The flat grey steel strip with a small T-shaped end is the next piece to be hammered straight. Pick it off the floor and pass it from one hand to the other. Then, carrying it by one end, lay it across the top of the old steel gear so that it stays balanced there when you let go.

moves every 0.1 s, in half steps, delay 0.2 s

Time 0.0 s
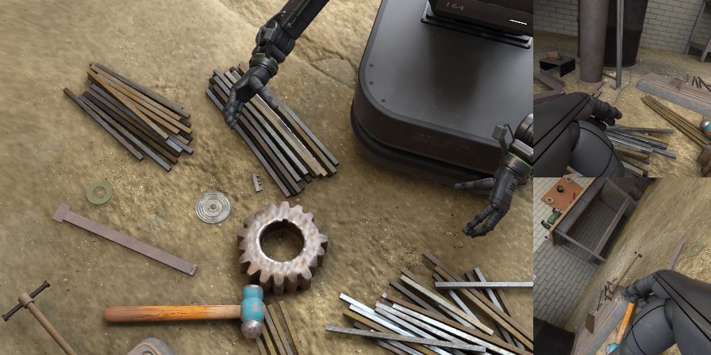C561 R493850483524494403406521475081t513490603i518589604m503590605r489590602l476588586e553812572 L599853428424564493493503600081t513510603i518411604m503411605r489410602l476412586e685824506

hold
Rm500499500
Ri498500500m500484499r500491501l500498501
Ri496500500m500463488r500464495l502480506
Ri496500500m501452468r502446473l505455497
Ri497500500m502463463r502455456l506448474
Rm502482472l504465460
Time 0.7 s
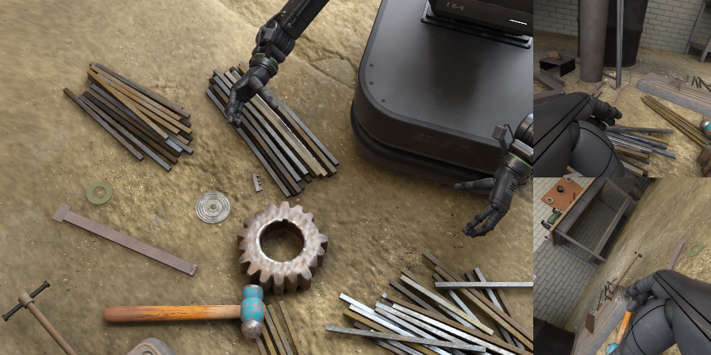C561 R493850483524494403406521475074t513490603i515589604m503564600r489568602l477577590e553812572 L599853428424564493493503600081t513510603i518411604m503411605r489410602l476412586e685824506

hold
Rm500498494l500499486
Rm500500496r500500498l501500498
Rm500500496r500500498l500500498 Lt506497501i500497499m500499500
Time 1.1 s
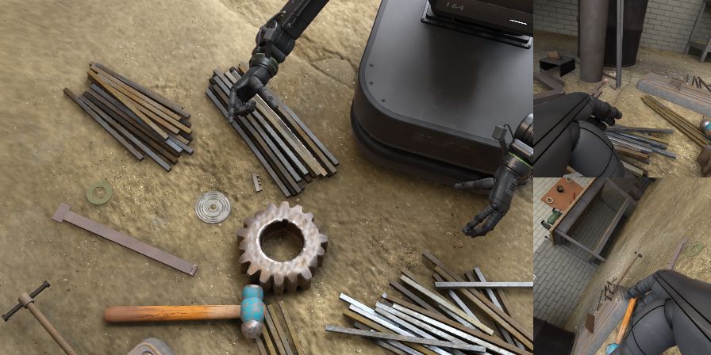C561 R493850483524494403406521475061t513490603i513589604m505536567r491533560l482532553e553812572 L599853428424564493493503600081t513510603i518411604m503411605r489410602l476412586e685824506

Lt531478501i501492497m500492499r500497499
Rm500500499r500500498l500500498 Lt549452489i503479488m500481496r499489496l498496498
Rr500500498l500500499 Lt544430472i504473481m500470487r497477487l495492494
Lt512423460i504476481m500471483r496474483l492487488
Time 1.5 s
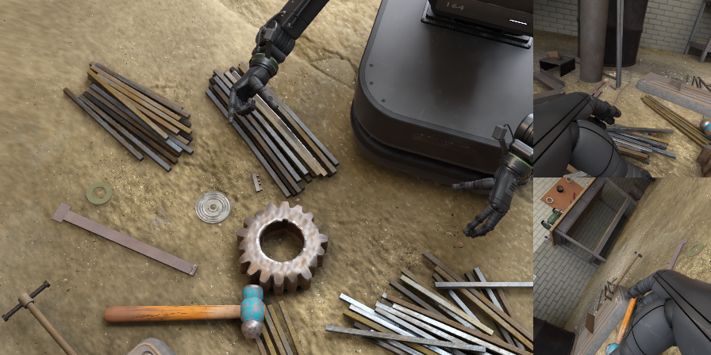C561 R493850483524494403406521475061t513489603i513589604m505536562r491533558l482532551e553812572 L599853428424564493493503600081t530501605i518407603m503406605r489408602l476412586e685824506

Lt490444467i502486486m500483489l492488488
Li501496496m500491492l495493493
Li500501500r499497497
Lt496497500i499517510m501507505r500503502
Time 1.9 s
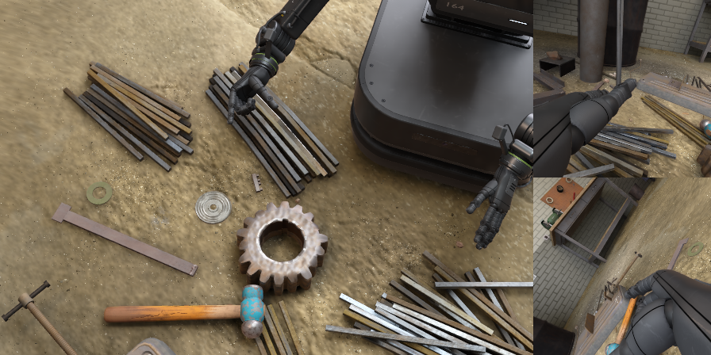C561 R493850483524494403406521475061t513489603i513589604m505536562r491533556l482532550e553812572 L599853428424564493493503600030t557420566i522381583m503375590r486382585l469401577e685824506

Lt501501501i498537511m501529513r502519511l500507504
Lt502503503i498544503m501546509r503538511l503523507
Lt505505503i498534495m500545499r503543504l505536502
Lt503503501i499517494m500528494r502533496l504532497
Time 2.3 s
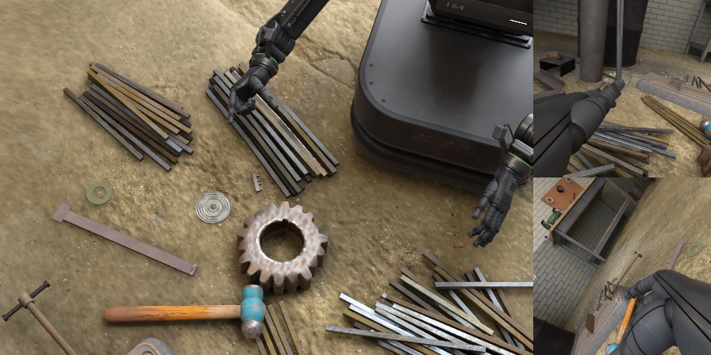C561 R493850483524494403406521475061t513489603i513589604m505536562r491533556l482532550e553812572 L599853428424564493493503600004t551416564i521406595m504391598r486391591l468404579e685824506

Lt502501500i500506497m500512495r501517495
Lt500501500m500504498
Lr500504498l501503498
R491500492502502504500t500506501i500495501 L492492494498502499500l501502498
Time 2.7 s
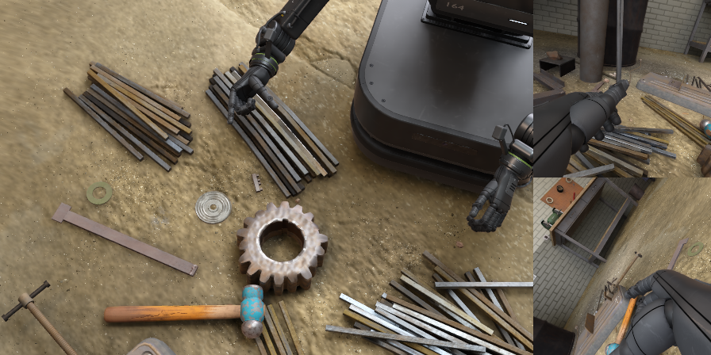C561 R493850483524494403406521475061t513489603i513589604m505536562r491533556l482532550e553812572 L599853428424564493493503600000t554419566i519432589m504428594r489431591l472440579e685824506

R477500480505506511500t500509500i499490498 L479480488495504497500
R458502462511510519500t500511495i500488494 L458460476488508492500
R442504446518514527500t500513489i500487488 L439442466483512489500
R431504434525516531500t500512487i500489488 L423428457478514485500
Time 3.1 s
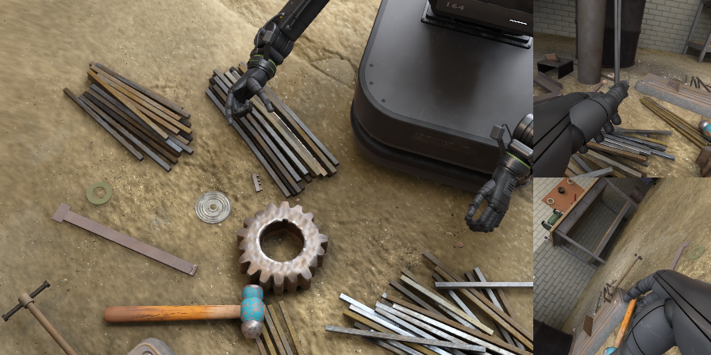C561 R491850481523496403404518477050t513496604i513581604m505536562r491533556l482532550e553813571 L596851427424565493495505600000t554420567i520432588m504429593r489434589l473442577e684824505

R426504431528516533500t500508494i500498499 L415420454477516484500
R426502431532514534500t500508499i501493499m500500499r500501498l501501499 L413418453474518482500
R429502433534512532500t500499499i500499498m500501500r500501499l501500500 L412416452472522481500e443510377
R433502435538510530500t500503499i500497499 L415420454469522481500e453498367
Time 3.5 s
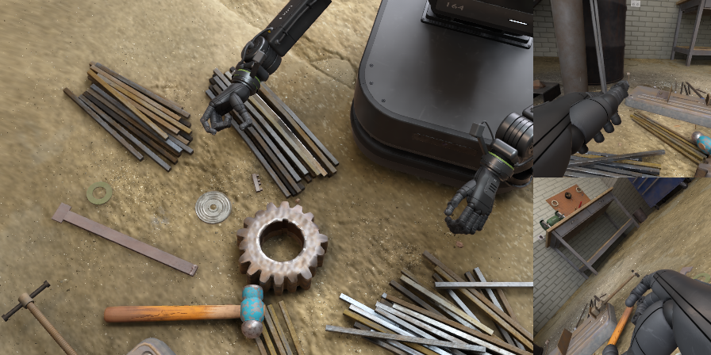C561 R479852471514513402401503487031t513509593i513570595m505536562r491533556l482532550e547818564 L584839420430570491504517599000t554420567i520432588m504429593r489434589l473443577e675829494

R433502438539508529500t501512496i501490498m500500498r500500498l500500499 L421424456467522480500
R438500439539506529500t500500498i500501499m500500501r500500501l499500500 L429432462467522480500
R440500442540504527500r500500501l500500501 L436436466469524479500e459476397
R443500445541502525500m500500501l500500501 L444446472469524479500e470470402
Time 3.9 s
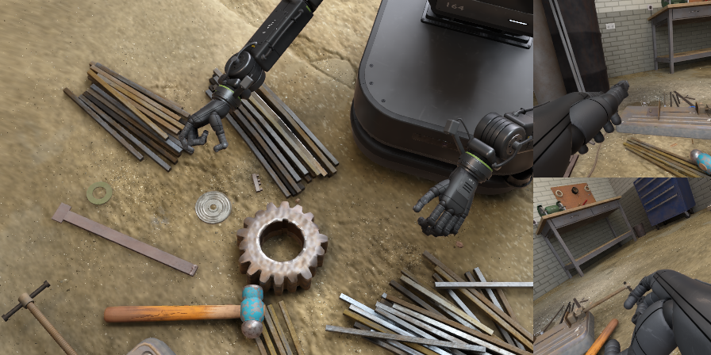C561 R467853460504535407401488491021t513517592i514562593m505537561r492534554l482533549e536820557 L569826412437576486519533593000t554420567i520432588m504429593r489434589l473443577e665830474

R447498447542500524500 L452454475469524479500e477466412
R450498452543496522500 L463464480467522480500e486468428
R454498454543494522500 L471470485469522481500e492472441
R454498457544490520500 L480478491474520482500
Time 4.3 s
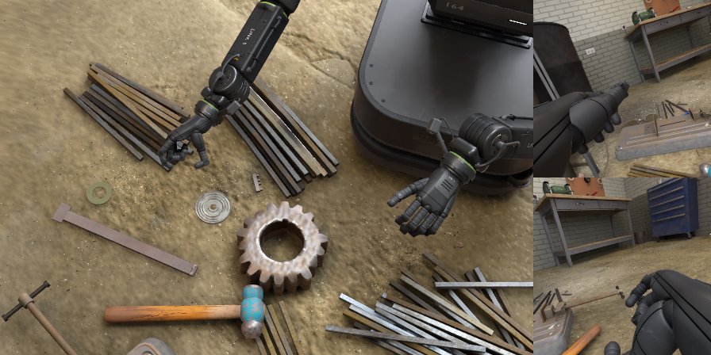C561 R457854450497556418404476487029t513511591i513568592m505537562r492534556l482533550e520815551 L560818407445581479536546581000t554420567i520432588m504429593r489434589l473443577e658826457

R456498458544490520500 L487486494480516487500
R458498462544486518500 L493492496487510491500
R463498465544486518500 L498496499
R464496468543482515500
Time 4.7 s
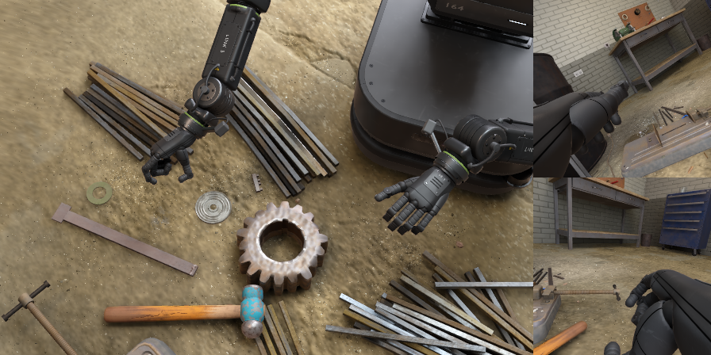C561 R449855443493575434408470475029t513511591i513568592m505537562r492534556l482533550e502804543 L556814405450582473549553569000t554420567i520432588m504429593r489434589l473443577e657821449

R467496470543480515500
R469496471542478514500
R474498475542478514500
R475498476541476511500
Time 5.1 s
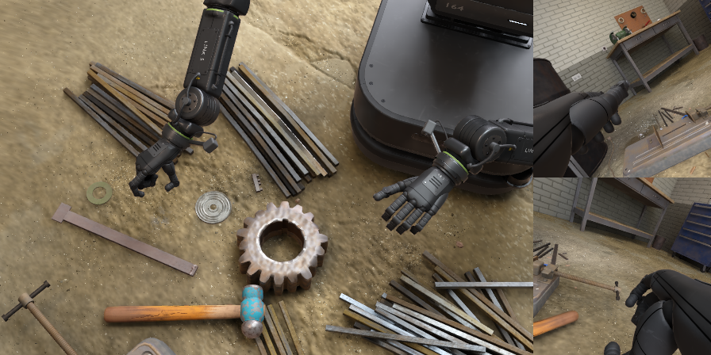C561 R443856438492588454415470458029t513511591i513568592m505537562r492534556l482533550e491793532 L556814405451582472551553567000t554420567i520432588m504429593r489434589l473443577e658821447

R479498478539472510500
R483498479538470509500
R485498480535468509500
R488496482533466508500
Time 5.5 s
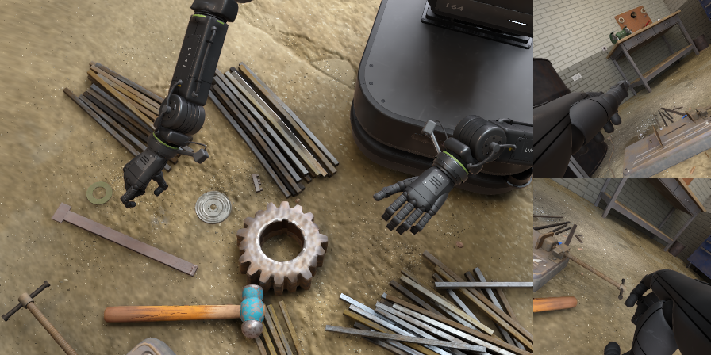C561 R438857434491596475424477439029t513511591i513568592m505537562r492534556l482533550e487786522 L556814405451582472551553568000t554420567i520432588m504429593r489434589l473443577e658821447

R488496485533466508500
R492496487532464507500
R495498489530464506500
R498496492524466504500
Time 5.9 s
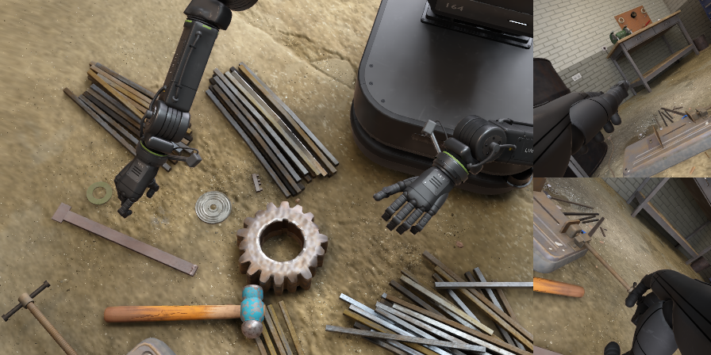C561 R436857432490599493438488422029t513511591i513568592m505537562r492534556l482533550e485782513 L556814405451582472551553568000t554420567i520432588m504429593r489434589l473443577e658821448

R501496496519470503500
R501496498513478502500
hold
hold
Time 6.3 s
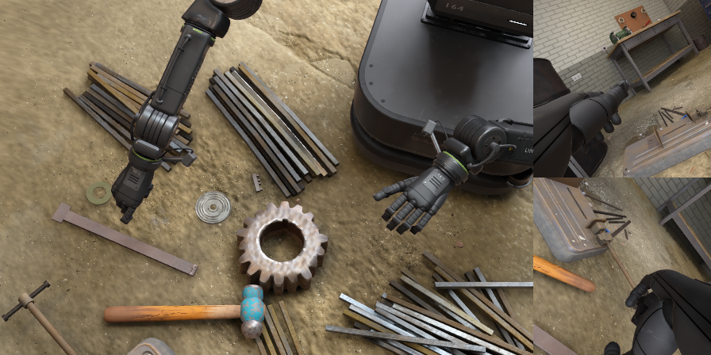C561 R435857431488599504454498411029t513511591i513568592m505537562r492534556l482533550e486781507 L556814405451582472551553568000t554420567i520432588m504429593r489434589l473443577e658821448

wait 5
R502496501 L502496501
hold
hold
hold
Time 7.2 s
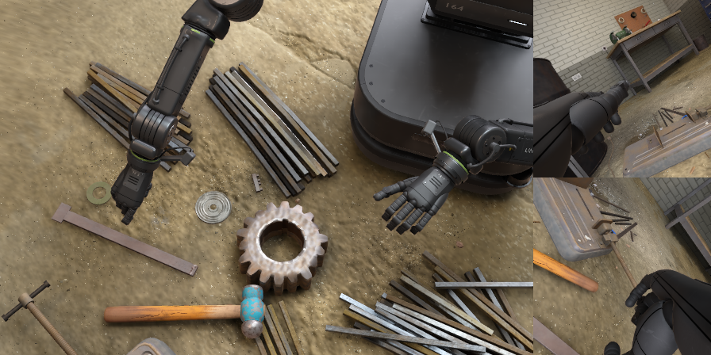C561 R435857431488599506457500410029t513511591i513568592m505537562r492534556l482533550e486781506 L556814405451582472551553568000t554420567i520432588m504429593r489434589l473443577e658821448

R502498501 L500500500
R502506501e499504497 L500506500e500506500
R502518501e499516497 L500520500e500520500
R500534500e499534497 L502536501e500536500
R501548498e501550496 L502550501e502548501
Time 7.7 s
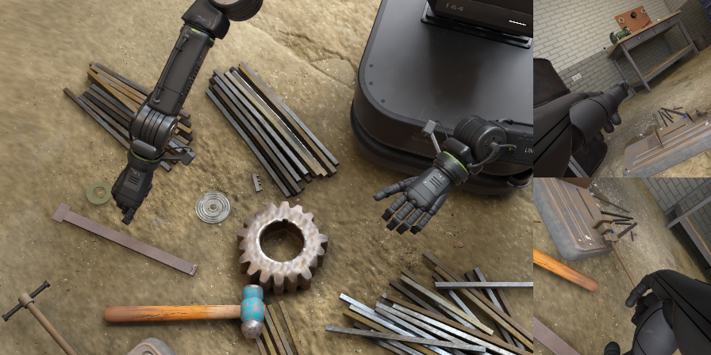C561 R435857431488599506457500410029t513511591i513568592m505537562r492534556l482533550e486781506 L556814405451582472551553567000t554420567i520432588m504429593r489434589l473443577e658821447

R501560498e504560493 L502562501e502556504
R502562501e504562493 L500564500e502556504
R502554501e502556497 L500556500e501554503
R499548502e501552498 L500550500e500552500
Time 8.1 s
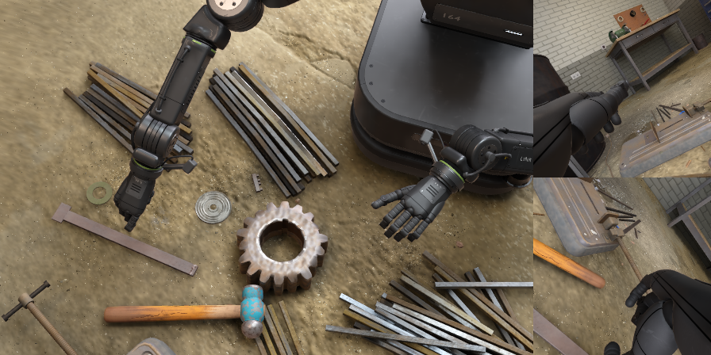C561 R435866431488599506457500410029t513511591i513568592m505537562r492534556l482533550e486788505 L556824405451582472551553568000t554420567i520432588m504429593r489434589l473443577e658828448

R500548500e500552500 L502548501e500552500
R500552500e501556498 L502552501e500554500
R502552501e500556500 L502552501e500554500
R500550500e500554500 L500552500e500554500
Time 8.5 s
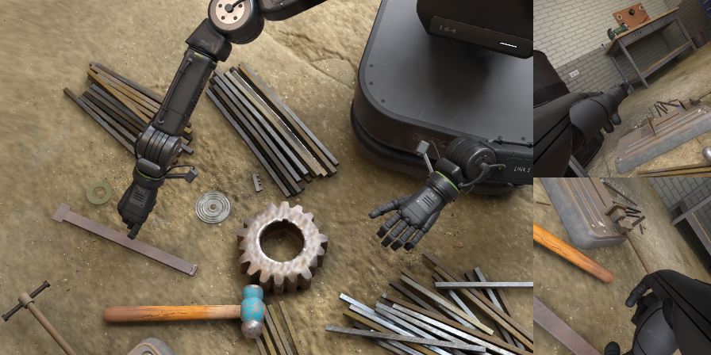C561 R435876431488599506457500410029t513511591i513568592m505537562r492534556l482533550e486797505 L556833405451582472551553568000t554420567i520432588m504429593r489434589l473443577e658837448

R500548500e500554500 L500550500e500554500
R500550500e501554498 L500552500e500554500
R502550501e500554500 L500550500e500552500
R502542501e498548503 L502544501e499550497
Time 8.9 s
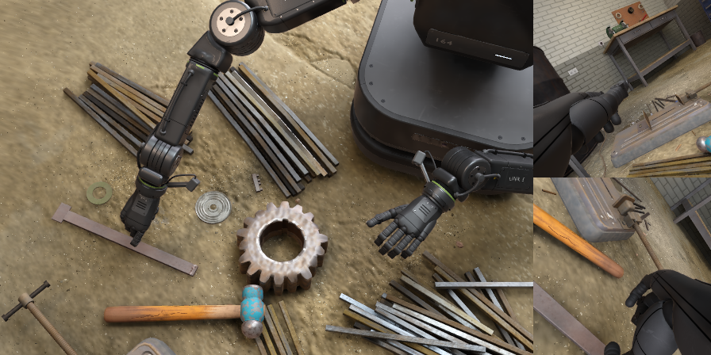C561 R435885431488599506457500410029t513511591i513568592m505537562r492534556l482533550e486806505 L556842405451582472551553568000t554420567i520432588m504429593r489434589l473443577e658846448

R500528500e497538505 L502530501e497542493
hold
L500504500
hold
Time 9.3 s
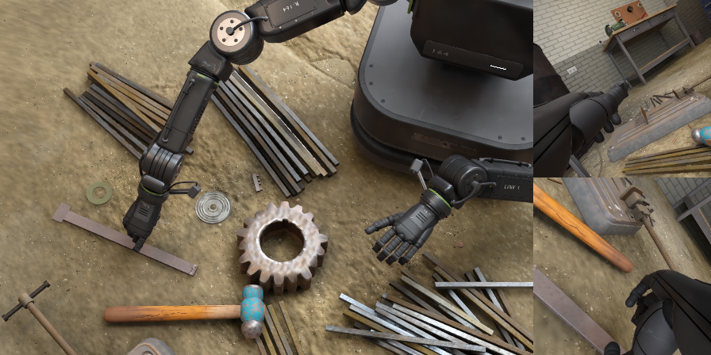C561 R435892431488599506457500410029t513511591i513568592m505537562r492534556l482533550e486815506 L556849405451582472551553568000t554420567i520432588m504429593r489434589l473443577e658855448

R502500501
hold
hold
R507518493501500503500
R512538486503500507500
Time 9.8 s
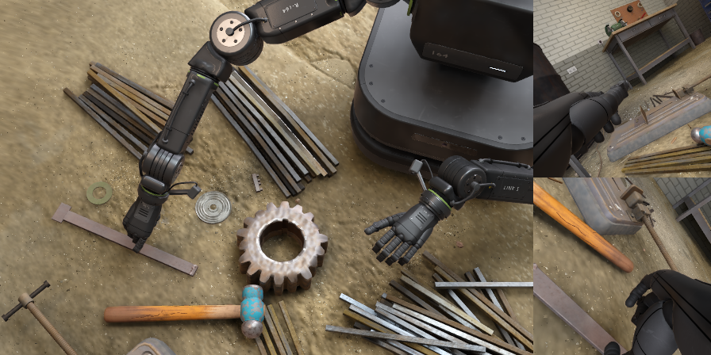C561 R435892431488599506457500410029t513511591i513568592m505537562r492534556l482533550e486816506 L556849405451582472551553568000t554420567i520432588m504429593r489434589l473443577e657856447

R514560483503498509500
R513568485504498512500
R510564490503500509500
R505554496
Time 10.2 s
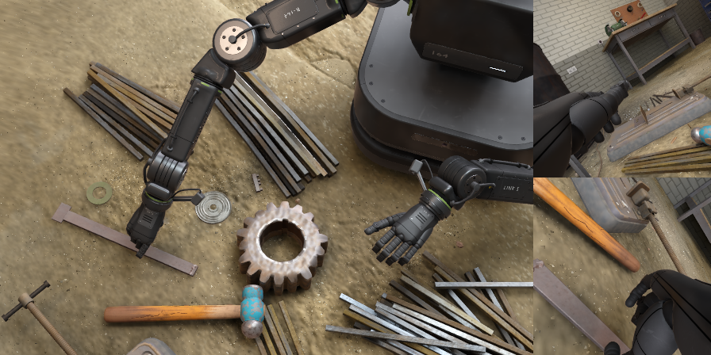C561 R436897429485599507458500409029t513511591i513568592m505537562r492534556l482533550e488819502 L556849405451582472551553568000t554420567i520432588m504429593r489434589l473443577e657856447

R503534499
hold
hold
hold
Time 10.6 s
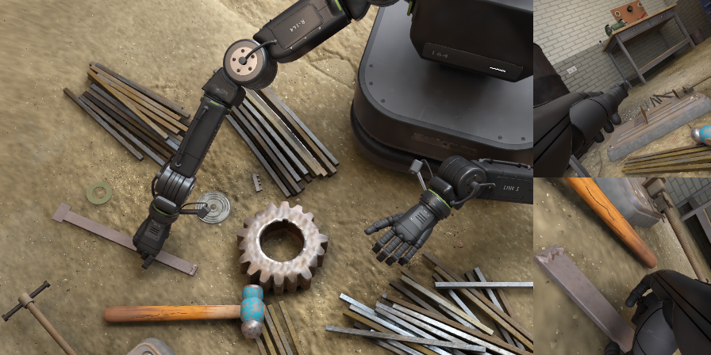C561 R437907428481598509458500409029t513511591i513568592m505537562r492534556l482533550e493825496 L556849405451582472551553568000t554420567i520432588m504429593r489434589l473443577e657856447

hold
hold
R500496500
R498496499
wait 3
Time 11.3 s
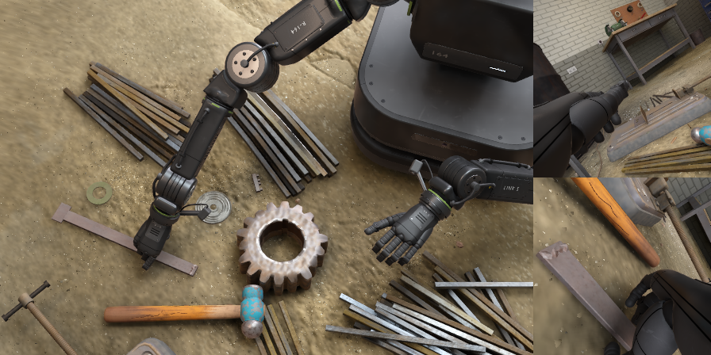C561 R437908428481598509458500409029t513511591i513568592m505537562r492534556l482533550e494826495 L556849405451582472551553568000t554420567i520432588m504429593r489434589l473443577e657856447

hold
R501498498
R503504499
R503508499
R502512501
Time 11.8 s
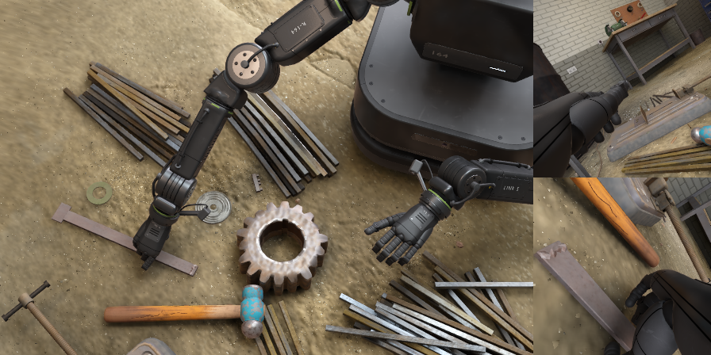C561 R437908428481598509458500409029t513511591i513568592m505537562r492534556l482533550e494826495 L556849405451582472551553568000t554420567i520432588m504429593r489434589l473443577e657856447

R500510500
R500512500
R502498501
Rt500501500
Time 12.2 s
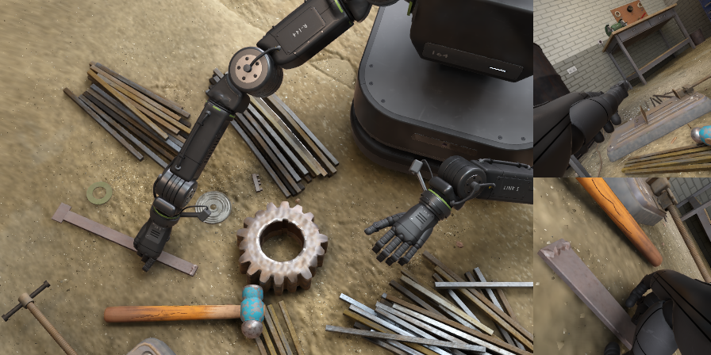C561 R437910428481598508458500409029t513511591i513567591m505537562r492534556l482533550e496828493 L556849405451582472551553568000t554420567i520432588m504429593r489434589l473443577e657856447

hold
hold
hold
hold
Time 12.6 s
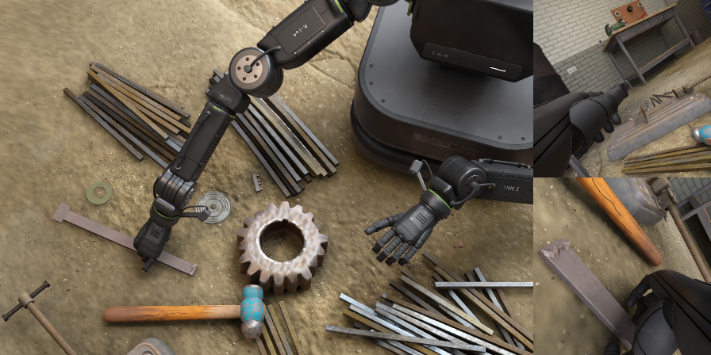C561 R437910428481598509458500409029t513511591i513567591m505537562r492534556l482533550e495827493 L556849405451582472551553568000t554420567i520432588m504429593r489434589l473443577e657856447

R505500503
R508502506t500503500i500498501
Rt500505500i500495501
Ri501495500
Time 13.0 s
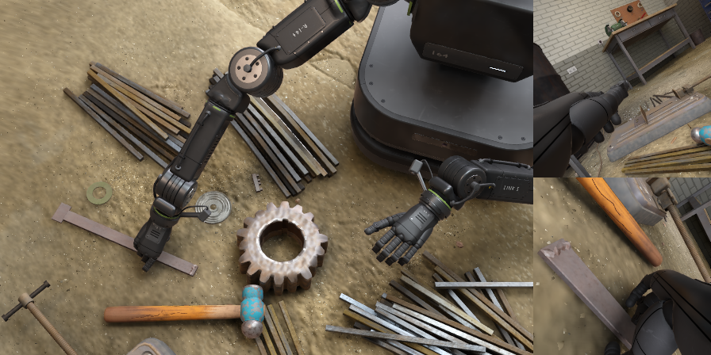C561 R437910428481598508458500409029t513511591i513568591m505537562r492534556l482533550e495827494 L556849405451582472551553568000t554420567i520432588m504429593r489434589l473443577e657856447

R504504505t501504500
Ri501495500
Ri501495500
Rt500496500
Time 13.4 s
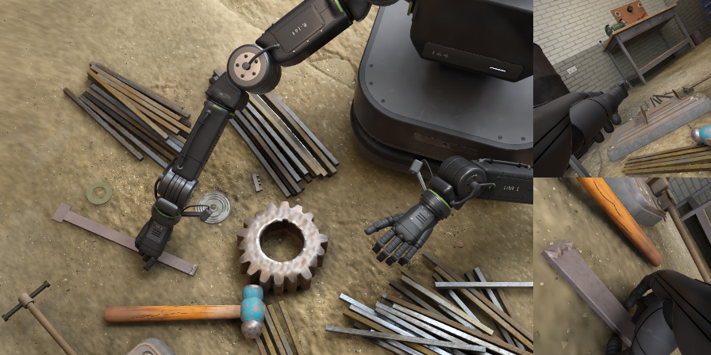C561 R438910428481598508458499409023t513516591i513567591m505537562r492534556l482533550e494827495 L556849405451582472551553568000t554420567i520432588m504429593r489434589l473443577e657856447

R503504502
Ri500495500
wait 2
Ri501495500
hold
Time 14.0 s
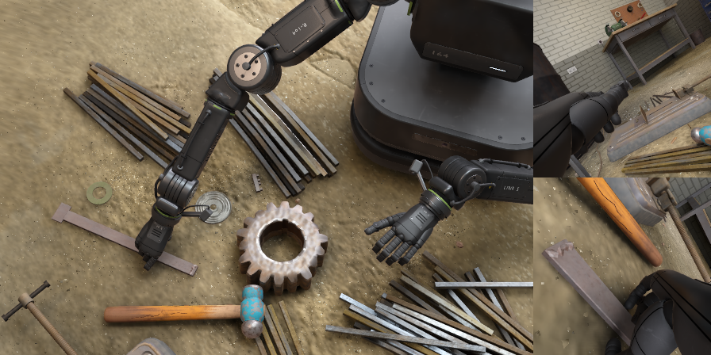C561 R438910428481598508457499409024t513514590i513564591m505537562r492534556l482533550e495827495 L556849405451582472551553568000t554420567i520432588m504429593r489434589l473443577e657856447

hold
R502502504i501495500
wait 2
Rt500503500
Rt500511498i501490497m500500498r500500498l500500498
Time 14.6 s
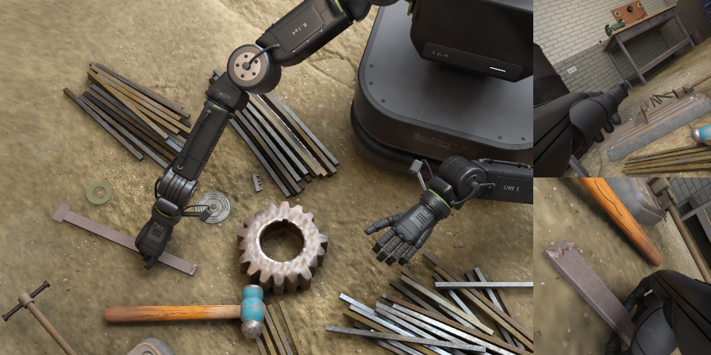C561 R438910428481598508458499409022t513514590i514560591m505537562r492534556l482533550e495827495 L556849405451582472551553568000t554420567i520432588m504429593r489434589l473443577e657856447

Rt502518495i503484493m500500497l501500498
Rt502518494i503483491r500500497
R502500501t502517494i503484492m500500497l501501498
Rt502518494r500500498l501500498
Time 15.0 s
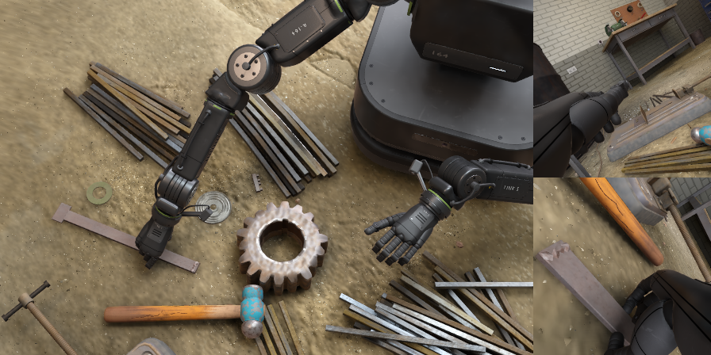C561 R438910429481598509458500409013t514520589i515555590m505537560r492534554l482533549e495827495 L556849405451582472551553568000t554420567i520432588m504429593r489434589l473443577e657856447

Ri503483492m500500497r500500498
Rt502518493i502482491r500500498l500500498
Rt501518492m500500497r500500498l500500498
hold
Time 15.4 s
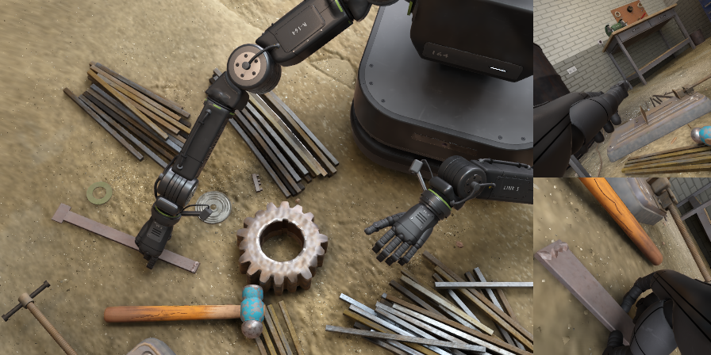C561 R438910429481598509457500410012t515521590i517555591m505537557r492534552l483533547e494827495 L556849405451582472551553567000t554420567i520432588m504429593r489434589l473443577e657856447

R507502497499500497500m500500498r500500498l500500498
R517500492497500491500
R532500485495500487500m500501498r500501498
R545500480493500486500
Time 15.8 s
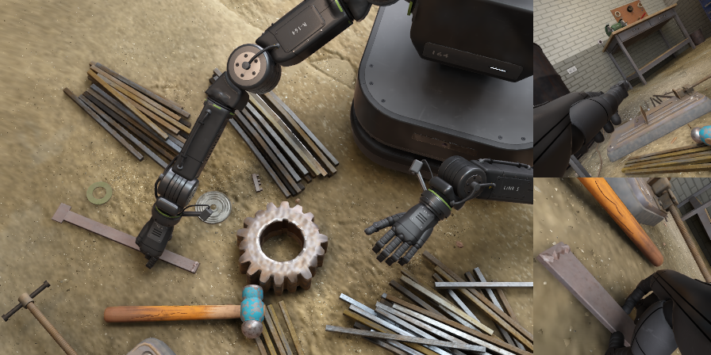C561 R439910428482598509458500409012t513521591i515555591m505537554r492534550l482533544e494827495 L556849405451582472551553568000t554420567i520432588m504429593r489434589l473443577e657856447

R550500476495500487500
R552500477495500489500
R552500477495500489500
R553500478497500491500t504518491i504482489r500501499l500501499
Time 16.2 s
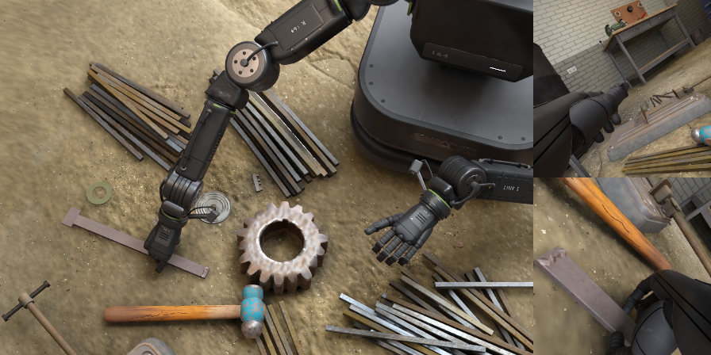C561 R445910425490599505458500409013t513522591i514555591m505538553r492534548l482533544e494827496 L556849405451582472551553568000t554420567i520432588m504429593r489434589l473443577e657856447

R553500478497500493500t503516492i503483490
R551500479t504518491i504482489
R540500484r499501499l500501500
R524500490
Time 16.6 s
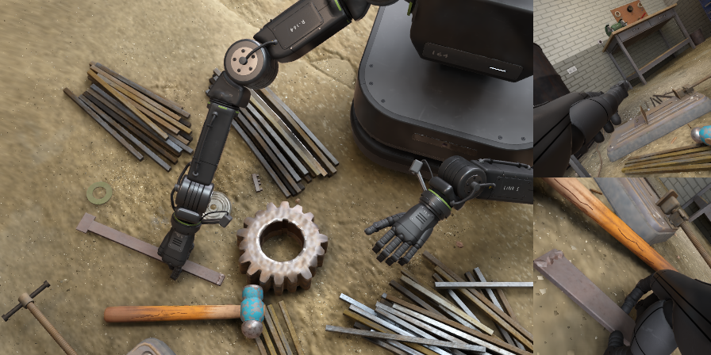C561 R454910421494600503457500410012t515522591i517555591m505538553r492535547l482534543e493826498 L556849405451582472551553568000t554420567i520432588m504429593r489434589l473443577e657856447

Ri503481489
hold
hold
hold
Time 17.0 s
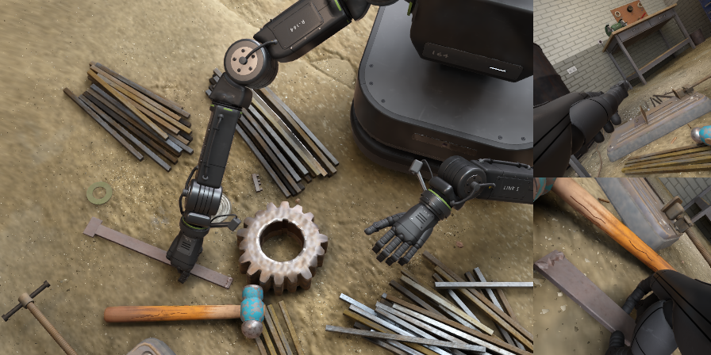C561 R458910419495600503458500409012t513522591i514556591m505538553r491536547l482535543e493826498 L556849405451582472551553568000t554420567i520432588m504429593r489434589l473443577e657856447

Rt502509496i502490495
Rt499500500i500499500
Rt500499500i500501500
Rt500498500i500502500
Rt500497500i500503500
Rt499497500i499503500
Rt499491500i498510500m500499504r500499503l500499502
Rt498489500i498513500m500500505l501498503
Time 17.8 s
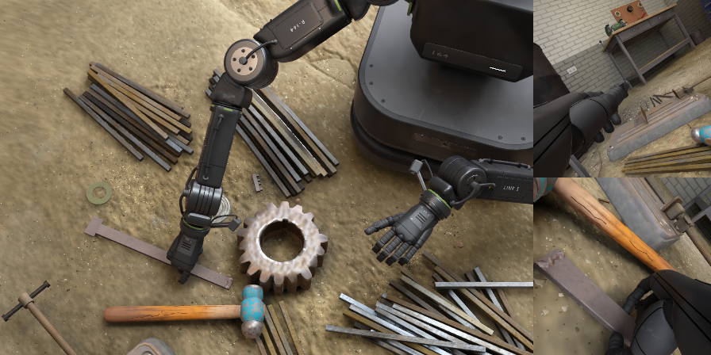C561 R458910419495600503458500409016t513520591i515557591m505538553r491536547l482535543e493826498 L556849405451582472551553568000t554420567i520432588m504429593r489434589l473443577e657856447

Rt498488500i498514500m500500505r500498506l501498505
Rt499492499i499510500m500500505l500499502
Rt501494499i499506500m500499504r500500503l500500501
Rt502502499i500497500m500499504r500500503l500500503
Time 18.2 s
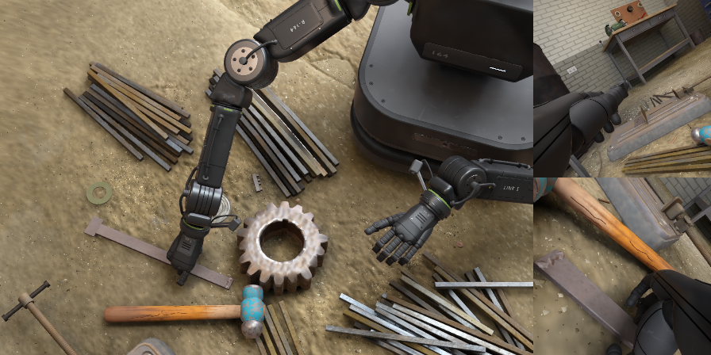C561 R458910419495600503458500409032t511509591i513570591m505537558r491534551l482533547e493826498 L556849405451582472551553568000t554420567i520432588m504429593r489434589l473443577e657856447

Rt503511499i502487499m500500501r500500501l501500502
Rt503519497i503480496m500500497r500500498l501501499
Rt503519496i503481495m500500497
Rt500495500i499506501m500500502r500500502l500500501
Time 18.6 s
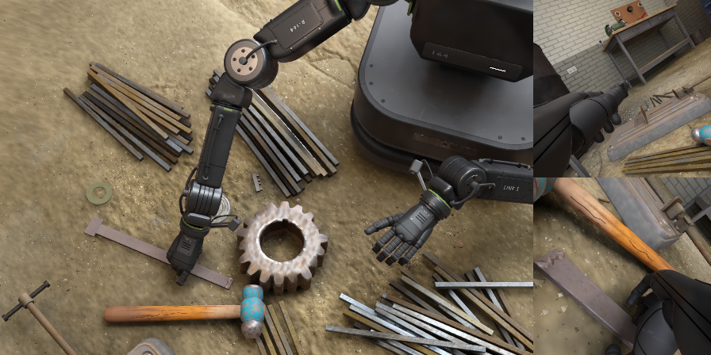C561 R458910419495600503458501409026t512513591i513566590m505537561r491534554l482533549e493826498 L556849405451582472551553568000t554420567i520432588m504429593r489434589l473443577e657856447

Rt500488501i498512503r500499503l500500501
Rt500487501i498514503
Rt500493501i499506502r500500501l500500501
Rt500497500i500503501
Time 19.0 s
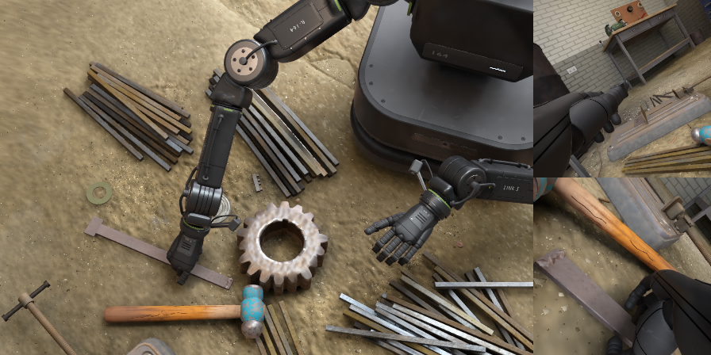C561 R458910419495600503458500409025t513514590i513565591m505537562r491534555l482533548e493826498 L556849405451582472551553568000t554420567i520432588m504429593r489434589l473443577e657856447

R499498502i500502501l500499502
R491490506500498500500
R478482511
R457476521t500501500i499500500
R441478530501498503500i500498500
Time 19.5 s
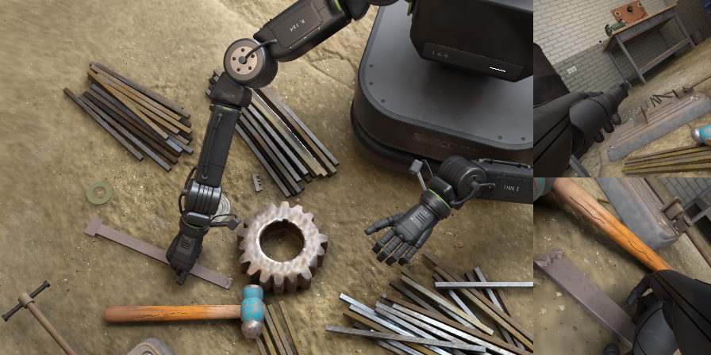C561 R457909420495600503458500409032t513509591i513570592m505537563r491534556l482533550e493826498 L556849405451582472551553568000t554420567i520432588m504429593r489434589l473443577e657856447

R436486534
R437494532t500501500
R448502527500498500500
R460508519
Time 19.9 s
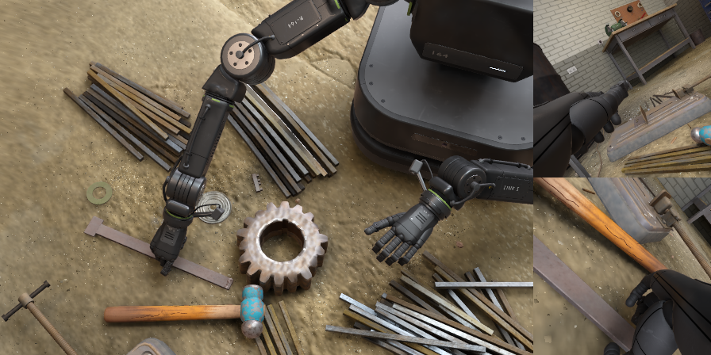C561 R448906424494600503459500409030t513510591i513568592m505537563r491534556l482533550e491825500 L556849405451582472551553568000t554420567i520432588m504429593r489434589l473443577e657856447

R478508511
hold
hold
hold
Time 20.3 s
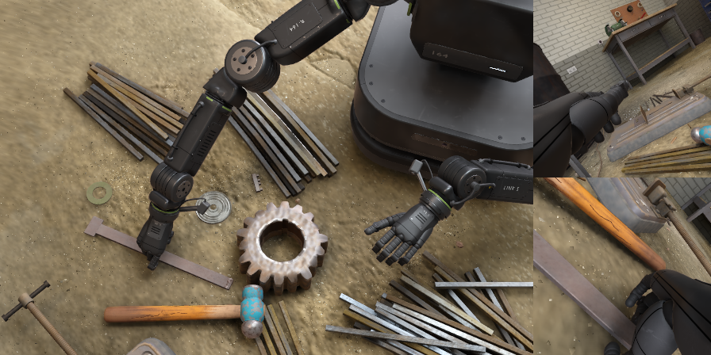C561 R441908428495600503460500408029t513511591i513568592m505537563r491534556l482533550e494827497 L556849405451582472551553568000t554420567i520432588m504429593r489434589l473443577e657856447

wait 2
R500500500
R500502500501500503500
R500508500
R500510500
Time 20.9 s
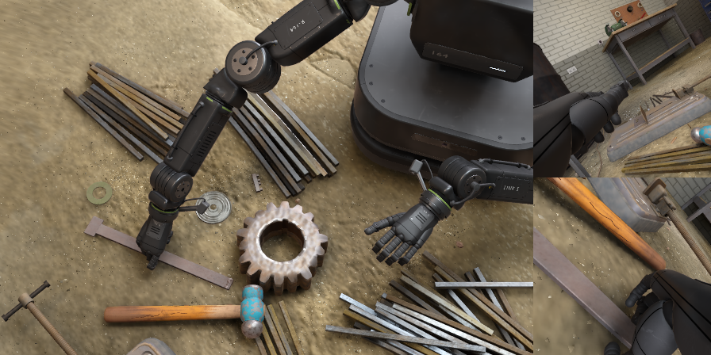C561 R441908428494600503460500408029t513511591i513568592m505537563r491534556l482533550e494827497 L556849405451582472551553568000t554420567i520432588m504429593r489434589l473443577e657856447

R500512500
R499512502
R502514501
R502496501
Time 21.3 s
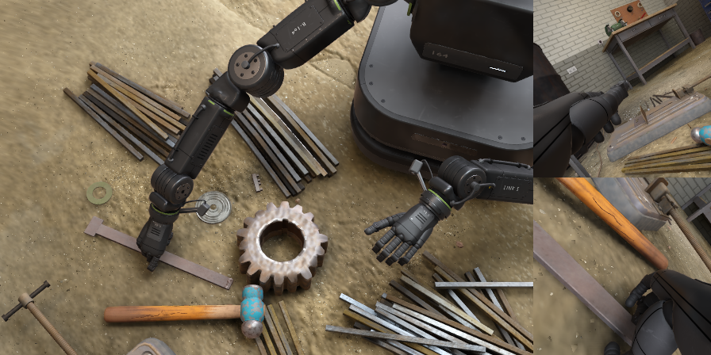C561 R441910428493600503460500408029t513511591i513568592m505537563r491534556l482533550e496829495 L556849405451582472551553568000t554420567i520432588m504429593r489434589l473443577e657856447

Ri499501500
Rt499501499
hold
R502498501
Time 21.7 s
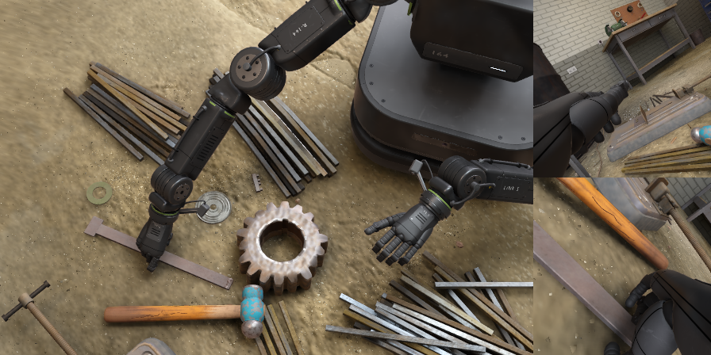C561 R441910427493600503460500408029t513511591i513567591m505537563r491534556l482533550e496829494 L556850405451582472551553568000t554420567i520432588m504429593r489434589l473443577e657856447

hold
Rt501499500
R502500501
R502502504t501504500i500496500
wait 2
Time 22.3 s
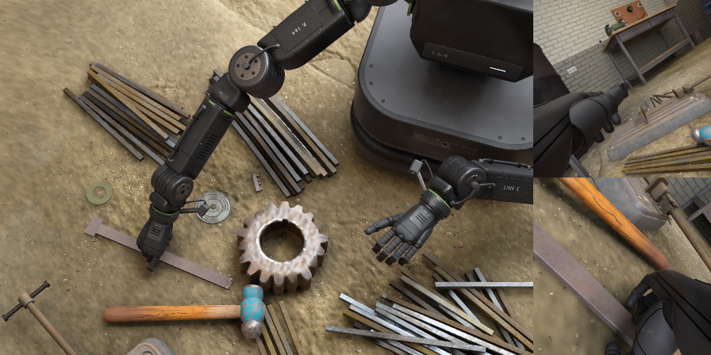C561 R441910428493600503460500408029t513511590i513568591m505537563r491534556l482533550e496829495 L556849405451582472551553568000t554420567i520432588m504429593r489434589l473443577e657856447

R502502501t500503500i500495501
hold
hold
Ri501495500
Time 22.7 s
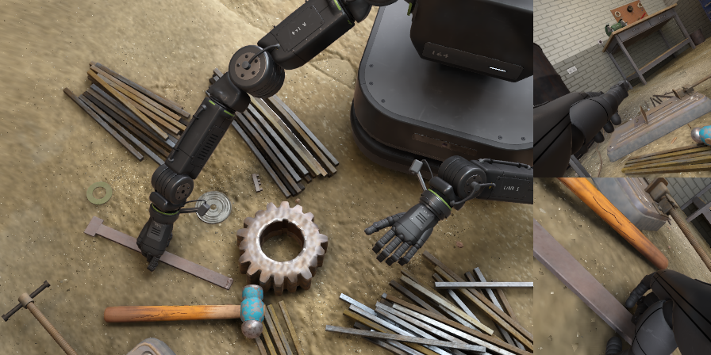C561 R441910428493600503460500408023t513516590i513566591m505537563r491534556l482533550e496829495 L556849405451582472551553568000t554420567i520432588m504429593r489434589l473443577e657856447

Rt501501500
hold
Rt500502500i500495500
Rt500502500
hold
Rt500503500i500496501
Ri500496501
Ri500496501
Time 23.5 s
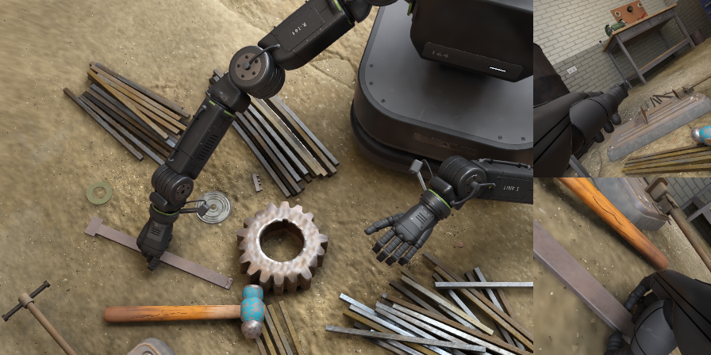C561 R441910428493600503460500408018t514519590i514563591m505537563r491534556l482533550e496829494 L556849405451582472551553568000t554420567i520432588m504429593r489434589l473443577e657856447

Rt501502500i501495500
hold
Rt501502500i501495500
Rt500502500i500495500
Ri500498500
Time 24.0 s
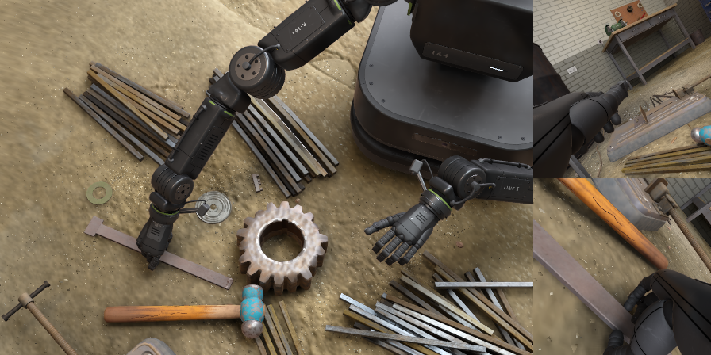C561 R441910428493600503460500408014t515522590i514560591m505537563r491534556l482533550e496829494 L556849405451582472551553568000t554420567i520432588m504429593r489434589l473443577e657856447

Rt500502500i500501500
Rt500503498i501495498m500500499r500500499l501500499
Rt501510495i502487495m500500497r500500498l501500498
Rt502516492i504480491r500500497
Rm500500497l501500498
Rt501517492m500500497r500500498l501500498
R504500501500500500500r500500498
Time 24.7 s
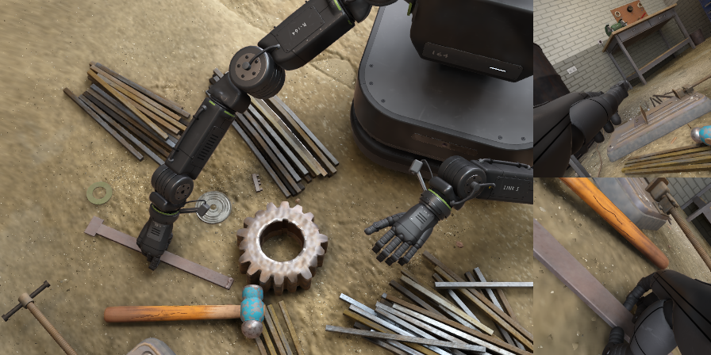C561 R441910428493600503460500409011t516524590i517558590m505537560r491534553l482533548e496829494 L556849405451582472551553568000t554420567i520432588m504429593r489434589l473443577e657856447

Rm500500497r500500498l500500498
Ri497482491r500500498l500500498
hold
R502500501t501518491m500500498r500500498l500501498
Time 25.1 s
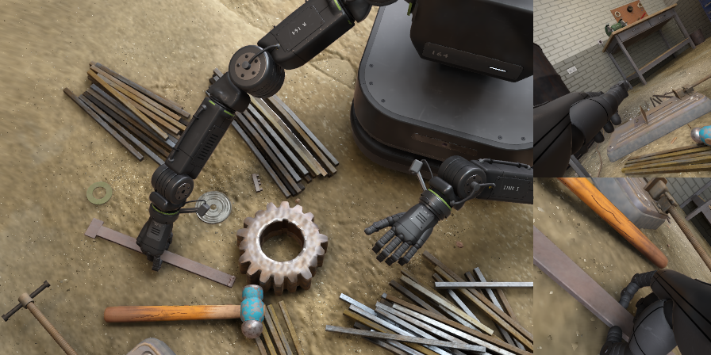C561 R441910428493600503459500409011t517524590i521558591m505537557r492533551l482533546e496829495 L556849405451582472551553568000t554420567i520432588m504429593r489434589l473443577e657856447

R499496502
R499490502
R499482502m500501498r500501498l500501499
R500472500
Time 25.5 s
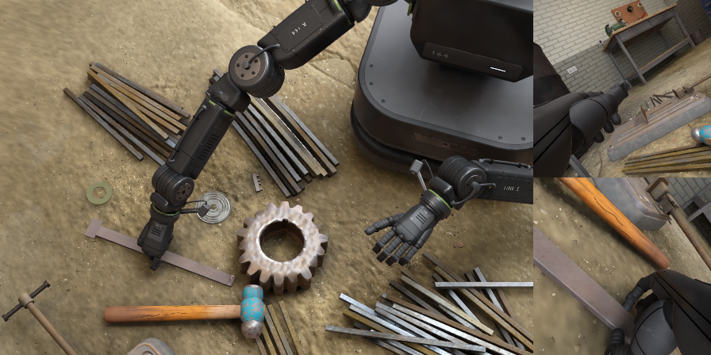C561 R441910428493600503460500409011t514524590i516558591m505537555r492533549l482534544e496829495 L556849405451582472551553568000t554420567i520432588m504429593r489434589l473443577e658856447

R498460499
R500452500
R500444500
R502444501
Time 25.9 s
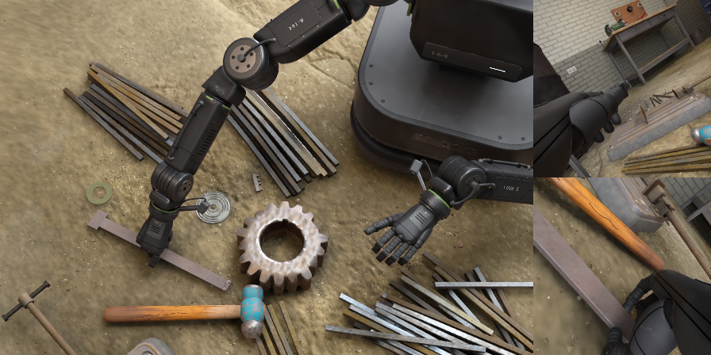C561 R441906428493600503459500409012t516523591i515557591m505538553r492534548l482534543e493826498 L556849405451582472551553568000t554420567i520432588m504429593r489434589l473443577e657856447

R500456500t502519489r500501499l500501499
R502474501
hold
hold
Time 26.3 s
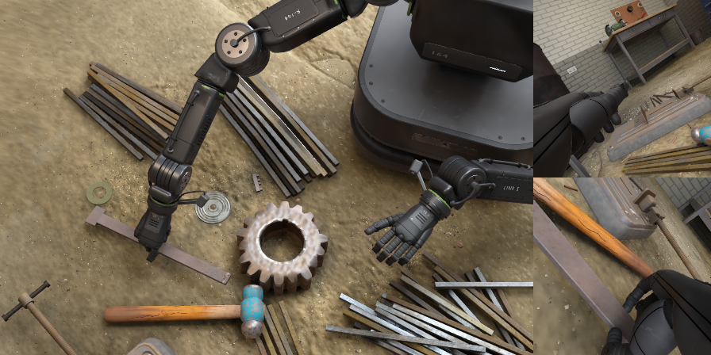C561 R441899428493600503459500409012t516523591i515557591m505538553r492535547l482535543e489821503 L556849405451582472551553568000t554420567i520432588m504429593r489434589l473443577e657856447

hold
R500472500
R503448499
R510416500
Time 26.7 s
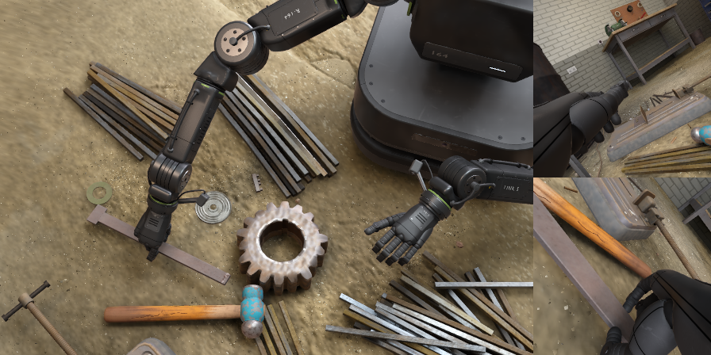C561 R441898428493600503459500409011t517524591i515557591m505538553r492535547l482535542e488821504 L556849405451582472551553568000t554420567i520432588m504429593r489434589l473443577e658856447

R523394499
R542386499498498499500
R557388498498496496500
R576402498
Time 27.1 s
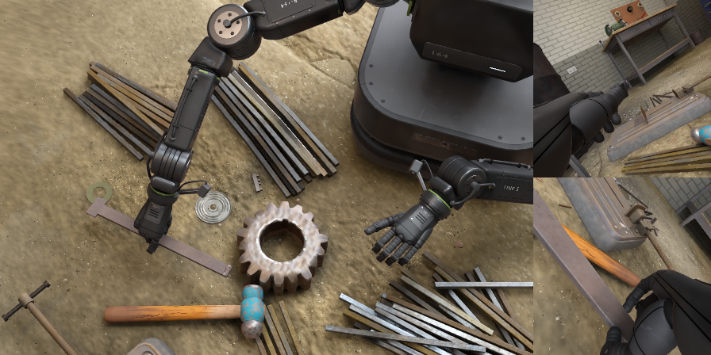C561 R443885428493600503459500409011t517524591i515557591m505538553r492535547l482535542e485815509 L556849405451582472551553568000t554420567i520432588m504429593r489434589l473443577e657856447

R592414497498494496500e487456537 L499498502
R606432497499494494500 L491502503e493498496
R616446496499494494500 L478506507e486496493
R620462497499494494500t500519489r500501500 L462514513e476492489
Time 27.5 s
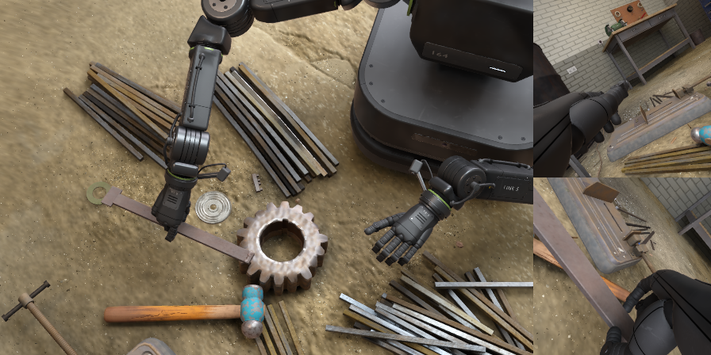C561 R456870427495600502462499408011t517524591i515557591m505538553r492535547l482535542e482806518 L556849405451582472551553568000t554420567i520432588m504429593r489434589l473443577e657856447

R623470496 L449520518e467488485
R626478496498496496500 L435524524e456488487
R627484494499496494500 L427526526e446486487
R626488496499494494500 L427526526e446484487
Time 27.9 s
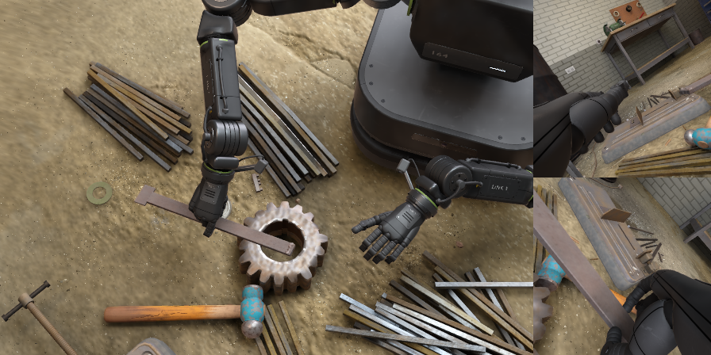C561 R476864426497600501464500407011t517524591i515557591m505538553r492536547l482535542e481803521 L549852407451582472551553568000t554420567i520432588m504429593r489434589l473443577e654855446

R622492495 L432526522e450482485
R604494496499496497500 L446520519e458484486
R583494496499496497500 L458514515e468488490
R558492496 L471508514m501499501e479492495
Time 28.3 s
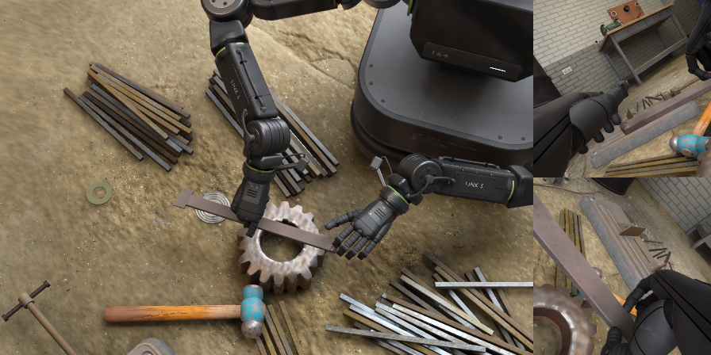C561 R497863426499600500466500406011t516524591i514557591m505538553r492536547l482535542e481805519 L537857411451583472551553568000t554420567i520432588m503430592r489434589l473443577e645853444

R527502499t501509496i501491497 Lm501500501
Rt501509497i501492499
Rt499493505i499502506m500499510r500498509l501497508
Rt498497504i498500505
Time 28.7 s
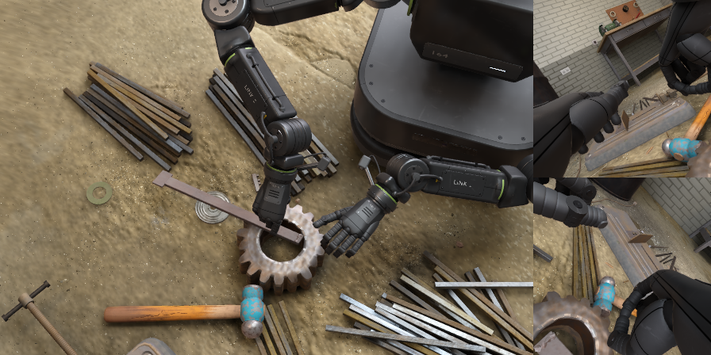C561 R506862425500600500468500405000t516536586i517545586m505538553r492536547l482535542e482807515 L533859413451582472551553568000t554420567i520432588m504429593r489434589l473443577e641851442

Rt498500503i498499504
Rt499503501i500497501l500500502
Ri500498499
Rt501508495i502491494m500500498r500500499l500501499
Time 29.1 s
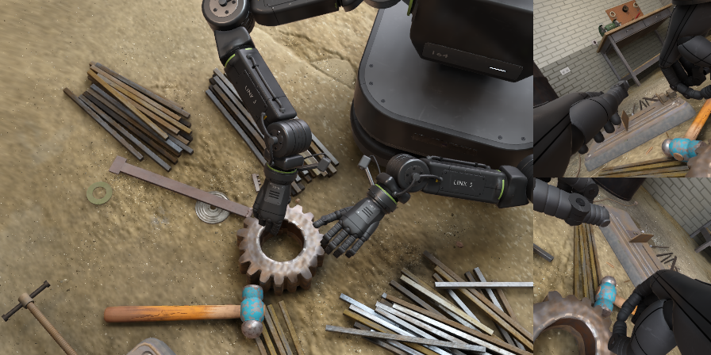C561 R506863425500600500468500405000t514533591i516545592m505537562r492534555l482532550e482807515 L533859413451582472551553567000t554420567i520432588m504430594r489434589l473443577e641851442

Rt502513492i503487491m500500497r500500497l500500498
Rt501507496i501492496l501500498
Rt501503499i501497499m500500498
R489498509t500498500i499502500
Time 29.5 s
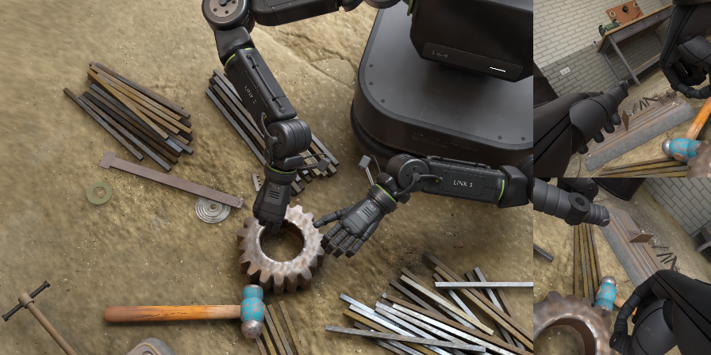C561 R506863425500600500468500405000t514535590i516543591m505537560r492534554l482533549e482807515 L533859413451582472551553567000t554420567i520432588m504430594r489434589l473443577e641851442

R473500523t498487501i496513501m500500501r500500501l500500501
R448504542t498478500i496523500m500500503r500500502
R426508559t499478500i497523500
R410510572500502500500t499486499r500500502l500500501
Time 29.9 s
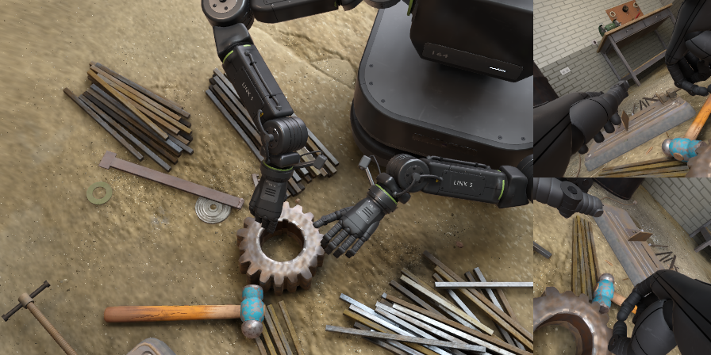C561 R503863427500600500468500405001t514529591i516549592m505537560r492534553l483533548e482806517 L533859413451582472551553567000t554420567i520432588m504430594r489434589l473443577e641851442

R401512578t500494499l500500501
R399514581i499501500
R396518582500502500500
R398522583
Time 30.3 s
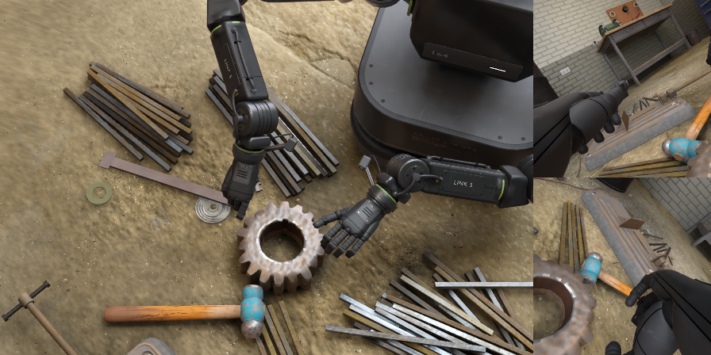C561 R488865439500600500468500405029t513511590i513568592m505537562r492534556l482533550e481800530 L533859413451582472551553567000t554420567i520432588m504430594r489434589l473443577e641851442

R397524580
R399530581502502501500
R400534580501504503500
R402542576
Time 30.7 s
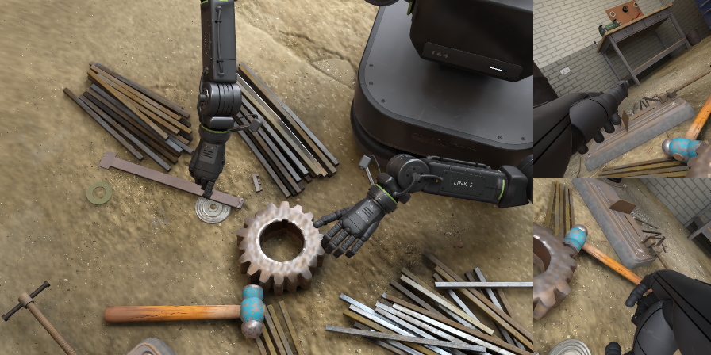C561 R471869453501600500467500406029t513511590i513568592m505537562r492534556l482533550e483793541 L533859413451582472551553567000t554420567i520432588m504430594r489434589l473443577e641851442

R406550574
R414564567500504500500
R424578559
R445578542
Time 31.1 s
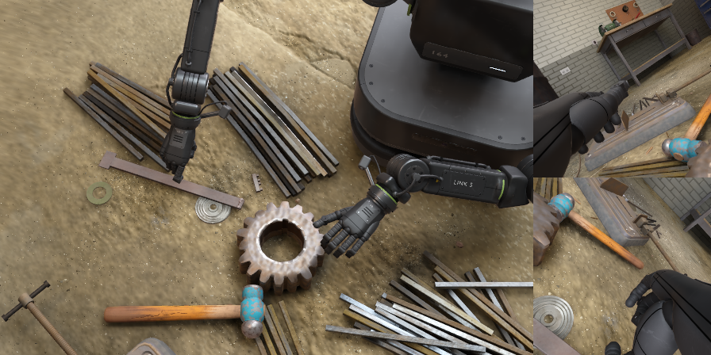C561 R455877466500600500466500406029t513511590i513568592m505537562r492534556l482533550e484790545 L533859413451582472551553568000t554420567i520432588m504430594r489434589l473443577e641851442

R465572527501502503500
R484548513
R493526507
hold
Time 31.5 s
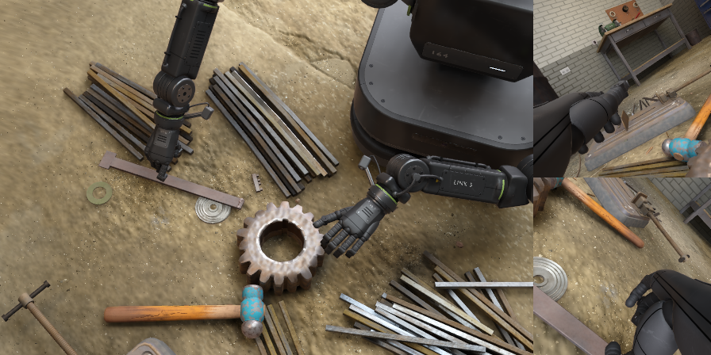C561 R446890473501600500464500407029t513511590i513568592m505537562r492534556l482533550e483795541 L533859413451582472551553568000t554420567i520432588m504430594r489434589l473443577e641851442

hold
hold
hold
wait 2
R503498499
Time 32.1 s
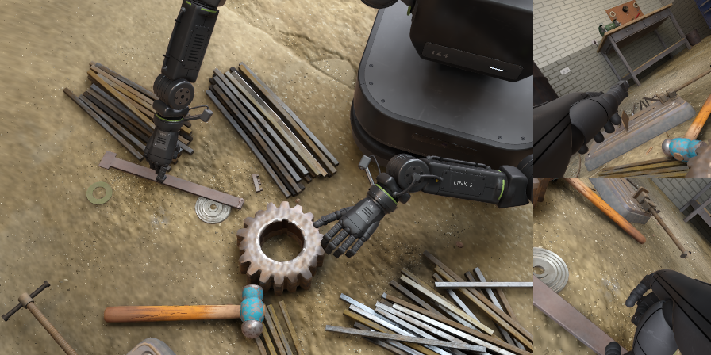C561 R445893474500600500464500407029t513511590i513568592m505537562r492534556l482533550e483797540 L533859413451582472551553568000t554420567i520432588m504430594r489434589l473443577e641851442

R504498498
hold
R501498498
hold
hold
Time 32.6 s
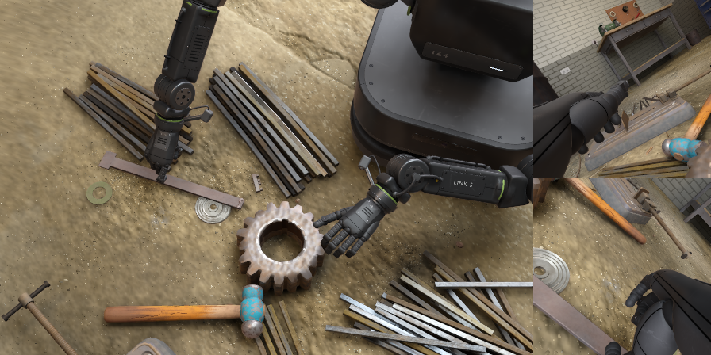C561 R445893473500600500464500407029t513511590i513568592m505537562r492534556l482533550e483797540 L533859413451582472551553568000t554420567i520432588m504430594r489434589l473443577e641851442

R499516502
R496536502
R496556502
R496562502
R498560503
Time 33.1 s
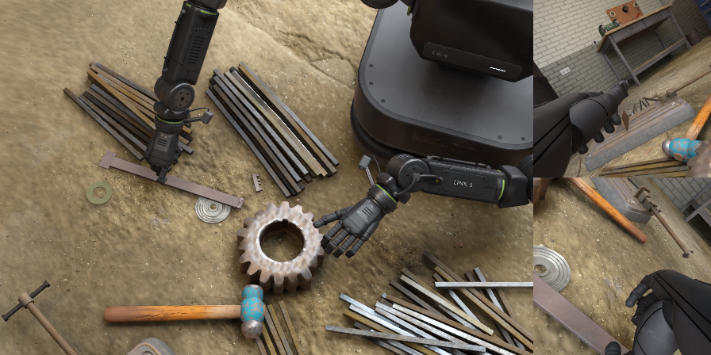C561 R445895473500600500464500407029t513511590i513568592m505537562r492534556l482533550e482799538 L533859413451582472551553568000t554420567i520432588m504430594r489434589l473443577e641851442

R501550503
R501532503
hold
hold
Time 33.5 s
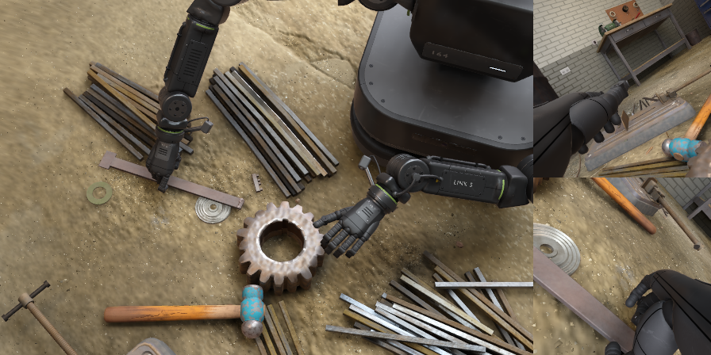C561 R445905474500600500464500407029t513511590i513568592m505537562r492534556l482533550e483808535 L533859413451582472551553568000t554420567i520432588m504430594r489434589l473443577e641851442

hold
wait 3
R498496499
hold
hold
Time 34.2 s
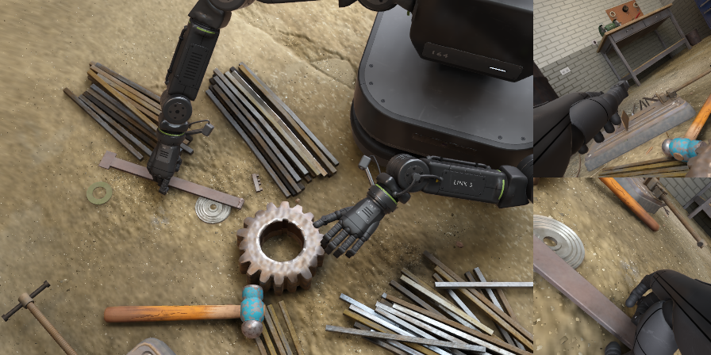C561 R445908474500600500464500407029t513511590i513568592m505537562r492534556l482533550e484810535 L533859413451582472551553568000t554420567i520432588m504430594r489434589l473443577e641851442

hold
R500500500
R500504500
R499508502499502502500
R500510500
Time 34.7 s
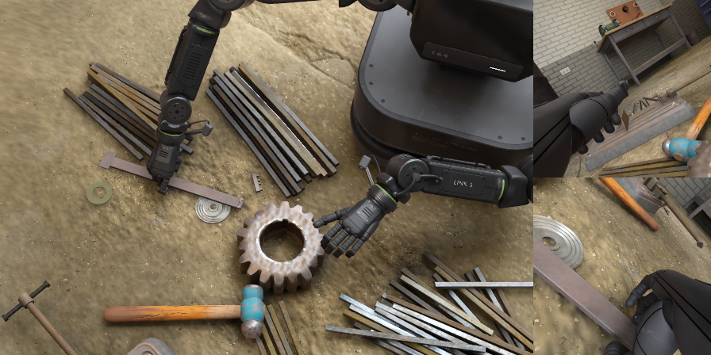C561 R444908474500600500464500407029t513511590i513568592m505537562r492534556l482533550e484810535 L533859413451582472551553568000t554420567i520432588m504430594r489434589l473443577e641851442

R500510500
R500512500500500500500
R502512501e508524503
R502514501e508524503
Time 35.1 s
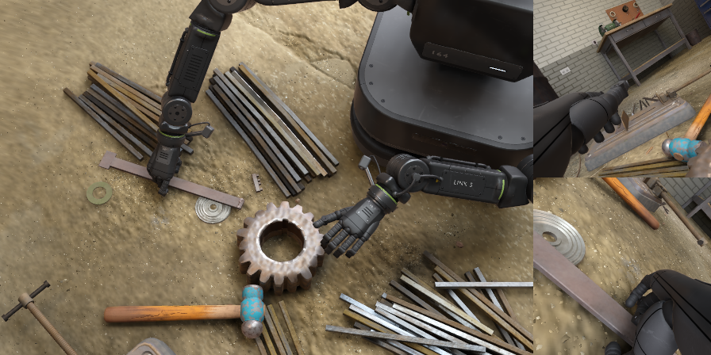C561 R444910474499600500463500407029t513511590i513568592m505537562r492534556l482533550e484811535 L533859413451582472551553568000t554420567i520432588m504430594r489434589l473443577e641851442

R502498501e498498499
Re496492495
hold
hold
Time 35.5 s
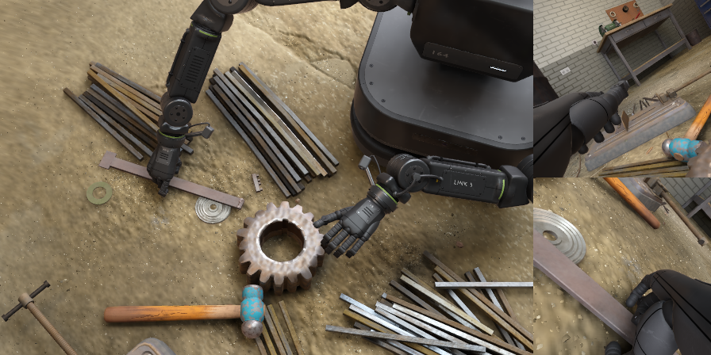C561 R444910474500600500463500407029t513511590i513568591m505537562r492534556l482533550e485813535 L533859413451582472551553568000t554420567i520432588m504430594r489434589l473443577e641851442

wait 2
R500502500
R501504498t500502500i500497500
Rt501505500i501495500
hold
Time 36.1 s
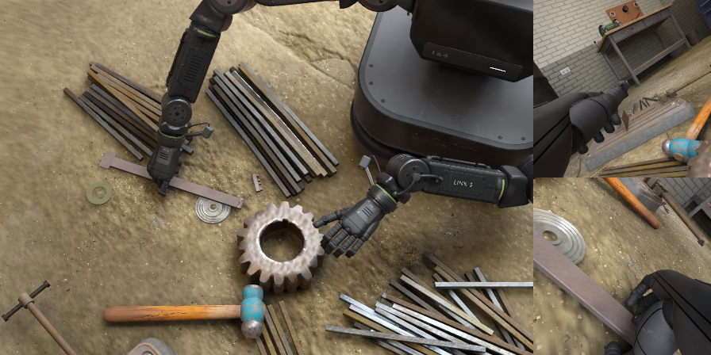C561 R444910474500600500463500407029t513511590i513568591m505537562r492534556l482533550e484812534 L533859413451582472551553567000t554420567i520432588m504430594r489434589l473443577e641851442

Ri501495500
Rt501503500i501495500
hold
Ri500495500
Rt500502500
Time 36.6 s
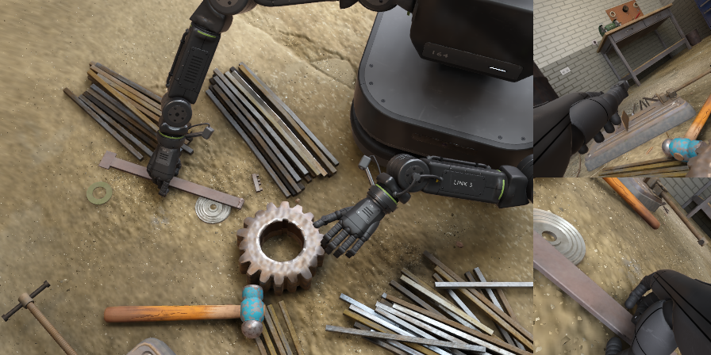C561 R444910473500600500463499407022t513516590i514564591m505537562r492534556l482533550e484812534 L533859413451582472551553568000t554420567i520432588m504430594r489434589l473443577e641851442

Rt500502500i500496500
Rt500503500i500496501
Rt500503500i500496501
Rt501503500i501496501
Rt501503500i501495500
hold
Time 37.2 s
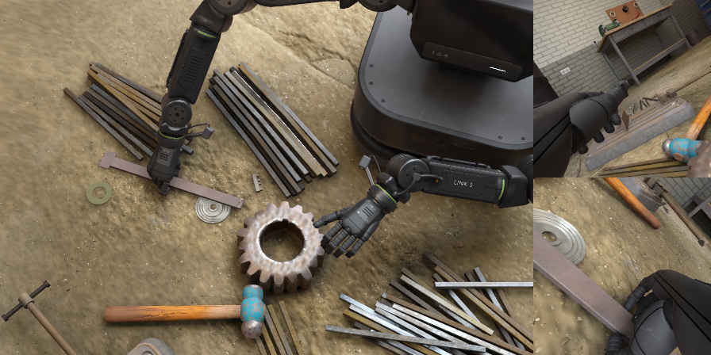C561 R444910473500600499463499407018t514519590i514561591m505537562r492534556l482533550e484812534 L533859413451582472551553568000t554420567i520432588m504430594r489434589l473443577e641851442

Rt500498500i501495500
Ri500495500
Rt500498500i500499500
Rt501507498i501494498m500500499r500500499l500500499
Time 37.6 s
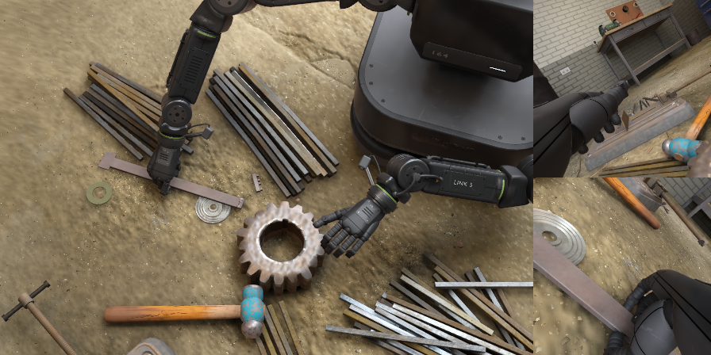C561 R444910473500600499463499407015t514520590i515557591m505537562r492534556l482533550e484812534 L533859413451582472551553567000t554420567i520432588m504430594r489434589l473443577e641851442

Rt501515495i502487494m500500497r500500497l500500498
Rt502520492i503483491
Rm500500497l501500498
Rt502519492i503483491m500500497r500500498l501501498
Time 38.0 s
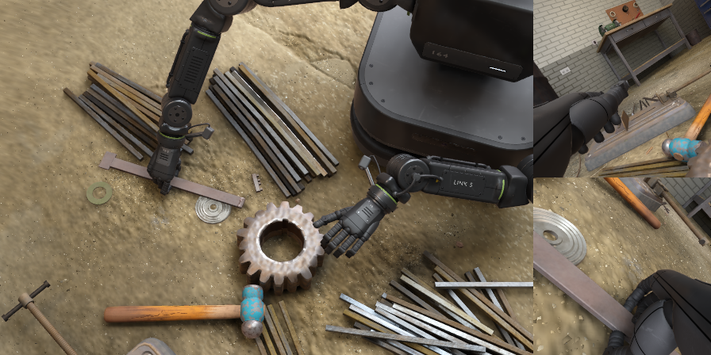C561 R444910474500600500463500407012t514522589i515555590m505537560r492534554l482533549e484813534 L533859413451582472551553568000t554420567i520432588m504430594r489434589l473443577e641851442

Rr500500498
Rm500500497r500500498l500500498
Rr500500498l500500498
hold
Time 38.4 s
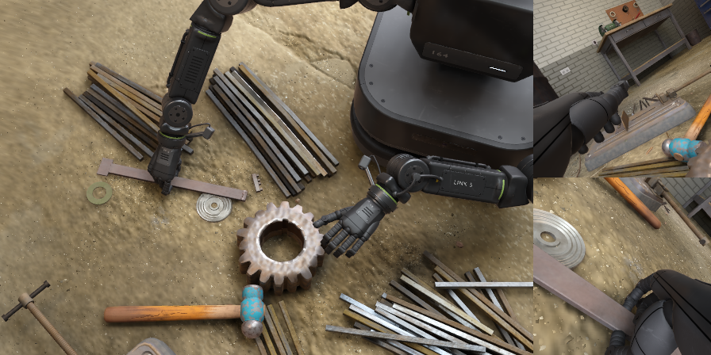C561 R445910474500600500463500407010t513523589i515555590m505537557r492534552l483533546e484812534 L533859413451582472551553567000t554420567i520432588m504430594r489434589l473443577e641851442

Rt504518492m500500498r499500498l500500498
R497496501
R498492499
R500484500m500501498r500501499l500501499
R500476500
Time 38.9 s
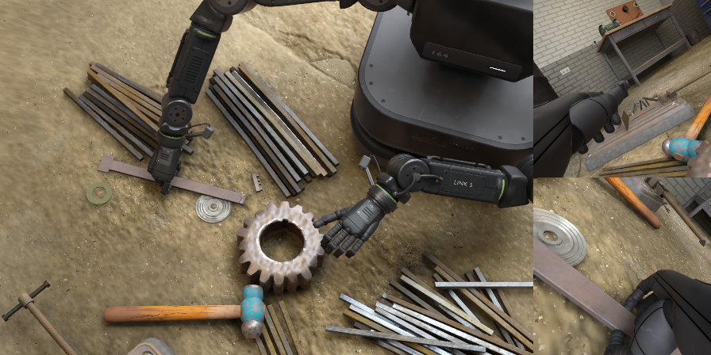C561 R445910474500600500463500407010t514523590i515555590m505537554r491534549l482533544e484812534 L533859413451582472551553568000t554420567i520432588m504430594r489434589l473443577e641851442

R500464500
R500454500e496468517
R497446501t501519490r500501499l500501500
R499444502
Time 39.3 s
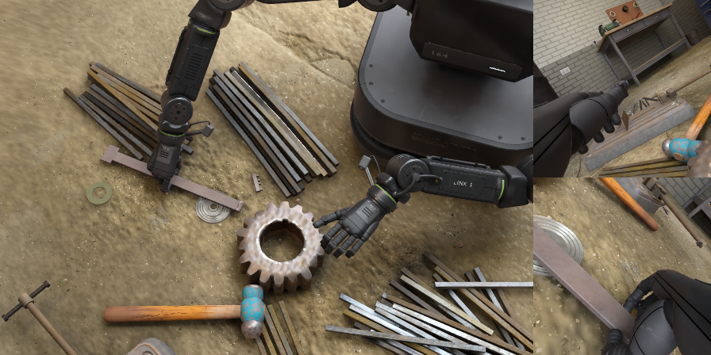C561 R445907474500600500463500407011t516523591i515555591m505538552r492534548l482534543e484810535 L533859413451582472551553568000t554420567i520432588m504430594r489434589l473443577e641851442

R500452500
hold
R501484498
hold
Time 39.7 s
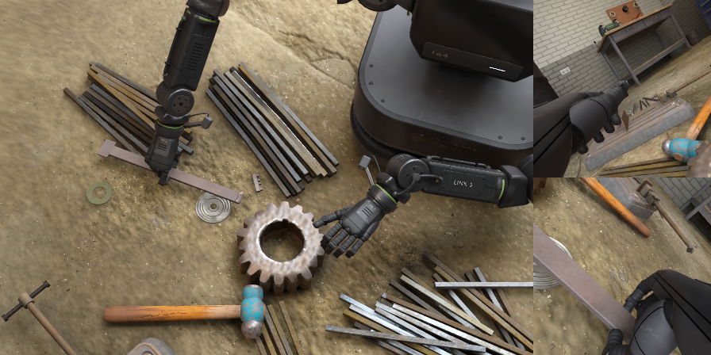C561 R445899474499600500463500407011t515523591i515555591m505538552r492535548l482535543e483803538 L533859413451582472551553567000t554420567i520432588m504430594r489434589l473443577e641851442

hold
R500494500
R500492500
R500476500
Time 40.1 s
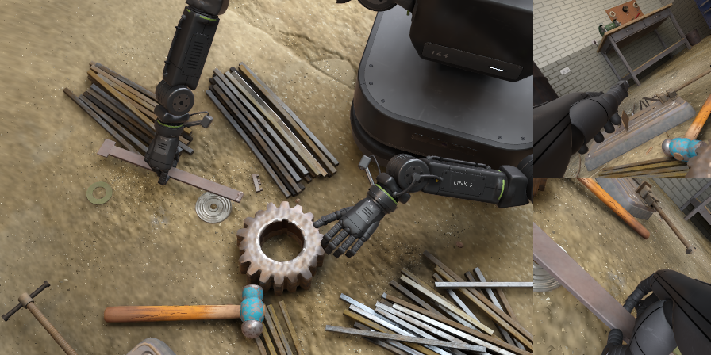C561 R445898474500600500463500407011t515523591i515555591m505538552r492535547l482535543e483802538 L533859413451582472551553568000t554420567i520432588m504430594r489434589l473443577e641851442

R502454497
R507426493
R516408487
R529398479
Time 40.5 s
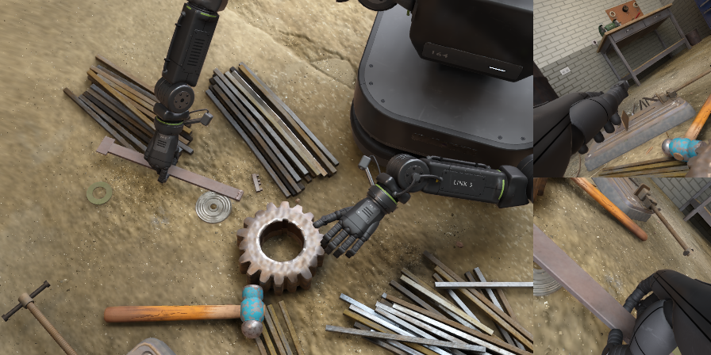C561 R445895473500600500463500407011t515523591i515555591m505538552r492535547l482535543e483800539 L533859413451582472551553568000t554420567i520432588m504430594r489434589l473443577e641851442

R541398468
R556406456498498499500
R566418448
R576432441
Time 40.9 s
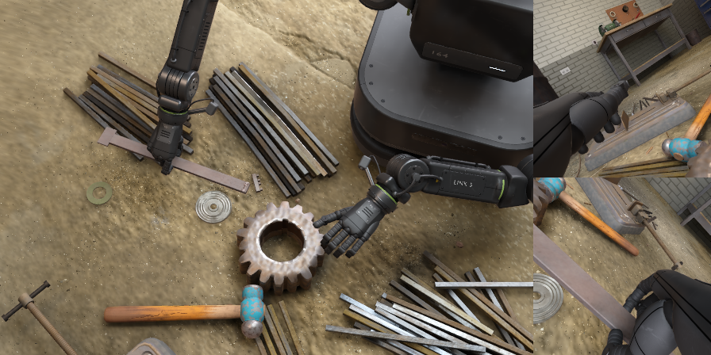C561 R450879470500600500463500407011t515523591i515555591m505538552r492535547l482535543e483790543 L533859413451582472551553567000t554420567i520432588m504430594r489434589l473443577e641851442

R581444437500498500500
R586454433
R589462432500498500500
R590470431498498499500
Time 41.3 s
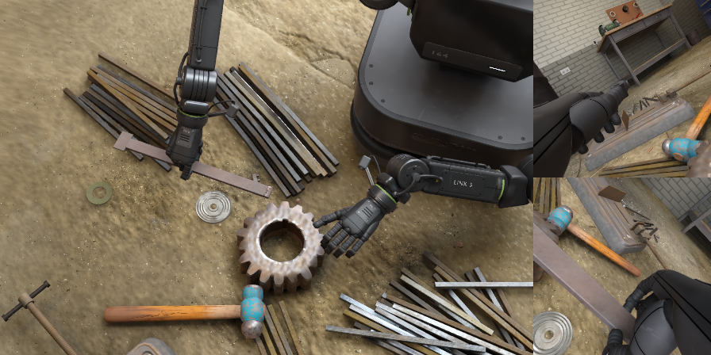C561 R462868459500600500465500406011t515523591i515555591m505538552r492535547l482535543e484786545 L533859413451582472551553568000t554420567i520432588m504430594r489434589l473443577e641851442

R591478429498496499500
R591482429
R591486429
R591488429t500519490i504482490r500501499
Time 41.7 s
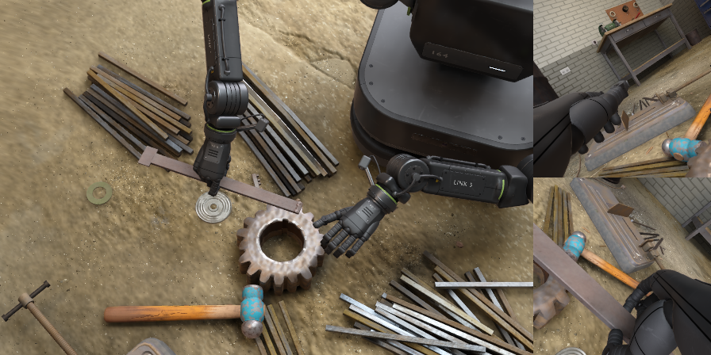C561 R478864447500600500466500406011t515523591i515555591m505538552r492535547l482535543e482792540 L533859413451582472551553568000t554420567i520432588m504430594r489434589l473443577e641851442

R591490429500498500500
R590490431e504562423
R586492433
R574494444498498499500
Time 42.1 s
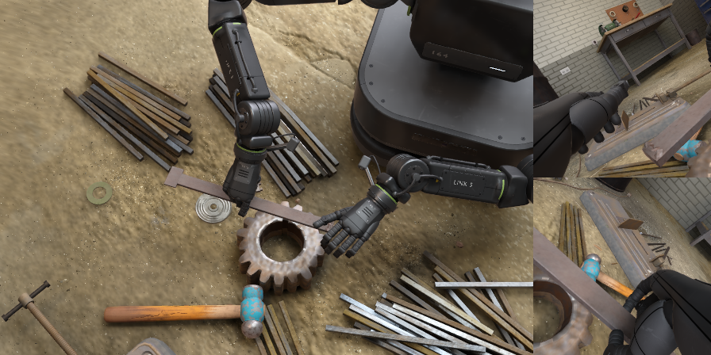C561 R493863435500600500467500406011t514523591i514555591m505538552r492536547l482535543e482803531 L533859413451582472551553568000t554420567i520432588m504430594r489434589l473443577e641851442

R558494457
R534496475
R516494487
hold
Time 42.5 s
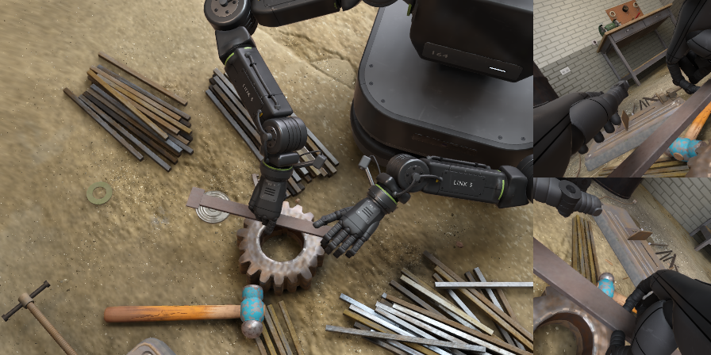C561 R505863426501600500468500405011t513523591i514555591m505538552r492536547l482535543e483812519 L533859413451582472551553568000t554420567i520432588m504430594r489434589l473443577e641851442

hold
hold
hold
hold
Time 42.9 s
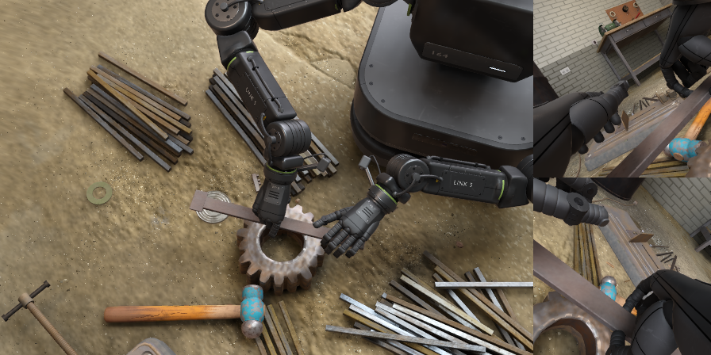C561 R506863425501600500468500405011t513523591i514555591m505538552r492536547l482535543e484813517 L533859413451582472551553568000t554420567i520432588m504430594r489434589l473443577e641851442

R501496503
hold
hold
hold
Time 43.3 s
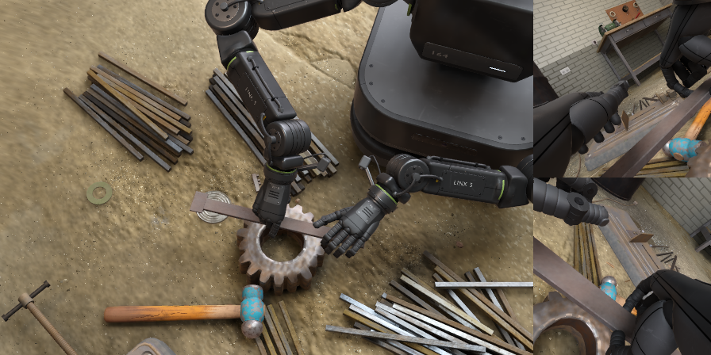C561 R506863425501600500468500405011t513523591i514555591m505538552r492536547l482535543e483813517 L533859413451582472551553568000t554420567i520432588m504430594r489434589l473443577e641851442

hold
Le503490485
Le505478472
L497502501e502474468
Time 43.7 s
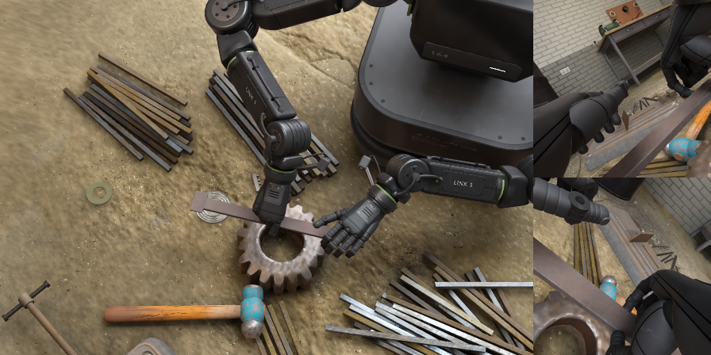C561 R506863425501600500468500405011t513523591i514555591m505538552r492536547l482535543e483813517 L533859413451582472551553568000t554420567i520432588m504430594r489434589l473443577e641851442

L488518504e491484484
L478534507497500501500e482500505
L473550511e478508519
Rt504518490 L476554510496498502500e478506514
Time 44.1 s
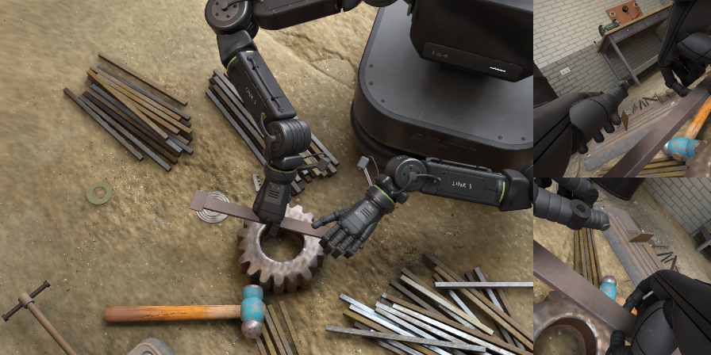C561 R506863425501600500468500405011t513523591i514555591m505538552r492536547l482535543e483813517 L531861413451582472551553567000t554420567i520432588m504430594r489434589l473443577e641848438

L484550506e485500504
L491540503e492498502
Le496500502
hold
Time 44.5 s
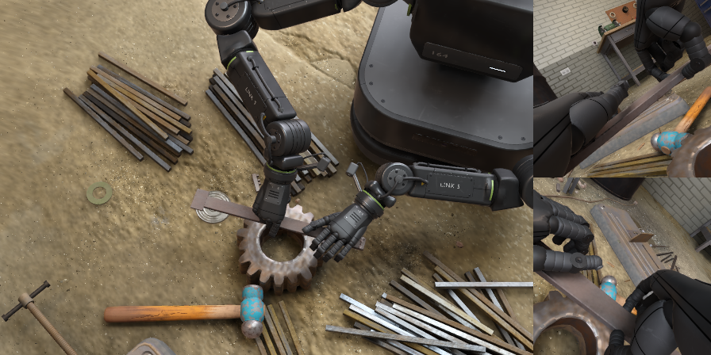C561 R506863425501600500468500405011t514523591i514555591m505538552r492536547l482535543e483813517 L528869414450581470550555567000t554420567i520432588m504430594r489434589l473443577e637849440

hold
Li499509495m500510495r501509495l501507495
Li499511494m500512493r501511493l501509494
Li499511494m500511493r500511493l501508494
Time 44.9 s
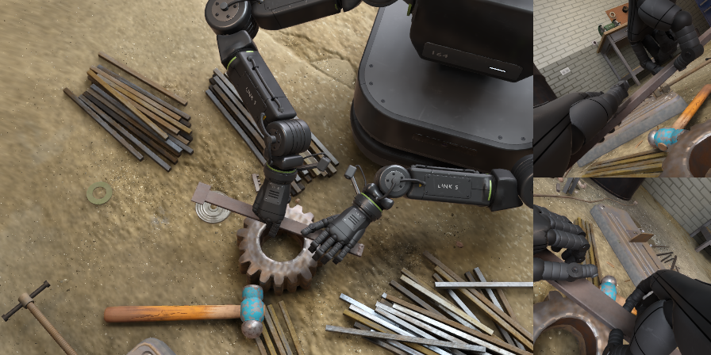C561 R506863425501600500468500405011t515523590i514555591m505538552r492536547l482535543e483813517 L527871414450581470550555567000t554420567i520432588m504430594r489434589l473443577e637849441

Li500509493m500510492r500509492l501507493
Li500508492m500509491r500508492l501506493
Li500507492m500508491r500508491l501506493
Li500506492m500506491r500506491l500505493
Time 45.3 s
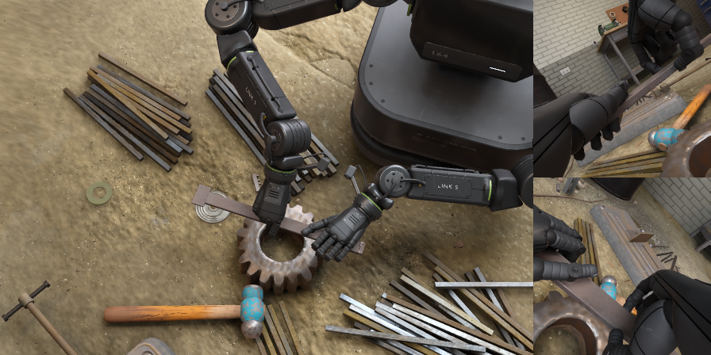C561 R506863425501600500468500405011t515523590i514555591m505538552r492536547l482535543e483813517 L527871414450581470550555567000t554420567i519446580m504444584r489448580l475453568e637849441

Li500505491m500505490r500505491l500504492
Li500505491m500506490r500505491l500503492
Li500504493m500506490r500505490l500503492
Li500499503m500506490r500505490l500503492
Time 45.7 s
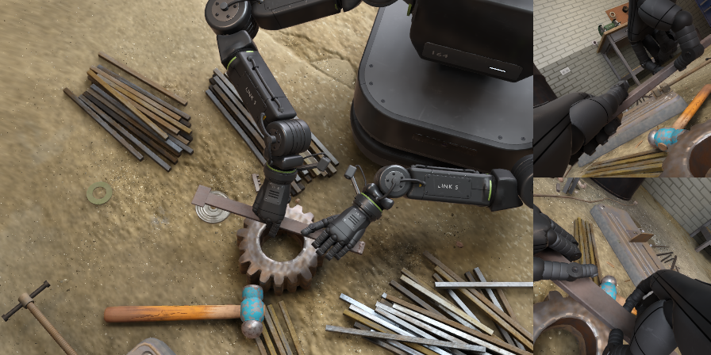C561 R506863425501600500468500405011t515523590i514555591m505538552r492536547l482535543e483813517 L527871414450581470550555567000t554420567i519453569m504453572r490456568l475459559e637849441

Li500500501m500502495r500502496l500501497
Lt499499500i500500499m500499500
Lt498498500i500500499m500500499r501500500
Lt496498500i500500499m500500499
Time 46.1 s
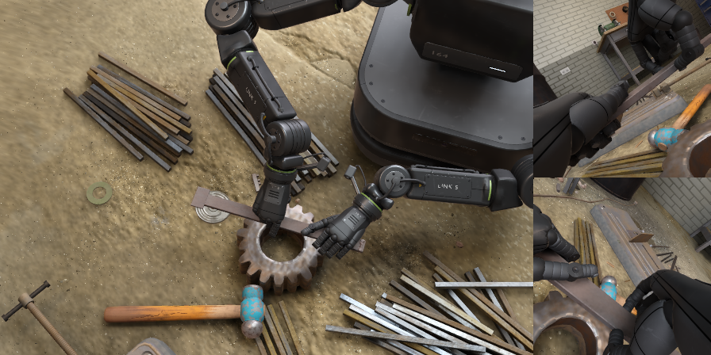C561 R506863425501600500468500405011t515523590i514555591m505538552r492536547l482535543e483813517 L527871414450581470550555567000t554420567i519455568m504458562r490461559l475462551e637848441

Lt496498499i500500499m500500499r500500499
Lt498499500m500500499
Lt497499499m500500498r499500499l500500499
Lt497499499i500501499r500500499
Lt498499500
Lt498499500i500501499m500500498r500500499
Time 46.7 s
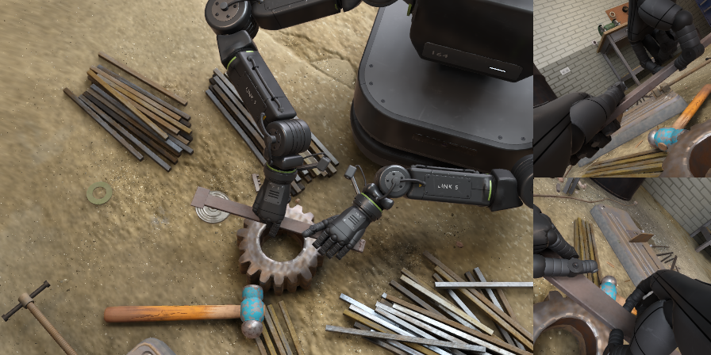C561 R506863425501600500468500405011t515523590i514555591m505538552r492536547l482535543e483813517 L527871414450581470550555567000t549417566i519455565m504458561r490461558l475462552e637848441

Lm500500499
Li500501498
Lm500500499r500500499
Li500501498m500500498r500500498l500500499
Li500501498
hold
Li500501498m500500498r500500499
Li500501497r500500499
Lm500500498
Li500501497m500500497r500500497l500500499
hold
Li500501497m500500497
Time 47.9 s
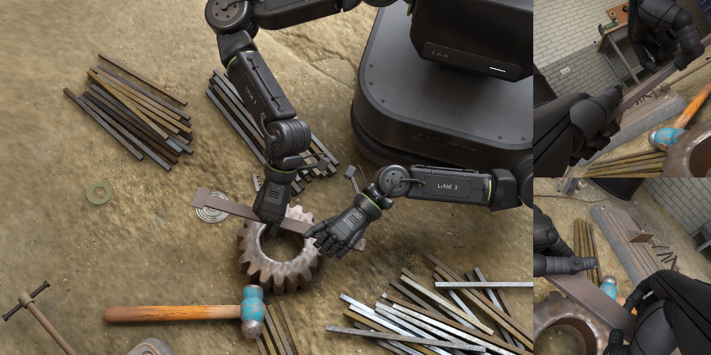C561 R506863425501600500468500405011t515523590i514555591m505538552r492536547l482535543e483813517 L527872414451581470550555567000t547416566i519457562m504459558r490461555l475462550e637848441

R500498500t500512495i502487494 Lt501501500m500500497r500500498l500500499
Rt500503499i501497499 Lt503502500m500500497r500500498
Rt500499500i500501500 L502498501t505503501m500500497l500500499
Rt500499499 L502498501t505502501i500500497m500500497r500500498l500500499
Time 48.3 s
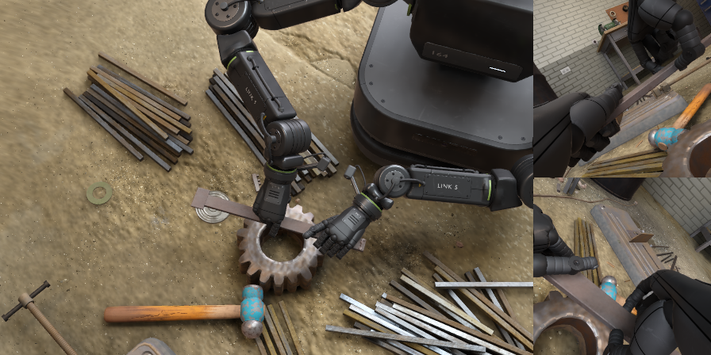C561 R506863425501600500468500405011t515523591i514555591m505538552r492536547l482535543e483813517 L527872414451582470550555567000t547416566i519457561m504459556r490461553l475462549e637848441

Rt500498499i500502499 Lt502501501r500500498
Rt500498499i500502499 Lt498499500i500500497m500500497l500500499
Rt499494500i499507500m500499503r500499502l500500501 Lt496498499r500500498l500500499
Rt498490500i498511500m500499506r500499503l501498503 Lt496498499i500500496m500499496r500499498
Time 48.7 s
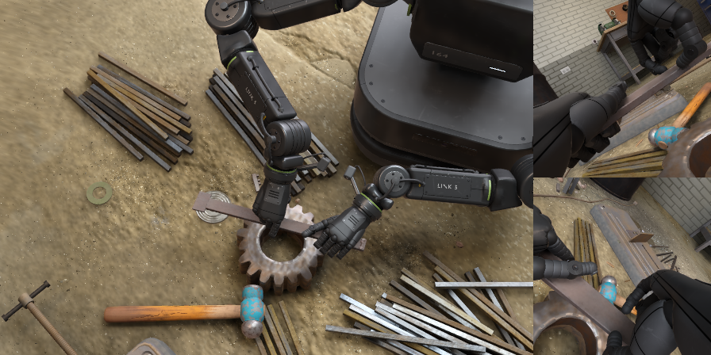C561 R506863425501600499468500405014t515521591i514556591m505538552r492536547l482535543e483813517 L527872414451582469550555567000t552419567i519458562m504460556r490461551l475462548e637849441

Rt498489501i498512501m500498506r500497504l500498504 Lt497499499l500500499
Ri499508501m500499506r500499505l500499502 Lr500499498
Rm500500504l500499502 Lt498499500i501499496m500499496l500500499
Rm500501503r500500503l501499502 Li501499496
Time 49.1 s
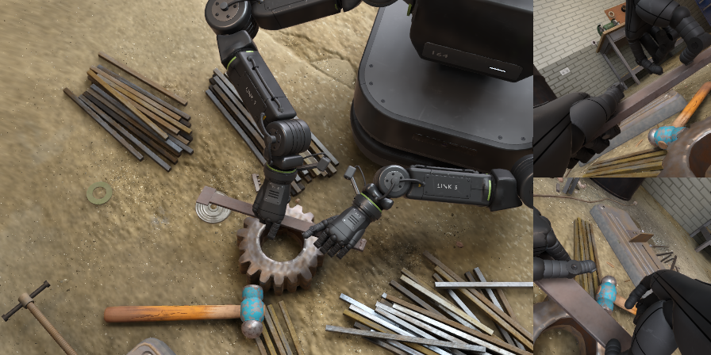C561 R506863425501600500468500405028t513512591i513567592m505536557r492535550l482533545e483813517 L527872414451582469550555566000t548417566i518460560m504461555r490462550l475462547e637848441

Rm500501502 Lr500499498l500500499
Rr500500502 Li500499496m500499496
Rl500500501 Lr500499498l500500499
Li500499496
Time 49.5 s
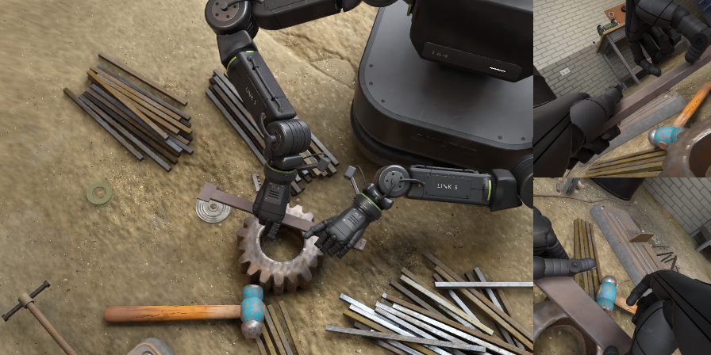C561 R506863425501600500468500405033t512508592i513570592m505537562r492534554l482532548e483813517 L527872414451582469551555566000t546416566i519461559m504462554r490462550l475462546e637848441

R500492500l500500501
R499478502 Li500499496r500499498l500500499
R496458502499500502500
R486434507498500503500l500501501 Li500499496
R473418511492500504500 L504498501503500502500l500500499
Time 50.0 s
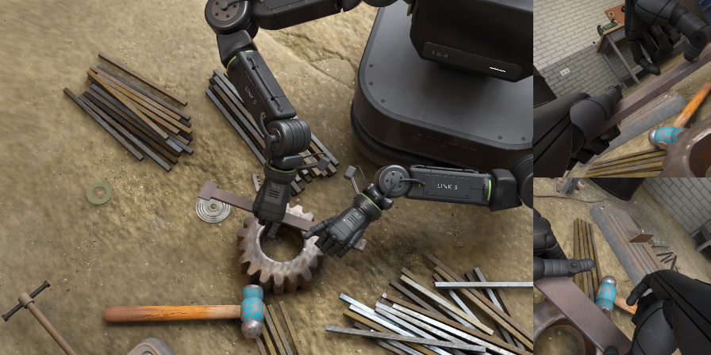C561 R506862425501600500468500405033t512508592i513570592m505537562r492534555l482532549e483813517 L527872414451582469551555566000t546416566i519461558m504462554r490462550l475462545e637848441

R457412517481500507500 L513506499508500503500
R444416522472500510500 L523518499514500505500i500499496m500499496
R429424529466500511500 L531542497520498506500r500499498
R420432533465500513500 L534562499524498507500
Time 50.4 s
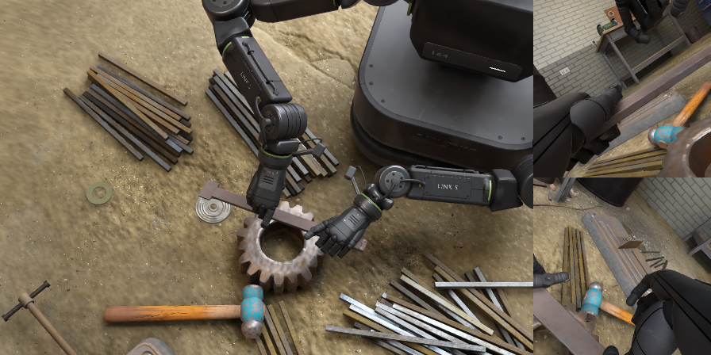C561 R502850427499600495468495406033t512508592i513570592m505537562r492534555l482533550e482807521 L528873414452582470551554567000t546416566i519462558m504462554r490462550l475462545e637849441

R413442535466500511500 L532576500525498505500l500500499e529518515
R416452535472500510500 L527578499523500506500i500500496e521508505
R428462528477500509500 L518566498518500505500r500499498e512500496
R447474522484500506500 L513550499514500505500e507500497
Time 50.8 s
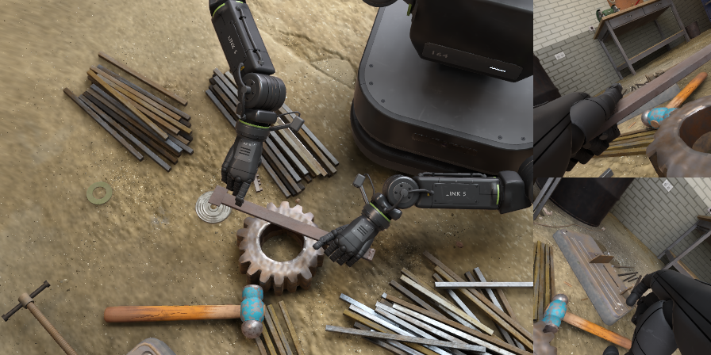C561 R488838431492597475469474409033t512508592i513570592m505537562r492534555l482533550e482794536 L533882414450584479549547573000t546416566i518462558m504462553r490462549l475463545e642851443

R469486513491500503500 L507526500e503500499
L504510501
hold
hold
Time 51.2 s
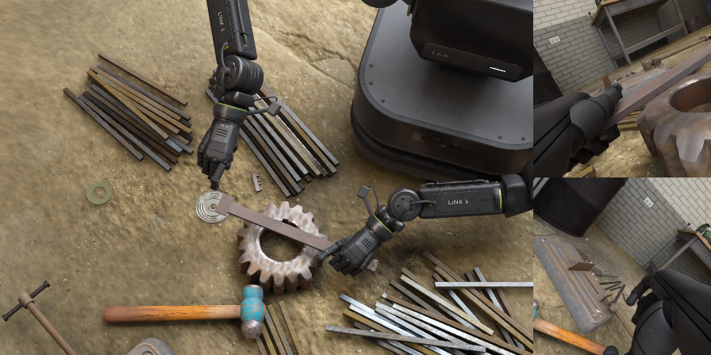C561 R478833435488593465470463412033t512508592i513570592m505537562r492534555l482533550e484786544 L535893414450585486549541577000t546416566i518462557m504462553r490462549l475463544e643852442

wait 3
L500494500
L500490500
hold
hold
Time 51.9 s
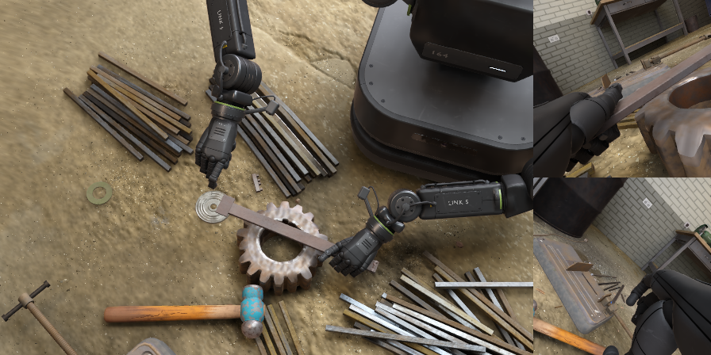C561 R478833435488593465470463412033t512508592i513570592m505537562r492534555l482533550e484786544 L536893414450585486549541577000t546416566i518462557m504462553r490462549l475463544e643852442

hold
L502506494499500502500
L502518489498500499500
L502528487497500498500e491496496
L503528488495500497500e490492490
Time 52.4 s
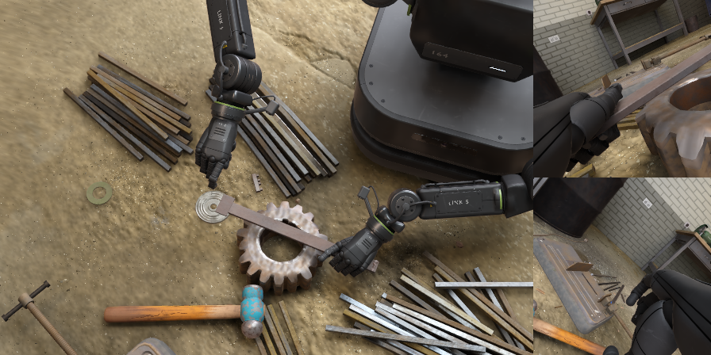C561 R478833435488593465470463412033t512508592i513570592m505537562r492534555l482533550e484786544 L536893414450585486549541577000t546416566i518462557m504462553r490462549l475463544e643851442

L503524492e490492493
L502518494e493498500
L501516498e494498501
L501512498e496498499
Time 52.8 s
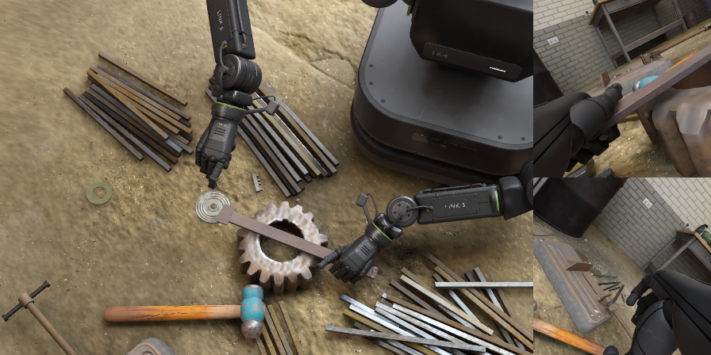C561 R478833435488593465470463412033t512508592i513570592m505537562r492534555l482533550e484786544 L536898412453586483550542576000t546416566i518462557m504462553r490462549l475463544e641851442

L501506498e498498496
Lm500499497r500499498
Lt502501500i500498506m500500508r500501508l501501506
Lt505502501i500487523m500488529r500491529l500494523
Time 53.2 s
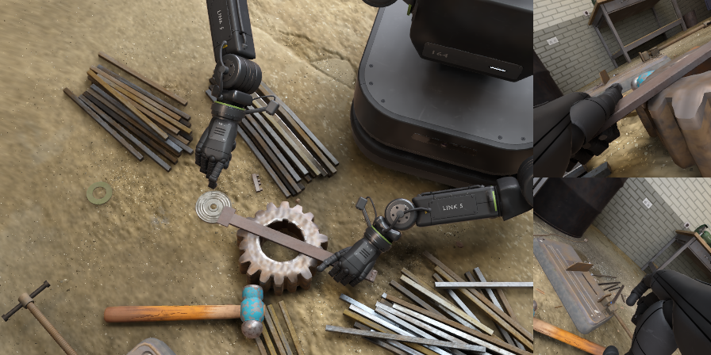C561 R478833435488593465470463412033t512508592i513570592m505537562r492534555l482533550e484786544 L536901411452586483550542575000t546416566i518462557m504462553r490462549l475463544e640850442

Li501477529m500471539r499478537l499484529
Lt507503501i501473524m500469531r499471531l497479525
hold
Li500489504m500488503
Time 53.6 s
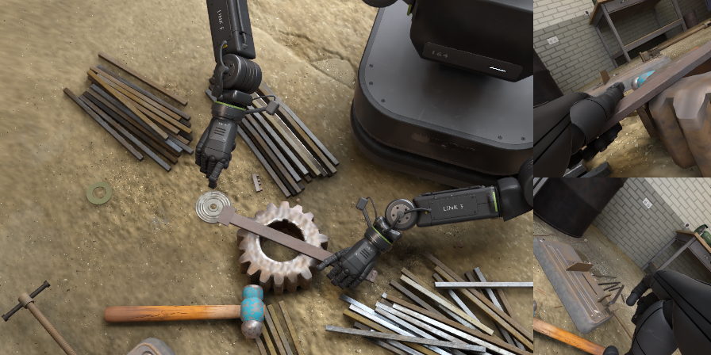C561 R478833435488593465470463412033t512508592i513570592m505537562r492534555l482533550e484786544 L536901411452586483550542576000t549417566i518454577m504455579r490458574l476460564e640850441

Lm500495501r500496501l500497501
hold
Li500499500
hold
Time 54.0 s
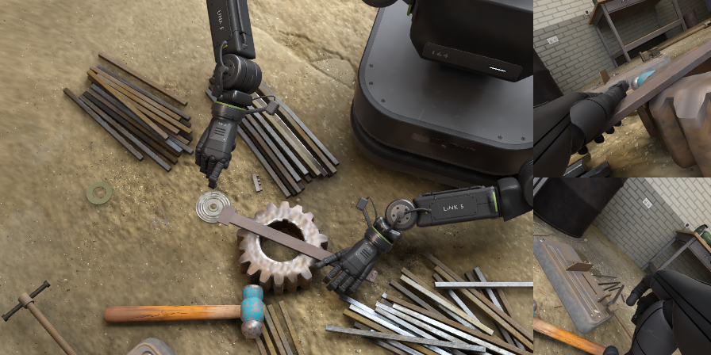C561 R478833435488593465470463412033t512508592i513570592m505537562r492534555l482533550e484786544 L536901411452586484550542576000t554419567i519433588m504430593r489435589l473443576e640850441

hold
L500488500
L502476501
L503462499
L503452499
L509442497
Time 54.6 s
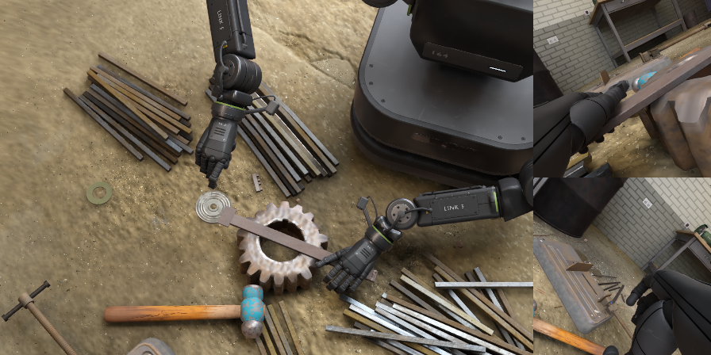C561 R478833435488593465470463412033t512508592i513570592m505537562r492534555l482533550e484786544 L536900411452586484550542576000t554419567i519432588m504430593r489434589l474443576e641850441

L516434494e526478469
L527428489e535472463
L536430486e543470461
L540442484
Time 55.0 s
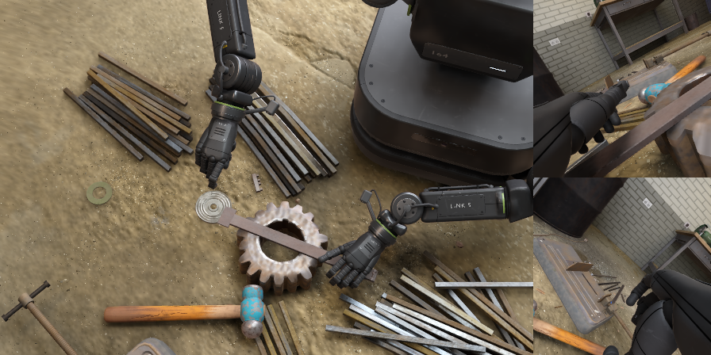C561 R478833435488593465470463412033t512508592i513570592m505537562r492534555l482533550e484786544 L538891411452586484550542576000t554419567i519432588m504430593r489434589l474443576e645847437

L537458484
L527476489
hold
hold
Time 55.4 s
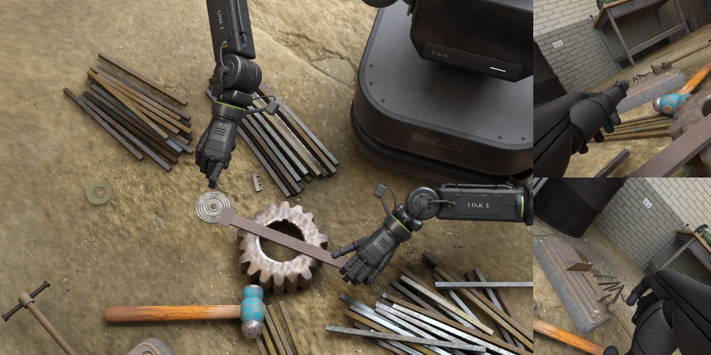C561 R478833435488593465470463412033t512508592i513570592m505537562r492534555l482533550e484786544 L544880408452586484550542576000t554419567i519432588m504430593r489434589l474443576e652843431

hold
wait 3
L500502500
hold
L500502500
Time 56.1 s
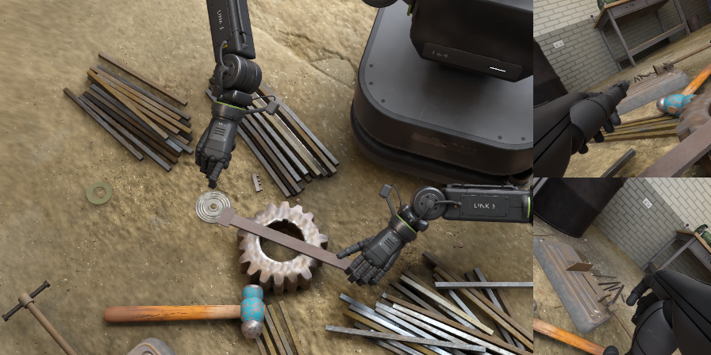C561 R478833435488593465470463412033t512508592i513570592m505537562r492534555l482533550e484786544 L545879408452586484550542576000t554419567i519432588m504430593r489434589l474443576e654842431

hold
hold
hold
hold
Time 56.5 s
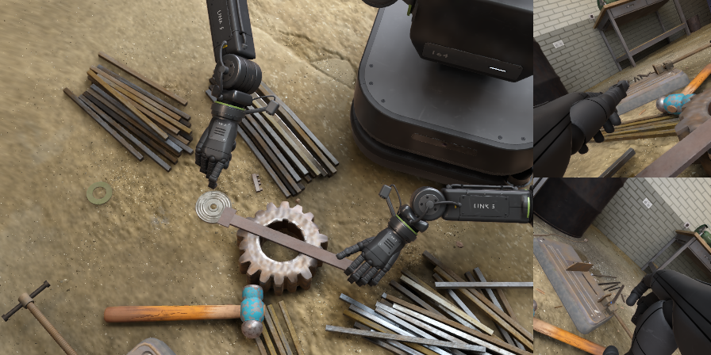C561 R478833435488593465470463412033t512508592i513570592m505537562r492534555l482533550e484786544 L545880408452586484550542576000t554419567i519432588m504430593r489434589l474443576e654843431

hold
hold
hold
hold
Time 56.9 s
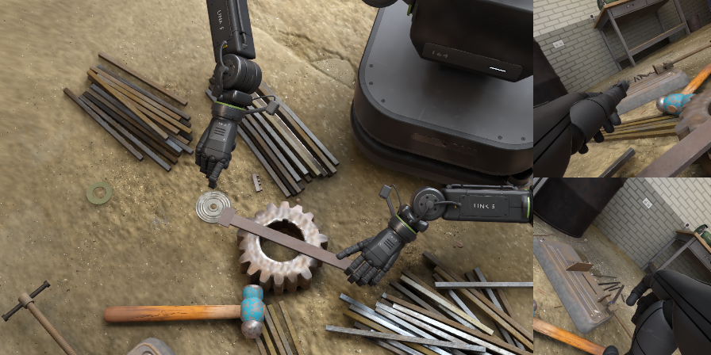C561 R478833435488593465470463412033t512508592i513570592m505537562r492534555l482533550e484786544 L545880408452586484550542576000t554419567i519432588m504430593r489434589l474443576e654843431

hold
hold
hold
hold
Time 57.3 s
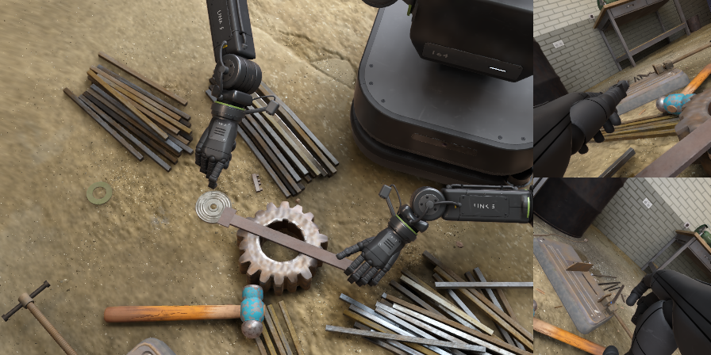C561 R478833435488593465470463412033t512508592i513570592m505537562r492534555l482533550e484786544 L545880408452586484550542576000t554419567i519432588m504430593r489434589l474443576e654843431

done
